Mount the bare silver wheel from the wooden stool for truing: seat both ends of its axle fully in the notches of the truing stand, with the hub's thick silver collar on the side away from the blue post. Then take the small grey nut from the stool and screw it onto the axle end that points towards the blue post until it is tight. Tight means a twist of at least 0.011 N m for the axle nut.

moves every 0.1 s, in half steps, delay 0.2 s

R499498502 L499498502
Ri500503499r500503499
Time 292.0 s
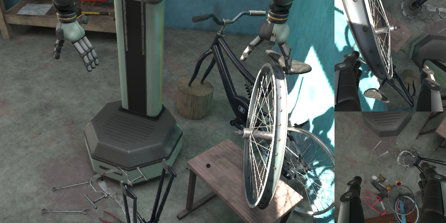C539 R424645496499600500592501462126t500425645i523574647m500574647r477574647e363541520 L588635484500600500408500538126t500576645i523426647m500426647r477426647e523538469

Ri500511495r500511495
Ri500517491r500517491
Ri500519489r500519489
Ri500517489r500517489
Ri500512491r500512491
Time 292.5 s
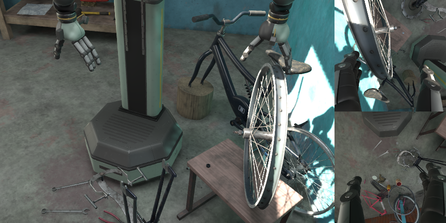C539 R424645496499600500592501462126t500425645i523585641m500574647r477585641e363541520 L588635484500600500408500538126t500576645i523426647m500426647r477426647e523538469

Ri500509493r500509493
hold
hold
R500498504496498498500t500504500m500496500 Lt500496500i500504500m500504500r500504500
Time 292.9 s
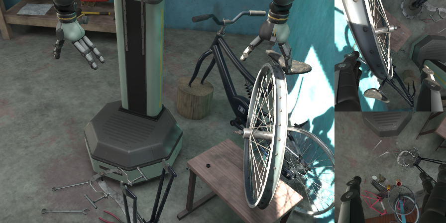C539 R424645496499600500592501462126t500424645i523601630m500574647r477601630e363541520 L588635484500600500408500538126t500576645i523426647m500426647r477426647e523538469

R502496505493496497500t500507500m500493500 L499496502t500492500i500508500m500508500r500508500e501486503
R506492507484490496500t500510500m500490500 L500494500t500490500i500510500m500510500r500510500e503480503
R510490508477484493500t500511500m500490500 L500490500500498500500t500489500i500510500m500510500r500510500e502474505
R513488510468478489500t500510500m500490500 L501488498500496500500t500491500i500510500m500510500r500510500
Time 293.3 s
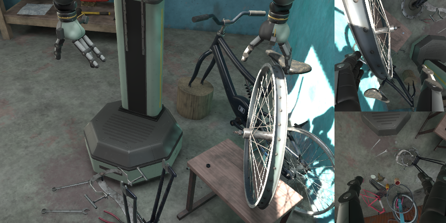C539 R424644496501600497593498464121t500429645i523603629m500568647r477603629e362541521 L588635484500600500408500538121t500570645i523432647m500432647r477432647e523537469

R515486511460474488500t500508500m500489500 L500486494500496500500t500492500i500511500m500511500r500511500
R517484511458472487500t500506499m500489499 L502484490500496500500t500494500i500498500m500511500r500511500
R519486512459472485500t500506499m500489499 L502482490500494500500t500494500m500511500r500511500e502476505
R517486511457472484500t500506500m500490500 L505480489498494499500t500494500m500511500r500511500e504460510
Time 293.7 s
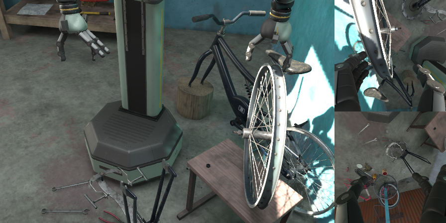C539 R428642498511595472597484484097t500440646i523603629m500555647r477603629e355541524 L589633483499600500407500536098t500560646i523444647m500444647r477444647e523532470

R517486511456472486500t500507500m500489500 L505478487498494499500t500493500m500511500r500511500e504466510
R515486511460474488500t500508500m500489500e431552562 L504476484500494500500t500492500m500504500r500504500e500480506
R514488508464476487500t500509500m500488500e432556569 L505478483501492498500t500491500m500504500r500504500e497486503
R512490507468478489500t500509499m500488500 L505482483500492500500t500492500
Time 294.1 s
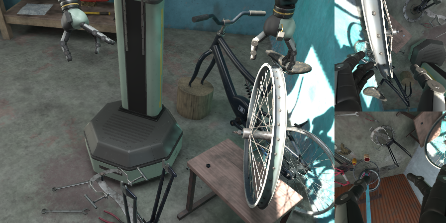C539 R433639499530581449595473512079t500446645i523603629m500543647r477603629e342548533 L590629479500600499405500532079t500554646i523438647m500457647r477457647e524526472

R512490507468478489500t500509500m500488500 L503482482500492500500t500492499
R512488507466478488500t500509500m500489500 L504482480500492500500t500502500i500501500
R513490505462476486500t500509500m500495500 L503486477500492500500t500505500i500500499
R514488504458472487500t500510500m500496500 L503488477500492500500t500502500i500503500
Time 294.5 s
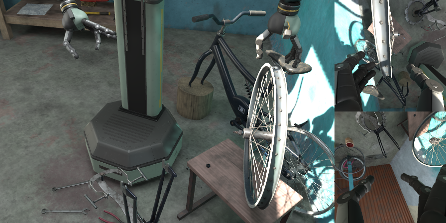C539 R436636500545564438589470534056t500456645i523603629m500529647r477603629e329562548 L591625475500600500403500526068t500545645i523437647m500459647r477459647e524523473

R516488504456472486500t500511500 L503490477500492500500t500497500i500506500
R517488505454470485500t500512500e496548546 L501494477498492499500t500496499i500509500
R519486506454470485500t500506499i500499501m500491498r500499501e499548543 L500496478498494499500i500511500
R518486508456472486500t500501500i500499500m500499500r500499500e506540528 L501494483501494498500t500498500i500512500
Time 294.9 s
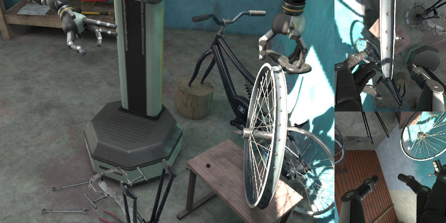C539 R440634501563539433577476559040t500466645i523603629m500524646r477603629e325576563 L592623469500600500402500520070t500547646i523441647m500459647r477459647e525521473

R516490509459472485500t500502500m500501500 L501494487501494498500t500498500i500512500
R515490506464476487500t500503500m500499500 L499496491500496500500t500497500i500501500m500502500r500502500
R513492505472480490500t500513496i500500499m500484494r500500499 L500498494t500483498i500506500m500510499r500510499
R509494504481486494500t500502500i500504496m500502501r500504496 L500496496t500499500i500502500m500501500r500501500
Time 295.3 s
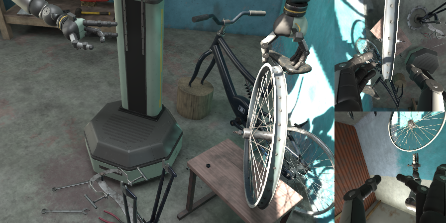C539 R444630502580511440560492579033t500471645i523599632m500522646r477599632e325585569 L592622465500600500401500515067t500544645i523455647m500459647r477459647e524521473

R506494502489492495500t500501500 L500496500500498500500t500501500i500505500m500498500r500498500
Lt500503500i500506500m500498500r500498500
R498500504498500499500m500505501 L498498504t500503500i500503500m500497500r500497500
hold
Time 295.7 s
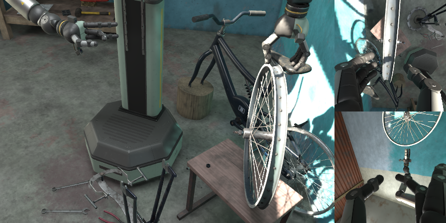C539 R447629503585500447553500585028t500476644i523598634m500521646r477598634e327587567 L592622464500600500401500514060t500540645i523458647m500462647r477462647e525520473

hold
R499498502
hold
R498496504 L498496504
hold
L498496504
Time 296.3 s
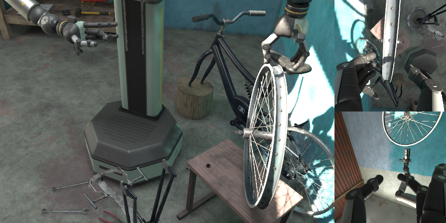C539 R446629503585500447553500585031t500475644i523598633m500524647r477598633e327587567 L592622464500600500401500514064t500541645i523460647m500460647r477460647e525520473

hold
hold
L499508502t500499500i500501500m500501500r500501500
L502522501t500495500i500505500m500505500r500505500
L504538500498500499500
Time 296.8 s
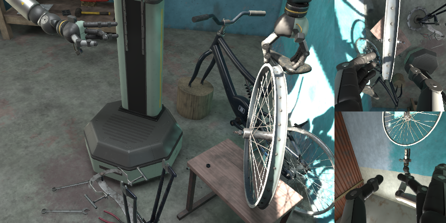C539 R446629503585500447553500585031t500475644i523598633m500524647r477598633e327587567 L592622464500600500401500514064t500541645i523460647m500460647r477460647e525520474

L504548500t500495500i500505500m500505500r500505500
L502542501t500495500i500504500m500505500r500505500
L502530501t500492499i500504499m500504499r500504499
L499514502t500499500i500501500m500501500r500501500
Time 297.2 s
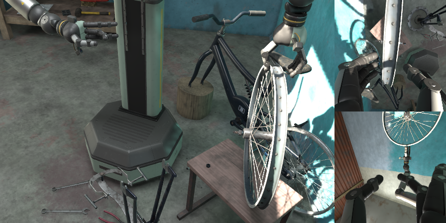C539 R446629503585500447553500585031t500475644i523598633m500524647r477598633e327587567 L593630464500600500401500514055t500538645i523465647m500464647r477464647e527525472

Lt500497500i500502500m500502500r500502500
Lt500501500i500501500m500501500r500501500
L499496502500502500500t500499500
Lt500496500i500504500m500504500r500504500
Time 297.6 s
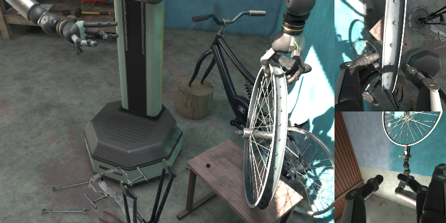C539 R446629503585500447553500585031t500475644i523598633m500524647r477598633e327587567 L593634463500600500401500514048t500533645i523467646m500467646r477467646e528528472

Li500505500m500505500r500505500
Lt500496500
Lt500495500i500505500m500505500r500505500
Li500505500m500505500r500505500
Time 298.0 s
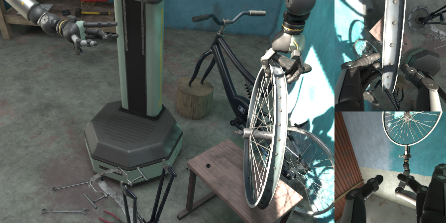C539 R446629503585500447553500585031t500475644i523598633m500524647r477598633e327587567 L593634463500600500401500515043t500531645i523471646m500471646r477471646e528528472

Lt500496500
Lt500496500i500505500m500504500r500504500
Lt500495499i500502500m500502500r500502500
Lt500482494i500509498m500509498r500509498
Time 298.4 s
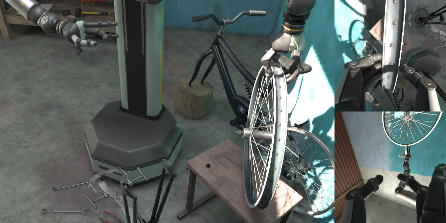C539 R446629503585500447553500585031t500475644i523598633m500524647r477598633e327587567 L593634463500600500401500515034t500527645i523476647m500476647r477476647e528528472

Lt500470487i500515495m500515495r500515495
Lt500467484i500518494m500518494r500518494
Lt500467484i500519493m500519493r500519493
hold
hold
Lm500519494r500519494
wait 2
L499486502
L499470502500498500500
L497444503500494500500
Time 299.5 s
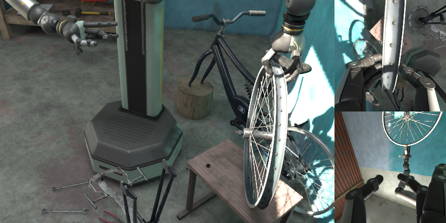C539 R446629503585500447553500585031t500475644i523598633m500524647r477598633e327587567 L593634463500600500401500515030t500525644i523477646m500477646r477477646e528528472

L490420502498492499500e486450514
L471398501498488499500e467438517
L447396497500482500500e443436517
L424410494500478500500e426444517
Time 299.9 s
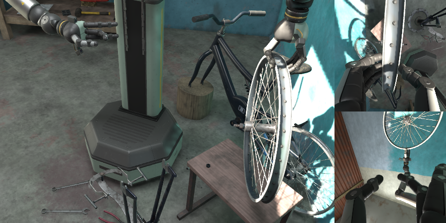C539 R447629503585500447553500585031t500475644i523598633m500524647r477598633e327587567 L592622463500600499401500510030t500525644i523477646m500477646r477477646e525522473

L411428491499476502500e420450521
L407434489499476502500e418454526
L406436491499476502500e417454533
L408436492500476500500e420458536
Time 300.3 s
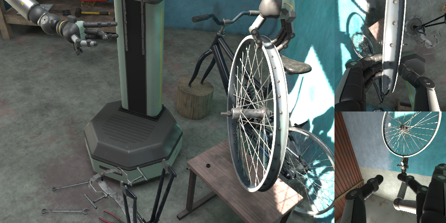C539 R446629503585500447553500585031t500475644i523598633m500524647r477598633e327587568 L575605461501600499400501493030t500525644i523477646m500477647r477477647e509510477

L408436492500476500500e420462542
L406436491500476500500e423464548
L404436490500476500500e430466553
L405434489499476502500e438468554
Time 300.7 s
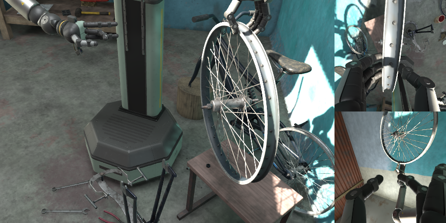C539 R446629503585500447553500585031t500475644i523598633m500524647r477598633e327587567 L552592458501600500404501473030t500525644i523477646m500477647r477477647e485499488

L406436487499476502500e452458562
L407442479499478502500e466454566
L408450470497478503500e475466555
L408460460496480505500e486478540
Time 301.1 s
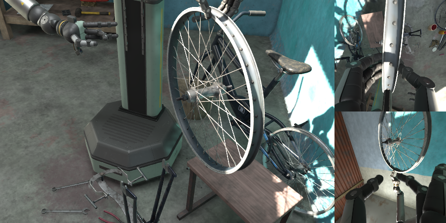C539 R446629503585500447553500585031t500475644i523598633m500524647r477598633e327587567 L534581455500600500409500458030t500524644i523477646m500477647r477477647e475493498

L411468450496484505500e506472533
L414474442495486507500e516476520
L417480439495488507500e514490502
L424506442495490507500e506508485
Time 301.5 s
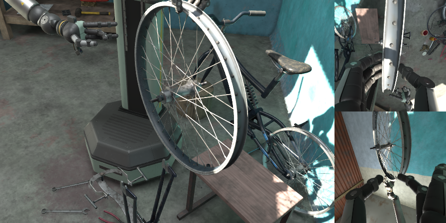C539 R446629503585500447553500585031t500475644i523598633m500524647r477598633e327587567 L514574445498600498416497445030t500525644i523477646m500477647r477477647e472487508

L433534448495490507500e493528471
L457568467e481542462
L479592487497498501500e477548462
R501498503 L494602498e479550461
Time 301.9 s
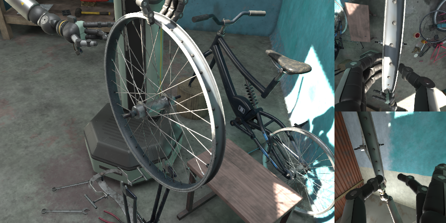C539 R446629503585500447553500585031t500475644i523598633m500524647r477598633e327587567 L497579433494600495421493439030t500525644i523477646m500477647r477477647e472488505

L499604502e482554460
L502602501e486556460
L498602499e493558460
L496602498e495558461
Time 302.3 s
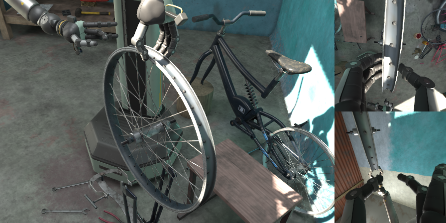C539 R446629503585500447553500585031t500475644i523598633m500524647r477598633e327587567 L495603431494600495421493439030t500525644i523477646m500477647r477477647e467499497

L496596498e498558464
L497586501e500556468
L499572502e503550473
L499546502e501536481
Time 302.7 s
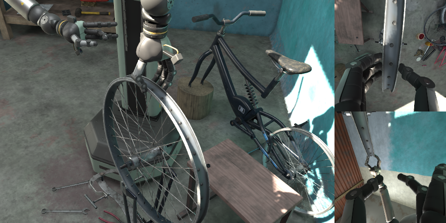C539 R446629503585500447553500585031t500475644i523598633m500524647r477598633e327587567 L494627430494600496421493439030t500525644i523477646m500477647r477477647e465512489

L498524504e503522488
L499504502e502508494
Le503502497
hold
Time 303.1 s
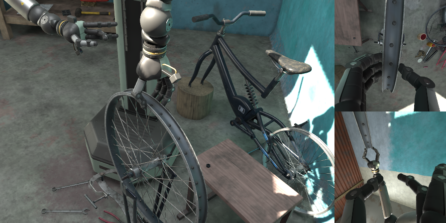C539 R446629503585500447553500585031t500475644i523598633m500524647r477598633e327587567 L493638430494600495421493439030t500525644i523477646m500477647r477477647e465521485

hold
hold
L500492504497500501500
L498494504
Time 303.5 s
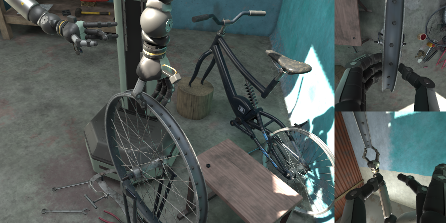C539 R446629503585500447553500585031t500475644i523598633m500524647r477598633e327587567 L494638430494600495421492439030t500525644i523477646m500477647r477477647e465521485

L497500503497500503500
L495504502
L494506504497502503500
L495502502
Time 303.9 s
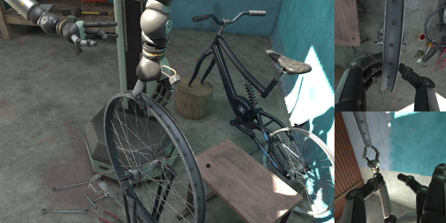C539 R446629503585500447553500585031t500475644i523598633m500524647r477598633e327587567 L493639430493600494421491439030t500525644i523477646m500477647r477477647e465522484

L498496504
Lt500468485m500519493r500519493
hold
hold
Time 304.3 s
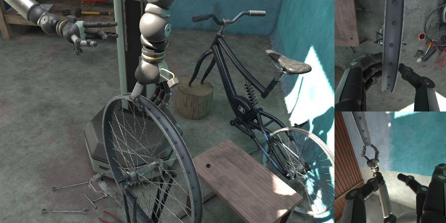C539 R446629503585500447553500585031t500475644i523598633m500524647r477598633e327587567 L492641430492600494421490440030t500525644i523477646m500477647r477477647e464523484

hold
hold
L502490501
hold
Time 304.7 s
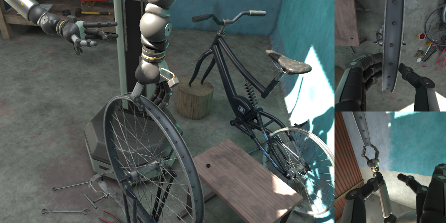C539 R446629503585500447553500585031t500475644i523598633m500524647r477598633e327587567 L492641430493600494421490440030t500525644i523477646m500477646r477477646e464523484

hold
hold
L500494504
L499498502
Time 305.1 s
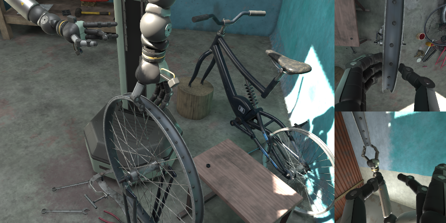C539 R446629503585500447553500585031t500475644i523598633m500524647r477598633e327587567 L492641430493600494421490440030t500525644i523477646m500477646r477477646e465523484

L499500502
L501502503
L501502503
L499502502
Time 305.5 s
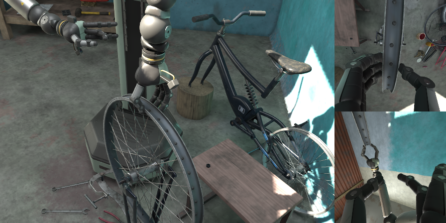C539 R446629503585500447553500585031t500475644i523598633m500524647r477598633e327587567 L492643430493600494421490440030t500525644i523477646m500477646r477477646e465524484

L499500502
L499500502
L499502502
L497502501
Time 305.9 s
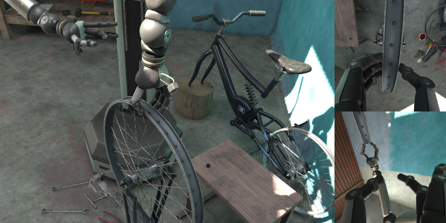C539 R446629503585500447553500585031t500475644i523598633m500524647r477598633e327587567 L492645430493600494421490440030t500525644i523477646m500477646r477477646e465525483

L496500498500500500500
L496500498501500498500
L496500500
L494500500501500498500
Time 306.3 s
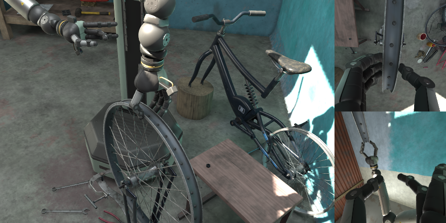C539 R446629503585500447553500585031t500475644i523598633m500524647r477598633e327587567 L491647429493600494421491440030t500525644i523477646m500477646r477477646e465527482

L496500500
hold
hold
L501506503500500500500t500473489i500513496r500512497
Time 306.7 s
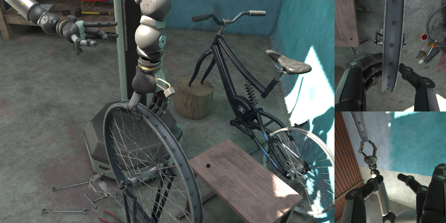C539 R446629503585500447553500585031t500475644i523598633m500524647r477598633e327587567 L490648429495600495421493439030t500525644i523477646m500477646r477478646e464528482

Lt500478493i500502501m500509498r500502500
Lt500501505i500477506m500490504r500477506
Lt500531506i500446499m500468504r500446499
L503506503t500548502i500433487m500452500r500427483
Lt500547497i500448483r500449484
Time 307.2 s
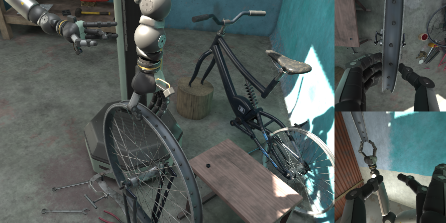C539 R446629503585500447553500585031t500475644i523598633m500524647r477598633e327587567 L490648428495600495421493440032t500524645i523473649m500475647r477473648e464529482

hold
Lt500513495i500487491m500491497r500487491
Lt500507497i500490492r500490492
Lt500502498m500500499
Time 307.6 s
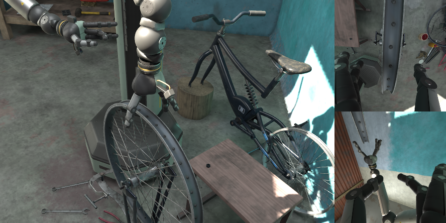C539 R446629503585500447553500585031t500475644i523598633m500524647r477598633e327587567 L490649429495600495421493439122t500569648i523408637m500429648r477407637e464529482

L502488501t500498499m500505500e504492500
L501474503t500493499m500508500e505478504
L503452503t500491500m500510500
L509436510500502500500t500490499m500510499
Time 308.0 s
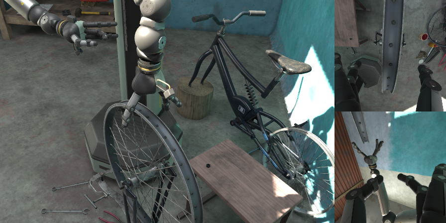C539 R446629503585500447553500585031t500475644i523598633m500524647r477598633e327587567 L490648429495600495421493439126t500573645i523398630m500428647r477398630e464528482

L534444532500510500500t500491500m500511500
L562462554500520500500t500493500m500511500
L577480565502524501500t500494500m500511500
L580494568502524501500t500494500m500511500
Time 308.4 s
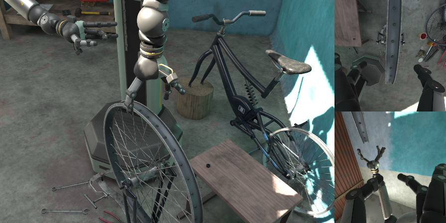C539 R446629503585500447553500585031t500475644i523598633m500524647r477598633e327587567 L494637432495600495419493442103t500562645i523398630m500441647r477397629e464520486

L581508571500524500500t500493500m500511496e527502483
L580520568500526500500t500492499m500511491
L577534565502526501500t500492499m500511487
L571548562502524501500t500491498m500510487
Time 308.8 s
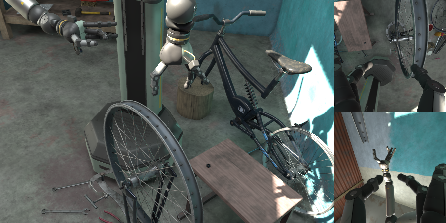C539 R446629503585500447553500585031t500475644i523598633m500524647r477598633e327587567 L511635446494600496410493458083t500555645i523398629m500455646r477397629e467519484

L565560557500522500500t500491495m500510492
L561568551501522498500t500491492m500510496
L557572550501522498500t500491489m500509499
L555574549500520500500t500490488m500506500e554568470
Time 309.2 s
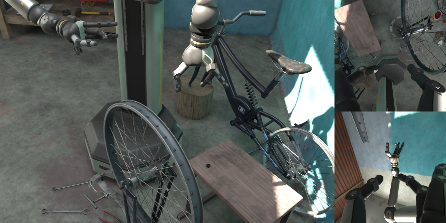C539 R446629503585500447553500585031t500475644i523598633m500524647r477598633e327587567 L527646459493600498403492476059t500546644i523398629m500469632r477397629e477528476

L555576549500520500500t500490491m500503500e558570475
L556576547498520499500t500491495
L556574547498520499500t500493498
L553574548500520500500t500494500
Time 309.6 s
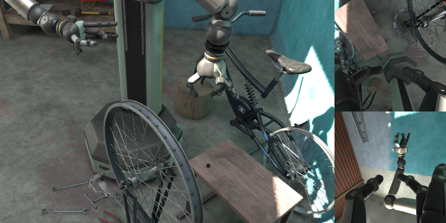C539 R446629503585500447553500585031t500475644i523598633m500524647r477598633e327587567 L539662470493600499401493491038t500533631i523398629m500477631r477397629e489543469

L546562541500518496500
L534546532499514491500
L518524518500506489500t500498500
L503506508499502491500
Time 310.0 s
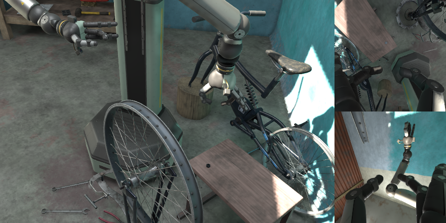C539 R446629503585500447553500585031t500475644i523598633m500524647r477598633e327587567 L551679479494600500400494506031t500526629i523398629m500477631r477397629e500560468

hold
hold
hold
hold
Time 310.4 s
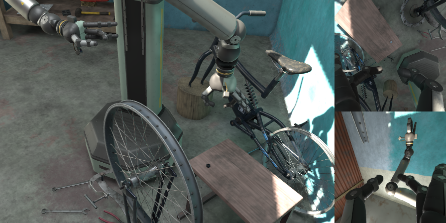C539 R446629503585500447553500585031t500475644i523598633m500524647r477598633e327587567 L553682481500600500400500510030t500524629i523398629m500477631r477397629e497564469

hold
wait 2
L500500500
hold
hold
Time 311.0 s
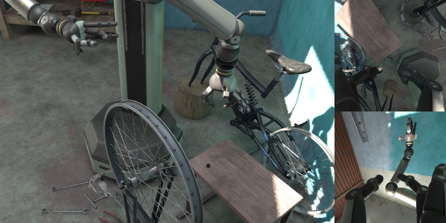C539 R446629503585500447553500585031t500475644i523598633m500524647r477598633e327587567 L553682481500600500400500510029t500524629i523398629m500477631r477397629e497564469

hold
R499500502 L498500504
R499506502e501506498 L499506502e500502500
R501516503e501516498 L499514502e501512498
R501524503e499526497 L501522503e498524499
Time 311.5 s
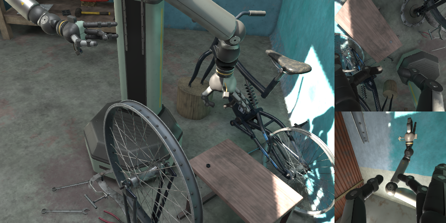C539 R446629503585500447553500585031t500475644i523598633m500524647r477598633e327587567 L553682481500600500400500510029t500524629i523398629m500477631r477397629e497564469

R499530502e499532497 L501530503e498532499
R499536502e500538500 L500538500e497538501
R499546502e503544499 L500546500e497544501
R501550503e503546499 L499548502e497546501
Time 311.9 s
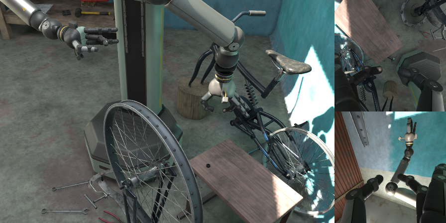C539 R446636503585500447553500585031t500475644i523598633m500524647r477598633e327592567 L553689481500600500400500510029t500524629i523398629m500477631r477397629e498569468

R501544503e503544499 L499542502e497542501
R499536502e500538500 L499536502e497538501
R499536502e500538500 L501536503e498538499
R499538502e501540498 L501540503e498540499
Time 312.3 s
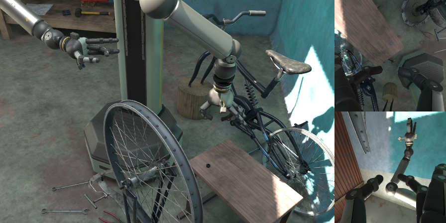C539 R446646503585500447553500585031t500475644i523598633m500524647r477598633e328602567 L553699481500600500400500510029t500524629i523398629m500477631r477397629e498579469

R501540503e501542498 L499540502e498540499
R501538503e500540500 L499538502e496538500
R499536502e500538500 L499534502e497538501
R499536502e500538500 L500534500e497536501
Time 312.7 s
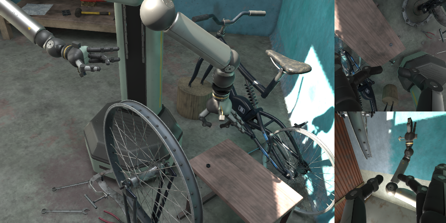C539 R446655503585500447553500585031t500475644i523598633m500524647r477598633e328611567 L553708481500600500400500510029t500524629i523398629m500477631r477397629e498588469

R499536502e501538498 L500536500e498536499
R499540502e501540498 L501540503e498540499
R501538503e501540498 L501540503e498540499
R501536503e500540500 L499536502e497538501
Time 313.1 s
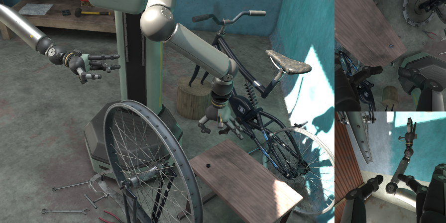C539 R446663503585500447553500585031t500475644i523598633m500524647r477598633e328619567 L553716481500600500400500510029t500524629i523398629m500477631r477397629e498596469

R499536502e500538500 L500534500e496536500
R499536502e501536498 L500534500e497536501
R499536502e501536498 L499536502e498536499
R500538500e501538498 L499538502e498538499
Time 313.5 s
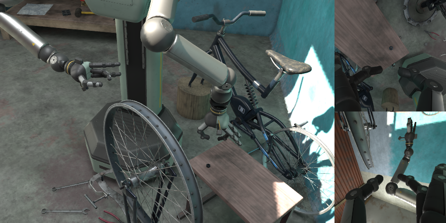C539 R446672503585500447553500585031t500475644i523598633m500524647r477598633e328628567 L553725481500600500400500510029t500524629i523398629m500477631r477397629e498605469

R499536502e500538500 L501536503e498538499
R501536503e500540500 L501536503e498538499
R499536502e500540500 L500536500e498538499
R499540502e501542498 L500540500e497542501
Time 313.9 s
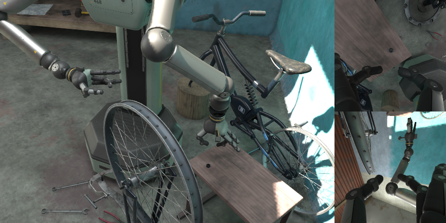C539 R446680503585500447553500585031t500475644i523598633m500524647r477598633e328636567 L553733481500600500400500510029t500524629i523398629m500477631r477397629e498614469

R499540502e501540498 L500540500e497542501
R502538501e501540498 L499538502e497538501
R502536501e500540500 L499536502e498538499
R499538502e500540500 L499538502e498540499
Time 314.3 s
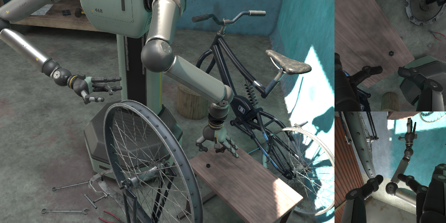C539 R446689503585500447553500585031t500475644i523598633m500524647r477598633e328645567 L553742481500600500400500510029t500524629i523398629m500477631r477397629e498623469

R499538502e500538500 L500536500e498538499
R499532502e498534499 L502532501e498534499
R499522502e496530498 L501522503e496526498
R499514502e498520499 L499514502
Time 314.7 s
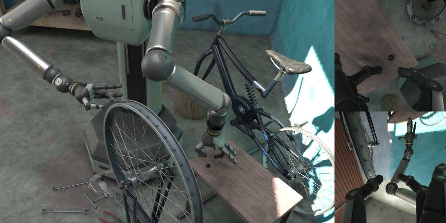C539 R446697503585500447553500585031t500475644i523598633m500524647r477598633e328654567 L553751481500600500400500510029t500524629i523398629m500477631r477397629e498631469

hold
hold
hold
hold
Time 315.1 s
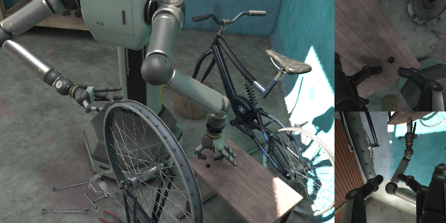C539 R446700503585500447553500585031t500475644i523598633m500524647r477598633e327658567 L553753481500600500400500510029t500524629i523398629m500477631r477397629e498635468

hold
L499508502500498500500m500502500
L499520502500496500500m500503499
L499532502501496498500t500496499i500503503m500507497r500503503
L499538502499496497500t500501500i500499500m500501500r500500501e492540510
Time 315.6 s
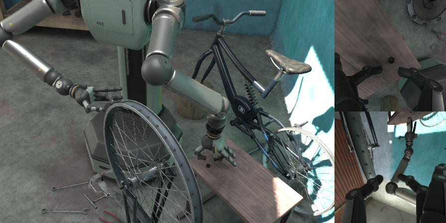C539 R446700503585500447553500585031t500475644i523598633m500524647r477598633e327658567 L553755481500600500400500509029t500524629i523398629m500478631r477397629e498635468

L499534502498496499500t500497499i500502501m500505498r500502502e489542511
L499524502500496500500t500500501i500499499m500497501r500499499e490532509
L499512502i500498498e493518506
Li500497498r500497497
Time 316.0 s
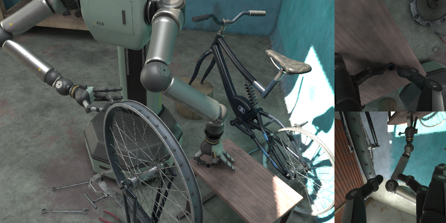C539 R446700503585500447553500585031t500475644i523598633m500524647r477598633e327658567 L553762481500600500400500505023t500523628i523400632m500482629r477399631e497643470

Li500496496
Li500498498
Lr500497497
L499502502
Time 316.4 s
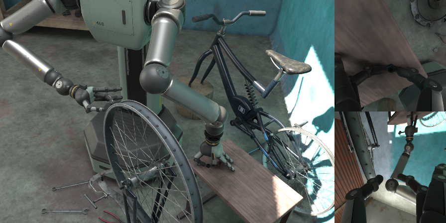C539 R446700503585500447553500585031t500475644i523598633m500524647r477598633e327658567 L553763481500600500400500505026t500523629i523398630m500479630r477400631e496645471

L500504500
L502506501
L502508501e491518507
L500498500e497502501
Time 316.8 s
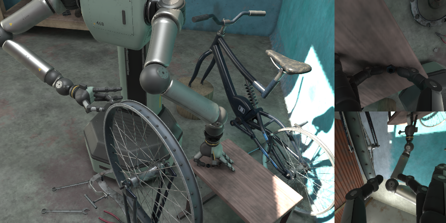C539 R446700503585500447553500585031t500475644i523598633m500524647r477598633e327658567 L553764481500600500400500505026t500523629i523398629m500479630r477400631e496645471

Le503492497
hold
hold
hold
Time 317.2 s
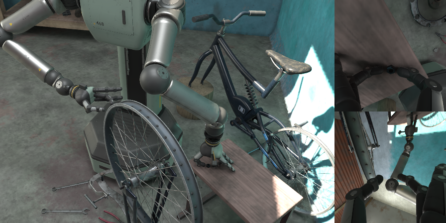C539 R446700503585500447553500585031t500475644i523598633m500524647r477598633e327658567 L553764481500600500400500505026t500523629i523398629m500479630r477400631e496646471

hold
L501498503t500498500m500501501r500498498
Lt500495500m500504501
hold
Lt500496500m500505500
Lt500497500m500506500
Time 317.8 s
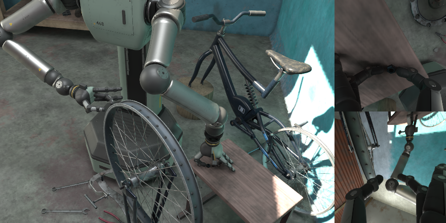C539 R446700503585500447553500585031t500475644i523598633m500524647r477598633e327658567 L553764482500600500400500505022t500520629i523398629m500481631r477400632e496646471

Lt500497500m500506500
Lt500497500m500506500
Lt500500499m500502498
L499500502t500499497i500505504m500505496r500500499
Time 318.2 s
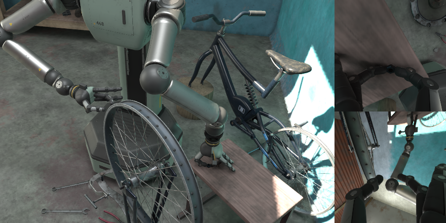C539 R446700503585500447553500585031t500475644i523598633m500524647r477598633e327658567 L553764482500600500400500505014t500518630i523398629m500486632r477400632e496646471

L499502502i500506505r500503503
Lt500496498i500506505m500506498r500505504
L500500500i500506505m500505499r500505504
Li500506505r500506504
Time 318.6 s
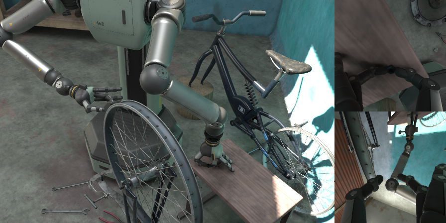C539 R446700503585500447553500585031t500475644i523598633m500524647r477598633e327658567 L553764482501600500400501505013t500518628i523401632m500487630r477402633e496646471

Li500506505m500505498r500506504
L497502501
Lt500497499i500506504r500507505
hold
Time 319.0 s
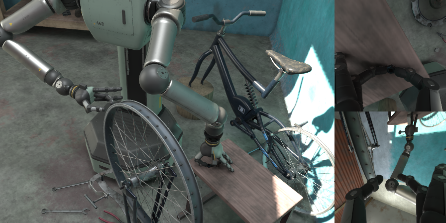C539 R446700503585500447553500585031t500475644i523598633m500524647r477598633e327658567 L553764482501600500400501505013t500517628i523403635m500487631r477404635e496646471

hold
L496500500i500507505m500506497
hold
hold
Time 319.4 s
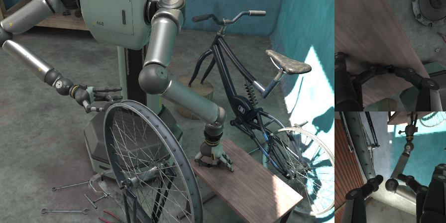C539 R446700503585500447553500585031t500475644i523598633m500524647r477598633e327658567 L553764482502600500400502505013t500517629i523405635m500487631r477405636e495646471

Lr500506504
hold
R502498501
R512498498 L497494501
R524498495 L496486500
R544498488 L497478501r500506503
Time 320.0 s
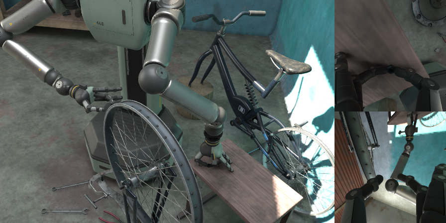C539 R446700503585500447553500585031t500475644i523598633m500524647r477598633e327658567 L553764482502600500400502505013t500517629i523406636m500487631r477406637e495646471

R563496483 L499470502
R583494478e554532444 L498466499499504502500i500502501r500504502
R595494475e565536438 L494460498500508500500r500504502
R602494473e573538439 L486446496502516501500
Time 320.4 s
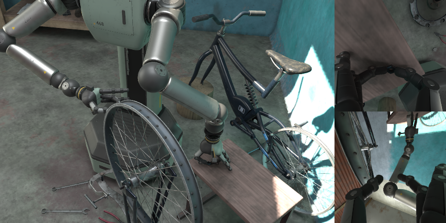C539 R456700500585499447553500585031t500475644i523598633m500524647r477598633e333663561 L553759482501600500400501505013t500517629i523411640m500487631r477414641e495643470

R600496474e577536445 L480430492499524502500i500502501
R600492473e580530449 L474414489499530502500
R600494473e585528453 L470404490502536501500i500503501
R600494473e589524457 L468400489502538501500
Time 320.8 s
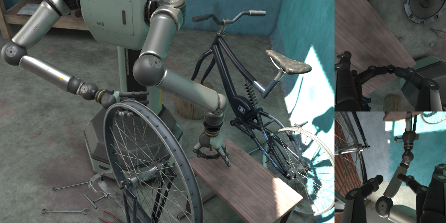C539 R477699494585499447553500585031t500475644i523598633m500524647r477598633e348671548 L550748480500600500401500517013t500517629i523413641m500487631r477417642e490635470

R598496474e589520463 L470402490501536503500i500503501
R600494474e592518467 L470400488501536503500
R598494474502502501500e592514471 L470400488501536503500
R584496476e582508480 L468402489501536503500e466414525
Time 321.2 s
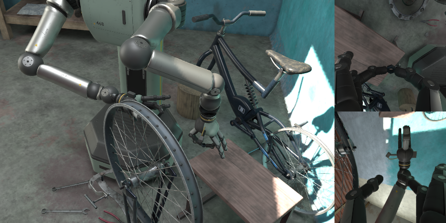C539 R500698487585499447553500585031t500475644i523598633m500524647r477598633e368676539 L544727478500600500410500543013t500517629i523416642m500487631r477417643e480620472

R571496480 L470404490502536501500e472402532
R554496484 L473414491502532501500e474422532
R543498485 L477430493501524503500e479436530
R539496484 L481454494500516500500e488446528
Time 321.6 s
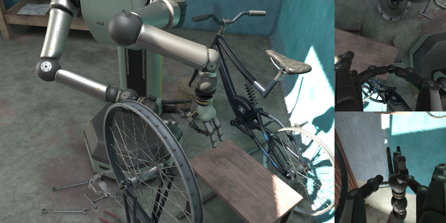C539 R519697481584500447553500584029t500475644i523598633m500522646r477598633e386679534 L538705475499600501425499566012t500517629i523417642m500487631r477417643e472602477

R537494483m500506502 L490472498500510500500e495464517
R528498486m500502500 L496484500e501484507
R520500489
R509498493
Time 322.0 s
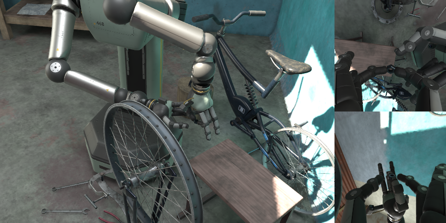C539 R528697477585500447553500585031t500475644i523598633m500524647r477598633e395678532 L534694473499600501435499576012t500517629i523417642m500487631r477417643e469590483

hold
hold
hold
R501494503
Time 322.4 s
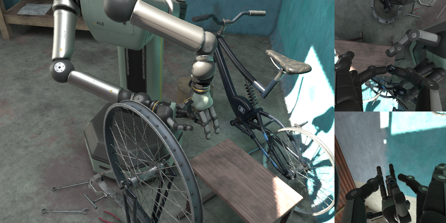C539 R531697475585500447553500585031t500475644i523598633m500524646r477598633e399678532 L534693473499600501436498577012t500517629i523417642m500487631r477417643e469589483

R506490502t500501500m500499500
R506484502t500500501
R506482502t500506499i500503497m500489497r500503497
R504482502t500500501i500505496m500499500r500505496
R502486501t500502499m500497499
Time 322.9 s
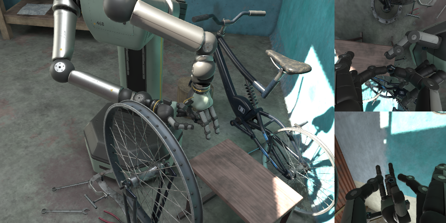C539 R532695475584500447553500584031t500475644i523598633m500524646r477598633e399678531 L534693473499600501436498576012t500517629i523417642m500487631r477417643e469589483

R497492501t500510497i500503498m500487496r500503498 Lt500498500i500501501m500507496
Rt500500501i500503497m500501501r500503497
Rt500499501
Rt500495502m500507503
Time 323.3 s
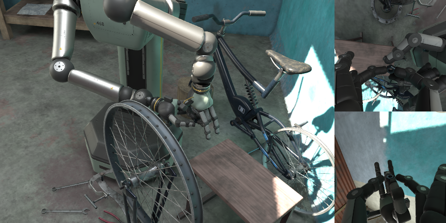C539 R532693475585500447553500585021t500479644i523601631m500518645r477601631e399677531 L534693473499600501436498576013t500517629i523417642m500487631r477417643e469589483

Rt500500501m500501501
R500498500t500505500m500496500
Rm500494500
R502496501t500506500m500495500
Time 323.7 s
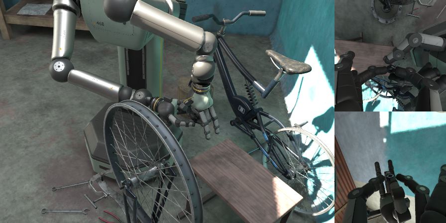C539 R532693475585500447553500585025t500478645i523602629m500521647r477602629e399677531 L534693473499600501436498576013t500518630i523418643m500487630r477417643e469589483

Rt500505500m500499500
Rt500503500
Rt500503499i500499501m500493498r500499501
R499498502t500504498i500494505m500489496r500494505
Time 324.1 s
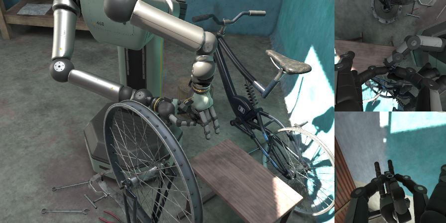C539 R533693475585500447553500585015t500483645i523602629m500517647r477602629e399677531 L534693473499600501436498576013t500518630i523418643m500487630r477417643e469589483

hold
Rt500505498i500494505m500489497r500494505 Lm500504498
Ri500494505m500490497r500494505 Lt500499499m500501499
Ri500493505r500493505 Lt500501500m500499500
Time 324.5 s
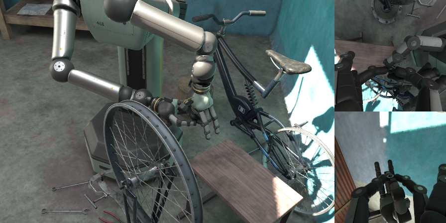C539 R533693475585500447553500585014t500484645i523598632m500516647r477598632e399677531 L534693473499600501436498576013t500518630i523418643m500487630r477417643e469589483

Ri500493505r500493505
Lt500501500
Ri500494503m500491497r500494503 Lt500502500m500499500
Lt500504500m500497500
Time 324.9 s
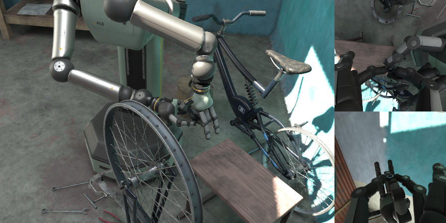C539 R533693475585500447553500585013t500484645i523591638m500515647r477591638e399677531 L534693473499600501436498577015t500519630i523418643m500486631r477417643e469589483

Lt500505500i500493496m500494500r500493496
Ri500496502r500496502 Lt500503500i500487492r500488493
Lt500501500i500485491r500487492
Lt500499499i500487491m500499500r500489492
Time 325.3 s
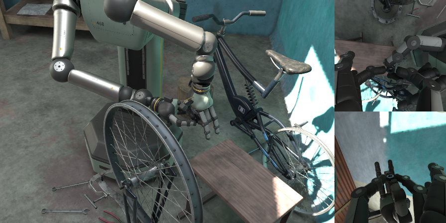C539 R533693475585500447553500585013t500484645i523585641m500515647r477585641e399677531 L534693473499600501436498576020t500521630i523417643m500483631r477416642e469589483

Li500491493r500491493
Lt500500499i500494495m500499500
L499490502t500503500m500497500r500496496
L499480502r500498498
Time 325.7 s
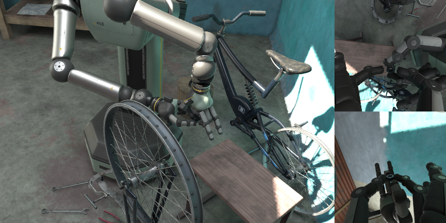C539 R533693475585500447553500585013t500484645i523583643m500515647r477583643e399677531 L534693473499600501436498576024t500522629i523401633m500480631r477402633e469589483

L503466499
L506456496
L519452486
L531454478
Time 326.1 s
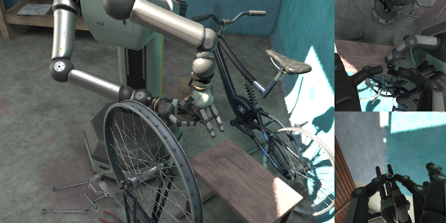C539 R533693475585500447553500585013t500484645i523582643m500515647r477582643e399677531 L534690473499600501436498576029t500524629i523398629m500477631r477398629e469587485

L536458476
L534464475
L525474482
L515482491
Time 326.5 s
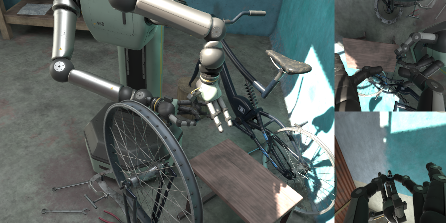C539 R533693475585500447553500585013t500484645i523582643m500515647r477582643e399677531 L540680468499600501436498577030t500525629i523398629m500477631r477398629e474581485

L508490497
Le506492502
hold
hold
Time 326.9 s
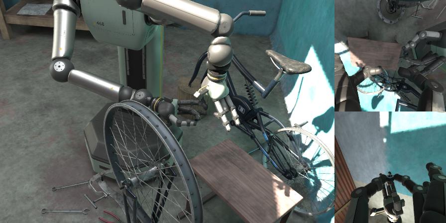C539 R533693475585500447553500585013t500484645i523582643m500515647r477582643e399677531 L544676465499600501436498576030t500525629i523398629m500477631r477398629e478579485

hold
hold
R487500505497500501500
R473502513497500503500
R450506520495500507500
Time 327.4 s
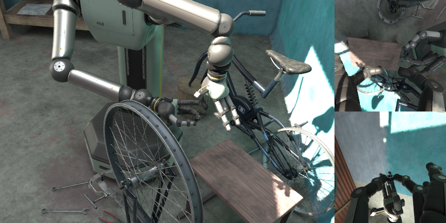C539 R533693475585500447553500585013t500484645i523582643m500515647r477582643e399677531 L544676465499600501436499576030t500525629i523398629m500477631r477398629e478579485

R430508527491500511500
R411512532488500512500e412482502
R398514537488500514500
R395514539488500514500
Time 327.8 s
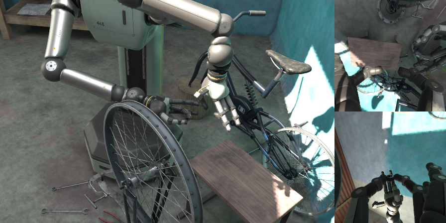C539 R522694479584502446553506584013t500484645i523582643m500515647r477582643e388676531 L544676465499600501436498576030t500525629i523398629m500477631r477398629e478579485

R395514539488500514500
R395514539487500516500e407472526
R397514539487500516500e412468530
R395516539488500514500e415468538
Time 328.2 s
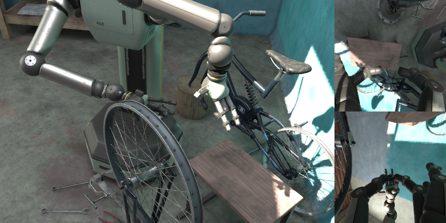C539 R499698487584507446552520583013t500484645i523582643m500515647r477582643e367672535 L544676465499600501436498576030t500525629i523398629m500477631r477398629e478579485

R394516536485500515500
R394514525483498519500
R392516515482500523500
R397514498478500526500
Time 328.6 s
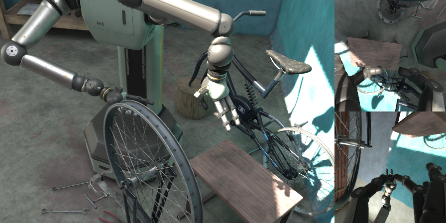C539 R476702495582512445549534580013t500484645i523582643m500515647r477582643e348665543 L544676465499600501436498576030t500525629i523398629m500477631r477398629e478579485

R403512483476500527500e442460550 L499498502
R412508472477500529500
R421508465477500529500
R427506457477500529500
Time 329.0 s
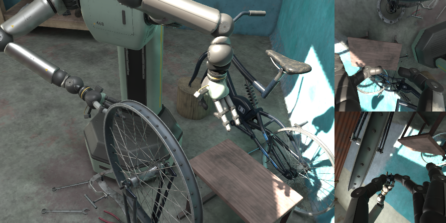C539 R453705495579518442541555573013t500484645i523582643m500515647r477582643e332655555 L544676465499600501436499577030t500525629i523398629m500477631r477398629e478578485

R434506451477502529500e481474514
R437504448477502529500e487486516
R442504447477500529500
R450504438475500529500
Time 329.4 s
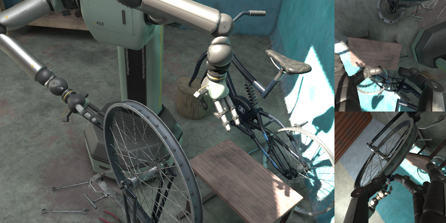C539 R436707485574525438526574561013t500484645i523582643m500515647r477582643e326647559 L544676465499600501436499576030t500525629i523398629m500477631r477398629e478579485

R465506429477502529500
R489506417478502528500
R510504404478502526500e541498433
R536504404484502522500
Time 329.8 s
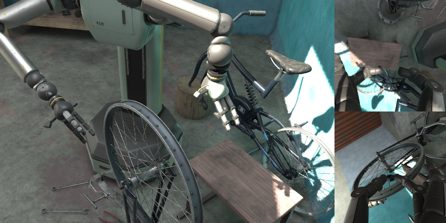C539 R426708472568529433508588547013t500484645i523582643m500515647r477582643e326644558 L544676465499600501436499577030t500525629i523398629m500477631r477398629e478579485

R556502407489500517500
R567502411491500511500
R570502415492502510500
R570500415491502511500
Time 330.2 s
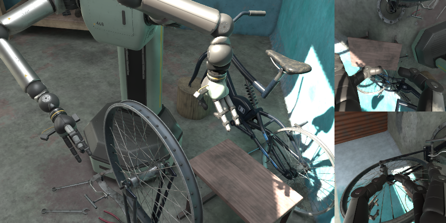C539 R432710450563531429493594535013t500484645i523582643m500515647r477582643e337645542 L544676465499600501436499577030t500525629i523398629m500477631r477398629e478579485

R570502416491502511500e589508442
R570502415492502510500
R567504417494502510500
R562502424494502510500
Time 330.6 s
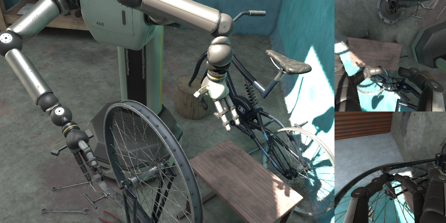C539 R447710430560531426486595528013t500484645i523582643m500515647r477582643e356649528 L544676465499600501436499576030t500525629i523398629m500477631r477398629e478579485

R553500435494502508500
R536500456496500505500
R521500476498500504500
R508500490
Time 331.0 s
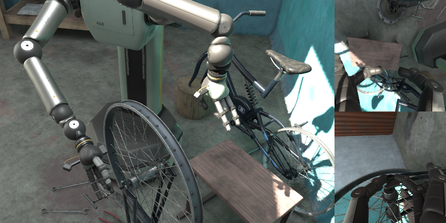C539 R461711413558531424479595523013t500484645i523582643m500515647r477582643e377652520 L544676465499600501436499577030t500525629i523398629m500477631r477398629e478578485

hold
hold
hold
hold
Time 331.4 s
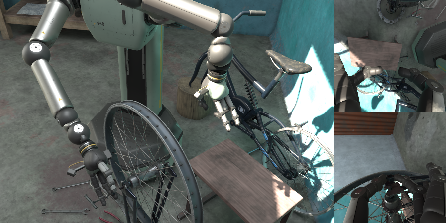C539 R464711409557532424477595522013t500484645i523582643m500515647r477582643e383652519 L544676465499600501436499577030t500525629i523398629m500477631r477398629e478578485

R512496507
R524494510
R521494511
R511496509
R505498504
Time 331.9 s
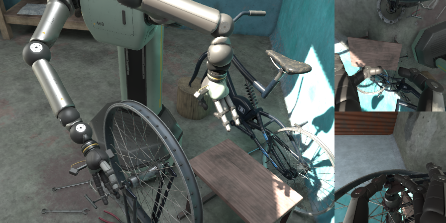C539 R466711410557532424477595522013t500484645i523582643m500515647r477582643e384652518 L544676465499600501436499576030t500525629i523398629m500477631r477398629e478578485

R503498503
hold
R500496504
hold
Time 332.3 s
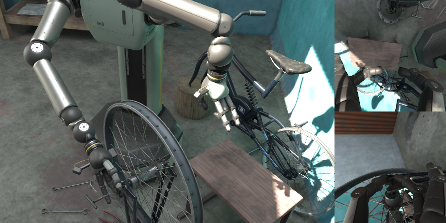C539 R468711411557532424477595522013t500484645i523582643m500515647r477582643e384652518 L544676465499600501436498576030t500525629i523398629m500477631r477398629e478578485

R498498504
hold
R501500503
R503498503
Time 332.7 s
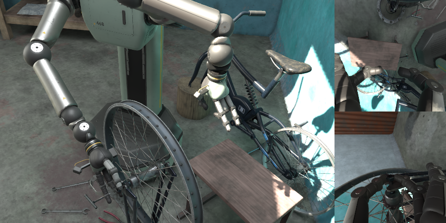C539 R468711411557532424477595522013t500484645i523582643m500515647r477582643e384652518 L544676465499600501436498577030t500525629i523398629m500477631r477398629e478578485

R503496503
R505496504
R504496506498500499500
hold
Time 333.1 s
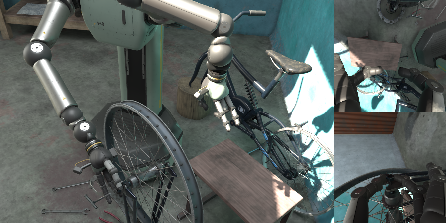C539 R468711411557532424477595522013t500484645i523582643m500515647r477582643e384652518 L544676465499600501436498577030t500525629i523398629m500477631r477398629e478578485

hold
R501496503
R499496502
R499496502
hold
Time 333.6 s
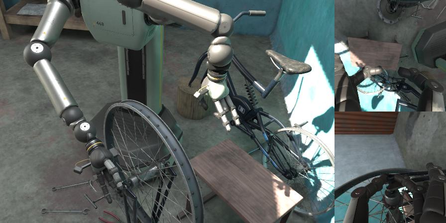C539 R469711411557531424477595522013t500484645i523582643m500515647r477582643e384653518 L544676465499600501436498576030t500525629i523398629m500477631r477398629e478578485

R500496504
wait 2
R502496505
hold
R502498505
R502498505
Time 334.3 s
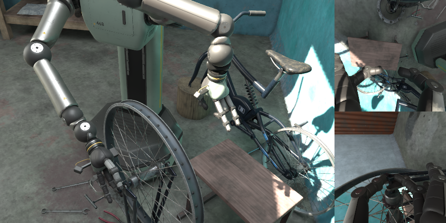C539 R469711412557531424478595522013t500484645i523582643m500516647r477582643e384653518 L544676465499600501436498576030t500525629i523398629m500477631r477398629e478578485

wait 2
R499498502
R496498500
R494498500
R492498499
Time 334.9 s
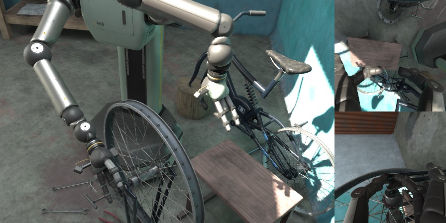C539 R469711412557531424478595522013t500484645i523582643m500515647r477582643e384653518 L544676465499600501436499577030t500525629i523398629m500477631r477398629e478578485

hold
hold
hold
hold
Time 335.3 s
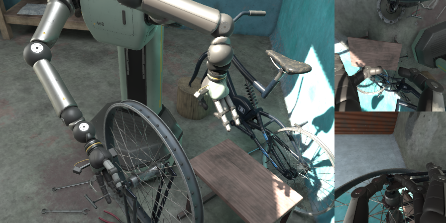C539 R468711411557531424478595522013t500484645i523582643m500515647r477582643e384653518 L544676465499600501436498576030t500525629i523398629m500477631r477398629e478578485

R500496500
R503496499
hold
R503498503
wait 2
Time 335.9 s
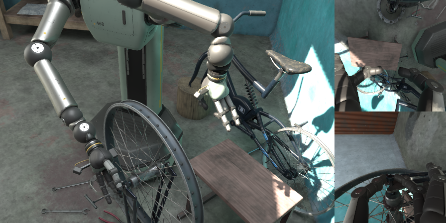C539 R469711411557531424477595522013t500484645i523582643m500515647r477582643e384653518 L544676465499600501436498576030t500525629i523398629m500477631r477398629e478578485

hold
R500498504
hold
R501498503
R501498503
R503498503
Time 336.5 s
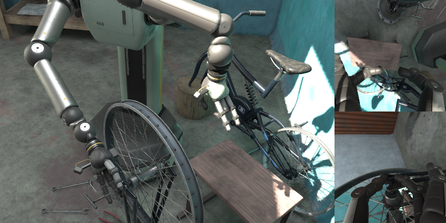C539 R469711411557531424478595522013t500484645i523582643m500515647r477582643e384653518 L544676465499600501436498577030t500525629i523398629m500477631r477398629e478578485

R503498503
R502498505
hold
R499496502
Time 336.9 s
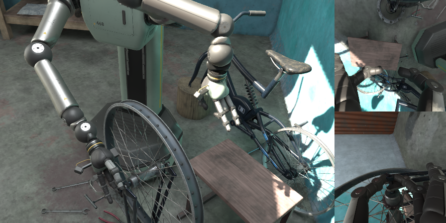C539 R469711411557531424478595522013t500484645i523582643m500515647r477582643e385653518 L544676465499600501436499577030t500525629i523398629m500477631r477398629e478578485

hold
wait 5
R497496501t500503499m500496499
R496494500t500499500m500499500
R496490500m500501500
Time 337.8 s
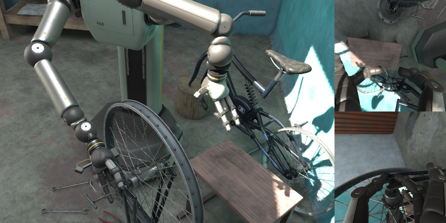C539 R470711412557531424477595522013t500485645i523582643m500515647r477582643e385653518 L544676465499600501436498576030t500525629i523398629m500477631r477398629e478578485

R494486504
R491472511t500498500m500499499
R488466519t500498500m500498499
R483502521t500497500m500495498
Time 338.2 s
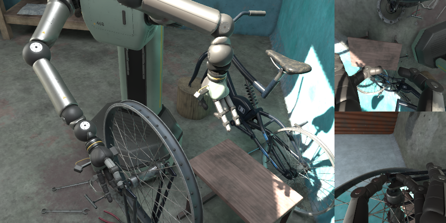C539 R469709412557531424477595522019t500484645i523582643m500521648r477582643e383652518 L544676465499600501436498576030t500525629i523398629m500477631r477398629e478578485

R488544514t500498500m500494498
R509542489i500505497r500505497
R532510464i500511493m500499499r500511493
R528494468i500511493r500511493
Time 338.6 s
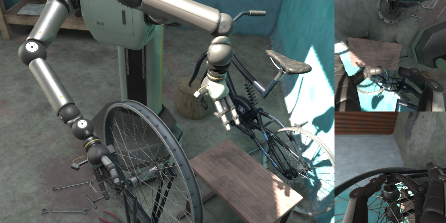C539 R466713415557531424477595522019t500481645i523582643m500518647r477582643e379652519 L544676465499600501436499577030t500525629i523398629m500477631r477398629e478578485

R512482488i500508495r500508495
R487462516i500507496r500507496
R474460537i500506496r500506496e440464499
R475496535i500506496r500506496
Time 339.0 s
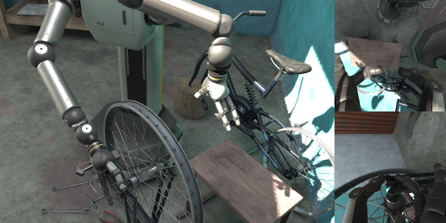C539 R471710410557531424477595522021t500480645i523593636m500519647r477593636e388653518 L544676465499600501436498576030t500525629i523398629m500477631r477398629e478579485

R483538519m500492498
R511540489i500503497r500503497
R531510463i500502498m500499500r500502498
R528494468t500501500
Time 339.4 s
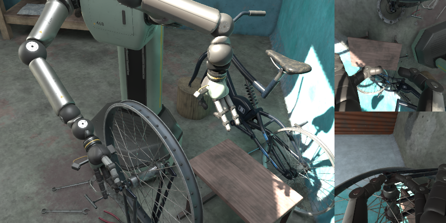C539 R466713415557531424477595522020t500481645i523600631m500518646r477600631e379652519 L544676466499600501436499576030t500525629i523398629m500477631r477398629e478578485

R512482488
R487460516i500501499r500501499
R474458537
R475496535
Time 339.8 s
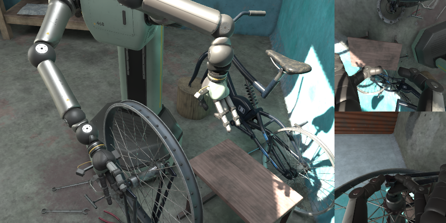C539 R471710410557531424477595522021t500480645i523601630m500519647r477601630e388653518 L544676465499600501436498576030t500525629i523398629m500477631r477398629e478579485

R484540522m500492498
R511542489m500496499
R531510463m500499500
R526492468
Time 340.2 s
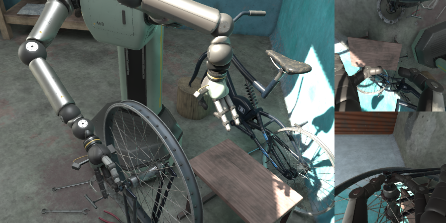C539 R466713415557531424477595522020t500480645i523602629m500518646r477602629e379652519 L544676466499600501436499576030t500525629i523398629m500477631r477398629e478578485

R512482488
R487462516
R474458537
R475496535
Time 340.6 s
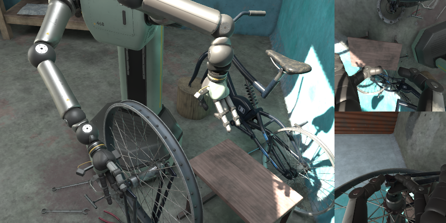C539 R471710410557531424477595522021t500480645i523602629m500519647r477602629e388653518 L544676465499600501436498576030t500525629i523398629m500477631r477398629e478579485

R485540520m500492498
R509540489m500496499
R531508463m500499500
R526494468
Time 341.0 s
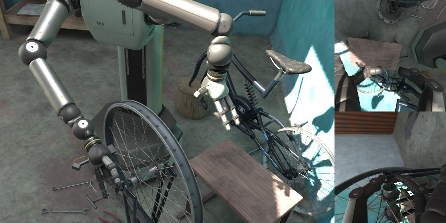C539 R467713415557531424477595522020t500480645i523602629m500518647r477602629e379652519 L544676465499600501436499576030t500525629i523398629m500477631r477398629e478578485

R511482489
R489462517
R474458537
R473496534
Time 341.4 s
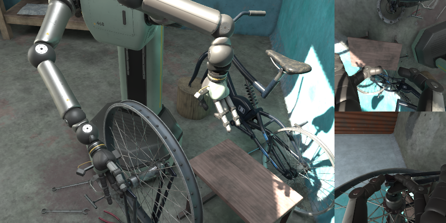C539 R471710410557531424477595522021t500480645i523602629m500519647r477602629e388653518 L544676465499600501436498576030t500525629i523398629m500477631r477398629e478579485

R483538519m500492498e500520506
R511542489m500496499
R532508464m500499499
R528494468
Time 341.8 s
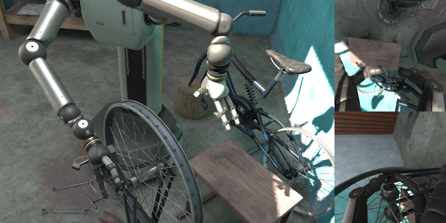C539 R467713415557531424477595522020t500480645i523602629m500518647r477602629e379652519 L544676466499600501436499576030t500525629i523398629m500477631r477398629e478578485

R512482488m500501500
R487462516
R475452535
R480462528m500496499
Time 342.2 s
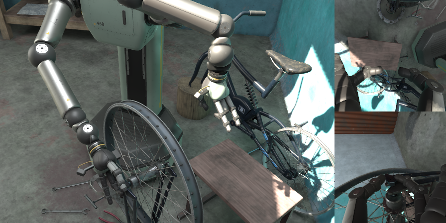C539 R471710410557531424477595522020t500480645i523602629m500518647r477602629e388653518 L544676465499600501436498576030t500525629i523398629m500477631r477398629e478579485

Rm500491498
Rm500490498
hold
Rm500499500
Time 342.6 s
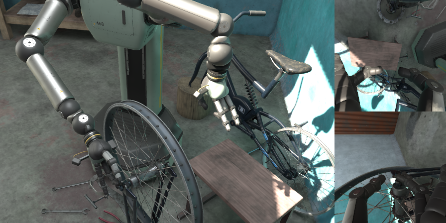C539 R468705414557531424478595522021t500480645i523602629m500519647r477602629e378648518 L544676465499600501436499577030t500525629i523398629m500477631r477398629e478578485

Rm500502500
R499500502
R499502502
hold
hold
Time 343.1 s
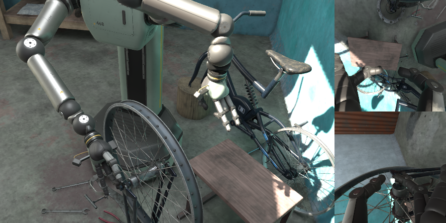C539 R468705414557531424478595522018t500480645i523602629m500516646r477602629e379648518 L544676465499600501436499576030t500525629i523398629m500477631r477398629e478579485

R499498502
Rm500503501
R495516507
R489546515
R499552502m500504502
R523522471m500501500
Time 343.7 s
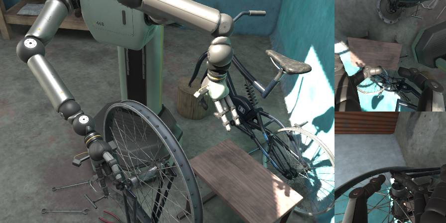C539 R468707415557531424477595522017t500480645i523602629m500516646r477602629e379649518 L544676465499600501436499577030t500525629i523398629m500477631r477398629e478579485

R531494463m500499500
R521492476
R499470502
R480452528
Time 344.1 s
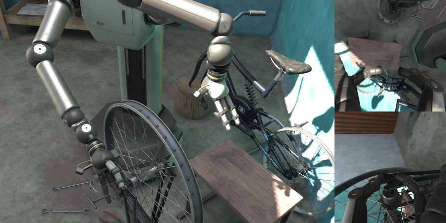C539 R471713411557531424478595521022t500479645i523602629m500519647r477602629e387654518 L544676465499600501436499576030t500525629i523398629m500477631r477398629e478579485

R471476538
R476522531m500493498
R496546505m500493498
R521526470m500498499
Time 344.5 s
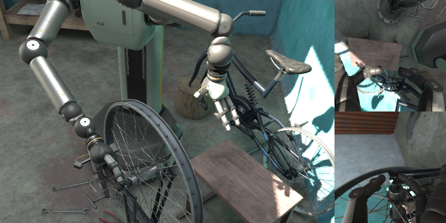C539 R468707414557531424478595522025t500480645i523602629m500523648r477602629e380650518 L544676465499600501436499577030t500525629i523398629m500477631r477398629e478578485

R531496463
R521490476m500501500
R499470502
R480454528
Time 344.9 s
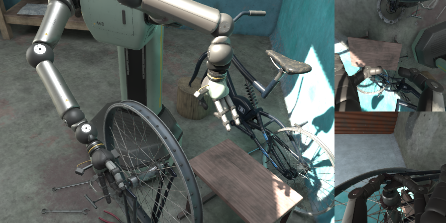C539 R471713411557531424478595521020t500479645i523602629m500517646r477602629e387654518 L544676465499600501436499576030t500525629i523398629m500477631r477398629e478579485

R471478538
R476522531m500493498
R496544505m500494499
R523526471m500498500
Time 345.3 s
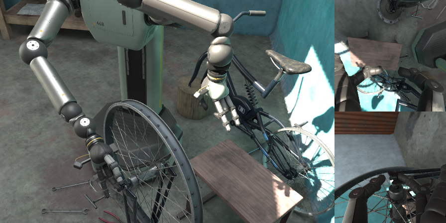C539 R468707414557531424478595522024t500480645i523602629m500523648r477602629e379650518 L544676465499600501436499577030t500525629i523398629m500477631r477398629e478578485

R531496461
R521492476
R498470504
R479454530e446460495
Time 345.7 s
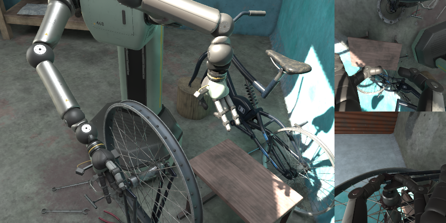C539 R471713411557531424478595522020t500479645i523602629m500517647r477602629e388655518 L544676465499600501436499576030t500525629i523398629m500477631r477398629e478579485

R471476538e445474503
R477522529m500493498
R496546505m500494498
R521528470m500498499
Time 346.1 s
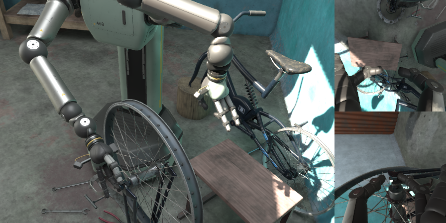C539 R468707414557531424477595522024t500480645i523602629m500522648r477602629e380649518 L544676465499600501436499577030t500525629i523398629m500477631r477398629e478578485

R531496461
R520492478m500501500
R501470503
R480454528
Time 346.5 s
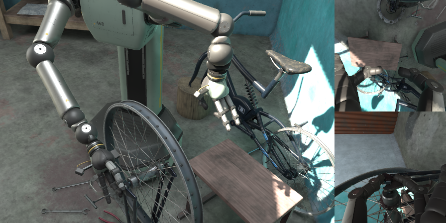C539 R471713411557531424478595521020t500479645i523602629m500517646r477602629e388654518 L544676465499600501436499576030t500525629i523398629m500477631r477398629e478579485

R471476538
R474522530m500493498
R496544505
R522526472m500498500
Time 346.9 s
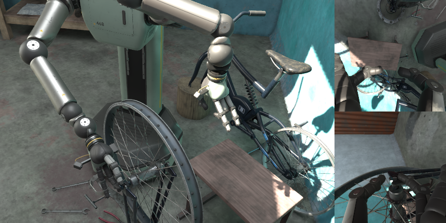C539 R468707414557531424478595522025t500480645i523602629m500523648r477602629e380650518 L544676465499600501436499577030t500525629i523398629m500477631r477398629e478579485

R532496464
R521492476
R499472502
R480454528
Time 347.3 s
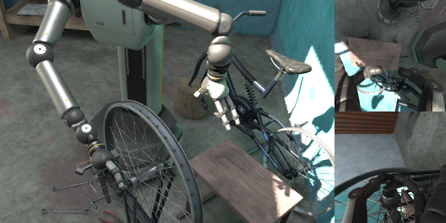C539 R471713411557531424478595521021t500479645i523602629m500518647r477602629e387654518 L544676465499600501436499576030t500525629i523398629m500477631r477398629e478579485

R471476538
R477522529
R496544505m500494498
R522526472m500498499
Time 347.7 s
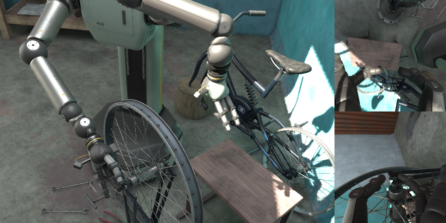C539 R468707414557531424478595522024t500480645i523602629m500522648r477602629e380650518 L544676465499600501436499577030t500525629i523398629m500477631r477398629e478579485

R531496463
R521492476
R500472500m500501500
R480454528e448462494
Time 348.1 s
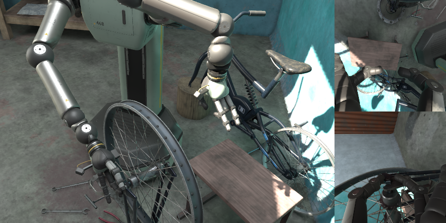C539 R471713411557531424478595521020t500479645i523602629m500517646r477602629e387654519 L544676465499600501436499576030t500525629i523398629m500477631r477398629e478579485

R475458535
R488472519m500493498
Rm500492498
Rm500492499
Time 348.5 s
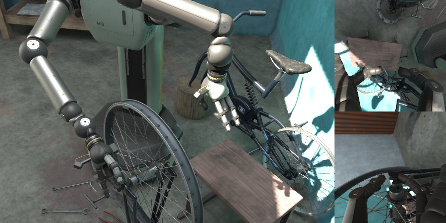C539 R468706414557531424477595522026t500480645i523602629m500524648r477602629e380648518 L544676465499600501436499577030t500525629i523398629m500477631r477398629e478579485

R503498499
hold
hold
R491532511m500501500
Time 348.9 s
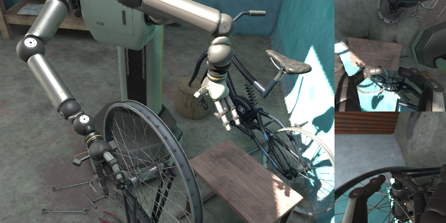C539 R468705414557531424477595522017t500480645i523602629m500515646r477602629e379648518 L544676465499600501436498576030t500525629i523398629m500477631r477398629e478579485

R488558512m500503500
R507544488
R531508463
R528496468
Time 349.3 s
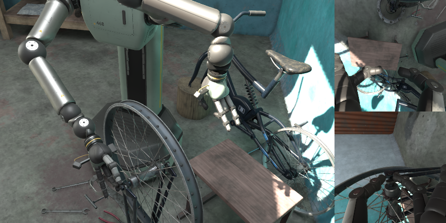C539 R467712416557531424477595522016t500480645i523602629m500514646r477602629e380652519 L544676465499600501436499576030t500525629i523398629m500477631r477398629e478579485

R513482490
R489462517
R474458537
R473496534
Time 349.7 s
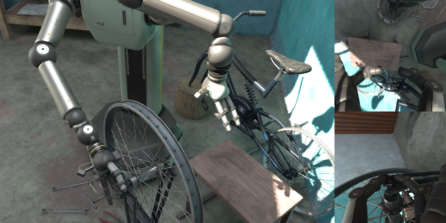C539 R472711410557531424477595522020t500480645i523602629m500518646r477602629e388653518 L544676465499600501436498576030t500525629i523398629m500477631r477398629e478579485

R483538519m500493499
R509542489
R531510461m500499500
R530494469
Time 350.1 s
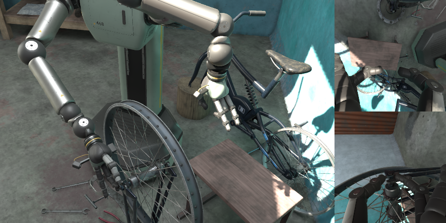C539 R467712416557531424478595522020t500480645i523602629m500519647r477602629e379652519 L544676466499600501436499576030t500525629i523398629m500477631r477398629e478579485

R515482489
R488462514
R474460537
R473498534
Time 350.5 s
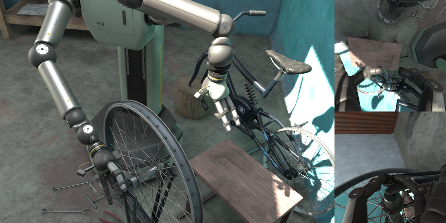C539 R472711410557531424477595522020t500480645i523602629m500518647r477602629e388653518 L544676465499600501436498576030t500525629i523398629m500477631r477398629e478579485

R483538519m500492498
R509542489m500497499
R531510461
R530494469
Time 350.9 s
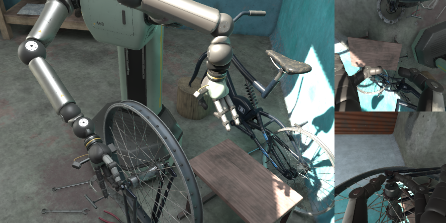C539 R467712416557531424478595522020t500480645i523602629m500518647r477602629e379652519 L544676466499600501436499576030t500525629i523398629m500477631r477398629e478579485

R515482491
R489462515
R475460535
R473498534m500497499e462490504
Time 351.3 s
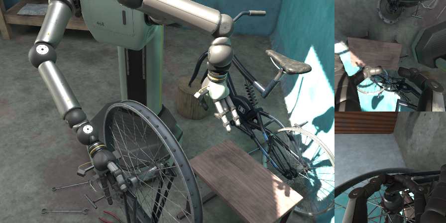C539 R471710410557531424477595522020t500480645i523602629m500518647r477602629e385652518 L544676465499600501436498576030t500525629i523398629m500477631r477398629e478579485

R483538519m500492498
R509540489m500497499
R531508463m500499500
R530494469
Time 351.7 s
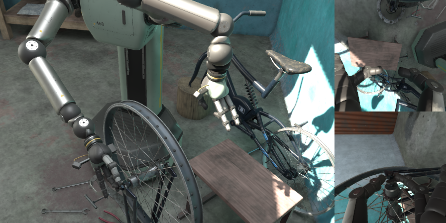C539 R467712416557531424477595522020t500480645i523602629m500519647r477602629e380651519 L544676466499600501436499576030t500525629i523398629m500477631r477398629e478579485

R514482488
R487464516
R474460537
R473498534
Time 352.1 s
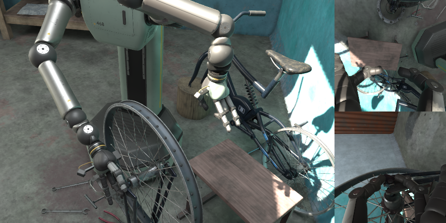C539 R472711410557531424478595522020t500480645i523602629m500518647r477602629e388653518 L544676465499600501436498576030t500525629i523398629m500477631r477398629e478579485

R483538519m500493498
R511540489
R531508461m500499500
R528494468
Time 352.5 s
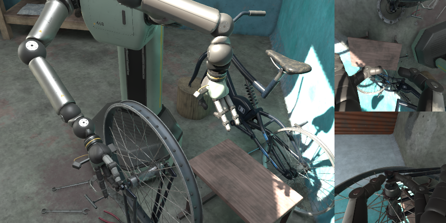C539 R467712416557531424477595522020t500480645i523602629m500518647r477602629e380652519 L544676466499600501436499576030t500525629i523398629m500477631r477398629e478579485

R513482490
R488462514
R475454535
R482464527
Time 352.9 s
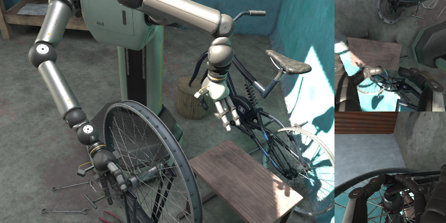C539 R472711410557531424477595522020t500480645i523602629m500518647r477602629e388653518 L544676465499600501436498576030t500525629i523398629m500477631r477398629e478579485

R494480510m500492497
Rm500491497
Rm500491497
hold
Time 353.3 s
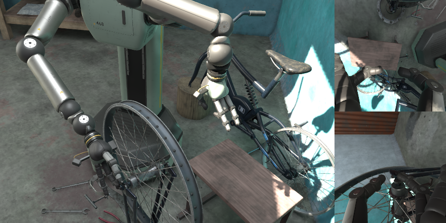C539 R468705415557531424477595522025t500480645i523602629m500523648r477602629e379648518 L544676465499600501436499577030t500525629i523398629m500477631r477398629e478579485

Rm500496499
Rm500501501
R498516506m500503501
R491548511
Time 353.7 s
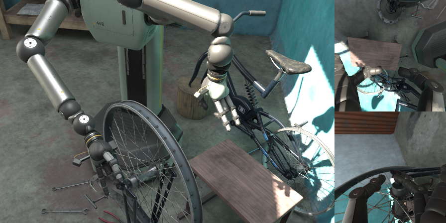C539 R468705414557531424478595522016t500480645i523602629m500515645r477602629e379648518 L544676465499600501436498576030t500525629i523398629m500477631r477398629e478579485

R502554501m500505502
R525526471m500504502
R532498464m500501501
R520490478t500504499
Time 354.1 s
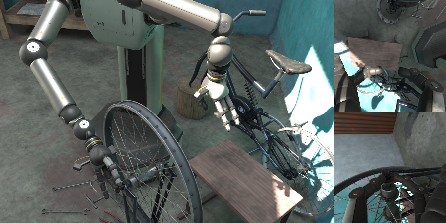C539 R468713415557531424478595522019t500479645i523602629m500516646r477602629e381653519 L544676465499600501436499577030t500525629i523398629m500477631r477398629e478579485

R501470503
R480452528
R473474539
R476522531t500500501
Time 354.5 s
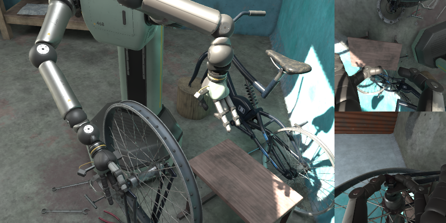C539 R472710410557531424477595522020t500480645i523602629m500518647r477602629e388653518 L544676465499600501436498577030t500525629i523398629m500477631r477398629e478579485

R496544505t500499500m500491497
R520526472m500497499
R531498463t500501500m500499500
R521490476m500501500
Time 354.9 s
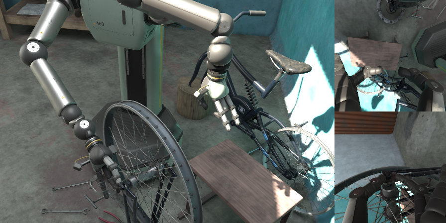C539 R468712415557531424478595522020t500480645i523602629m500518647r477602629e381653519 L544676466499600501436499576030t500525629i523398629m500477631r477398629e478579485

R501470503t500503499
R481454529t500501500e448460495
R473476539
R476522531m500493498
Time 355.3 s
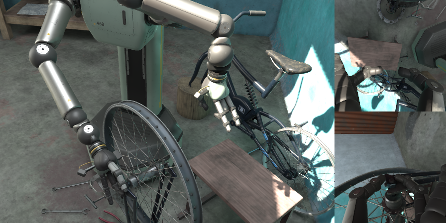C539 R472710410557531424477595522020t500480645i523602629m500518647r477602629e387653518 L544676465499600501436498577030t500525629i523398629m500477631r477398629e478579485

R494544504m500492498
R520526472m500497500
R531498463m500499500
R520490478t500503499m500501500
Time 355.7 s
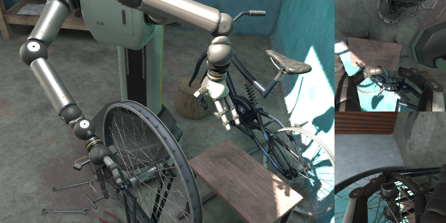C539 R468712415557531424478595522020t500480645i523602629m500518646r477602629e382652519 L544676466499600501436499576030t500525629i523398629m500477631r477398629e478579485

R501472503
R481454529
R474476537
R477522529m500493498
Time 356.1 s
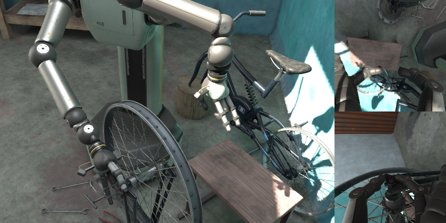C539 R472710410557531424477595522020t500480645i523602629m500519647r477602629e388652518 L544676465499600501436498577030t500525629i523398629m500477631r477398629e478579485

R496542505m500491498
R520524472m500497500
R531500463
R520490478
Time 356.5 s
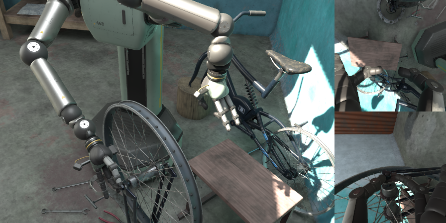C539 R468712415557531424478595522020t500480645i523602629m500518646r477602629e382653519 L544676466499600501436499576030t500525629i523398629m500477631r477398629e478579485

R501470503m500501500
R481454529
R473476539
R476522531m500493498
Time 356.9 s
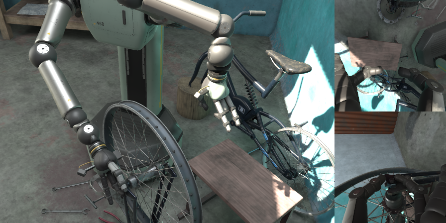C539 R472710410557531424477595522019t500480645i523602629m500518647r477602629e388652518 L544676465499600501436498577030t500525629i523398629m500477631r477398629e478579485

R494542504m500492498
R521526470m500497499
R531500463m500499500
R523494477
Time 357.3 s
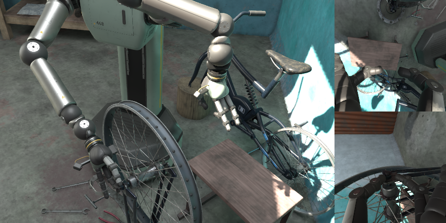C539 R468712414557530424478595521020t500479645i523602629m500518647r477602629e385654519 L544676466499600501436499576030t500525629i523398629m500477631r477398629e478578485

R501472503m500501500
R480452528
R477456534
R487472521m500493498
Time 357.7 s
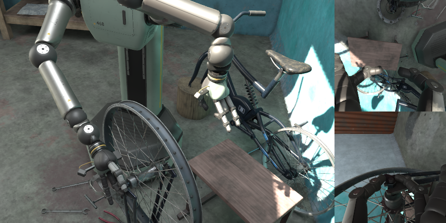C539 R472710410557531424477595522020t500480645i523602629m500518647r477602629e387653518 L544676465499600501436498576030t500525629i523398629m500477631r477398629e478579485

Rm500486497
Rm500486496
Rm500485496
Rm500485496
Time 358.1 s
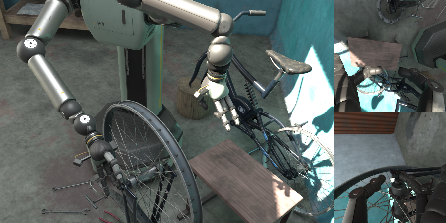C539 R469705414557531424477595522028t500481645i523602629m500526648r477602629e379648518 L544676465499600501436499576030t500525629i523398629m500477631r477398629e478578485

Rm500484495
R499500502t500498500m500486495
R493526506m500486495
R487546510m500486495
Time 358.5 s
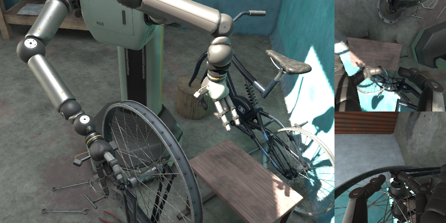C539 R469706414557532424477595522025t500481645i523602629m500524648r477602629e379648518 L544676465499600501436498577030t500525629i523398629m500477631r477398629e478579485

R494540504m500493498
R502522494t500499500m500505502
R508506490m500509503
R508502490m500509503
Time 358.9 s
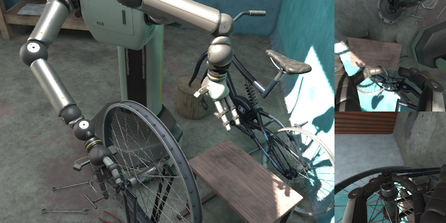C539 R467713415557531424478595522013t500479645i523602629m500510643r477602629e381653519 L544676465499600501436499576030t500525629i523398629m500477631r477398629e478579485

R511502489
R511504489t500500501
R510506491 L499498502
R507504494t500503500
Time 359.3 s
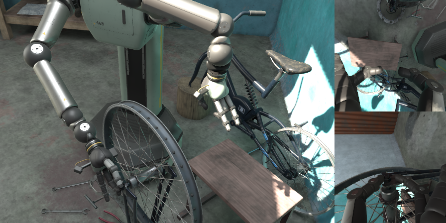C539 R469713413557530424478595521024t500477645i523602629m500519646r477602629e384654519 L544676465499600501436499577030t500525629i523398629m500477631r477398629e478579485

R504502495
R504500495t500504499
R505490498t500504499
R502482501
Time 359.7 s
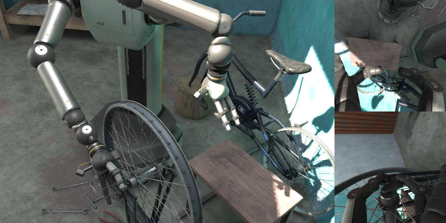C539 R470714411557531424478595521025t500476646i523602629m500519646r477602629e387655519 L544676465499600501436499576030t500525629i523398629m500477631r477398629e478579485

R500484500
hold
Rt500499500
hold
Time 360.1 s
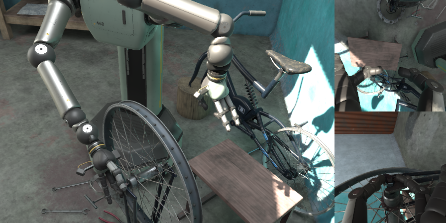C539 R471712410557531424477595522022t500480645i523602629m500520647r477602629e387654518 L544676465499600501436498577030t500525629i523398629m500477631r477398629e478579485

R498496504
hold
hold
hold
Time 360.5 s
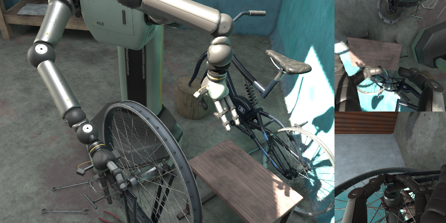C539 R471712410557531424477595522023t500479645i523602629m500520647r477602629e387653518 L544676465499600501436498577030t500525629i523398629m500477631r477398629e478579485

hold
hold
R492496499t500497500m500503500
R483496495t500493500m500507500
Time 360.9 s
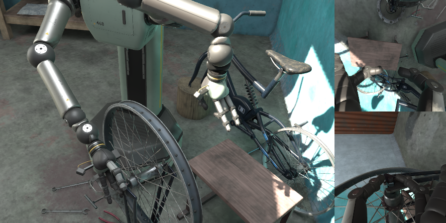C539 R471711410557531424477595522023t500479645i523602629m500520647r477602629e387653518 L544676465499600501436498576030t500525629i523398629m500477631r477398629e478579485

R473494493t500490500m500510500
R468490500t500489500m500511500e478486500
R461484516t500489500m500510500
R456478534m500507500
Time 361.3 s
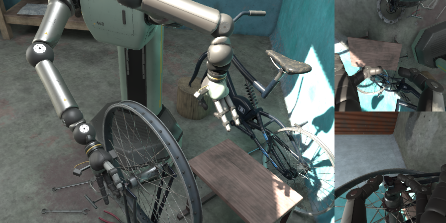C539 R468711409557531424477595522033t500474645i523602629m500525647r477602629e386653518 L544676465499600501436498576030t500525629i523398629m500477631r477398629e478579485

R451476545
R453474545
R464480535
R480488522
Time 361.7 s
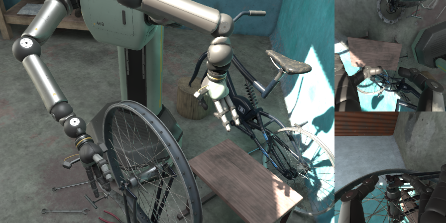C539 R458707415557531424478595522052t500464645i523602629m500534647r477602629e372648520 L544676465499600501436498576030t500525629i523398629m500477631r477398629e478579485

R491494511
hold
hold
hold
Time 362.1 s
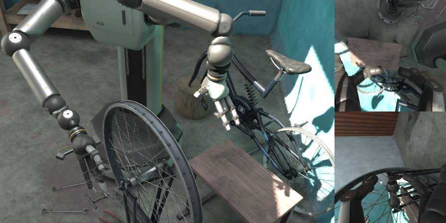C539 R453705420557531424478595522054t500463645i523602629m500535647r477602629e364645522 L544676465499600501436498576030t500525629i523398629m500477631r477398629e478579485

hold
hold
hold
hold
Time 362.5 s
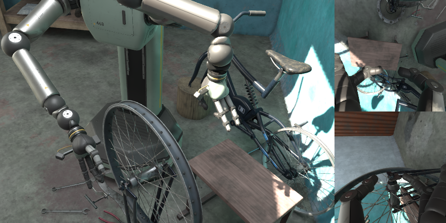C539 R453705420557531424478595522054t500463645i523602629m500535647r477602629e364645522 L544676465499600501436498576030t500525629i523398629m500477631r477398629e478579485

hold
hold
hold
hold
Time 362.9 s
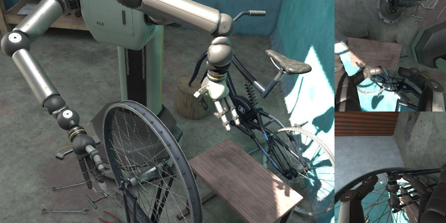C539 R453705420557531424478595522054t500463645i523602629m500535647r477602629e364645522 L544676465499600501436498576030t500525629i523398629m500477631r477398629e478579485

done
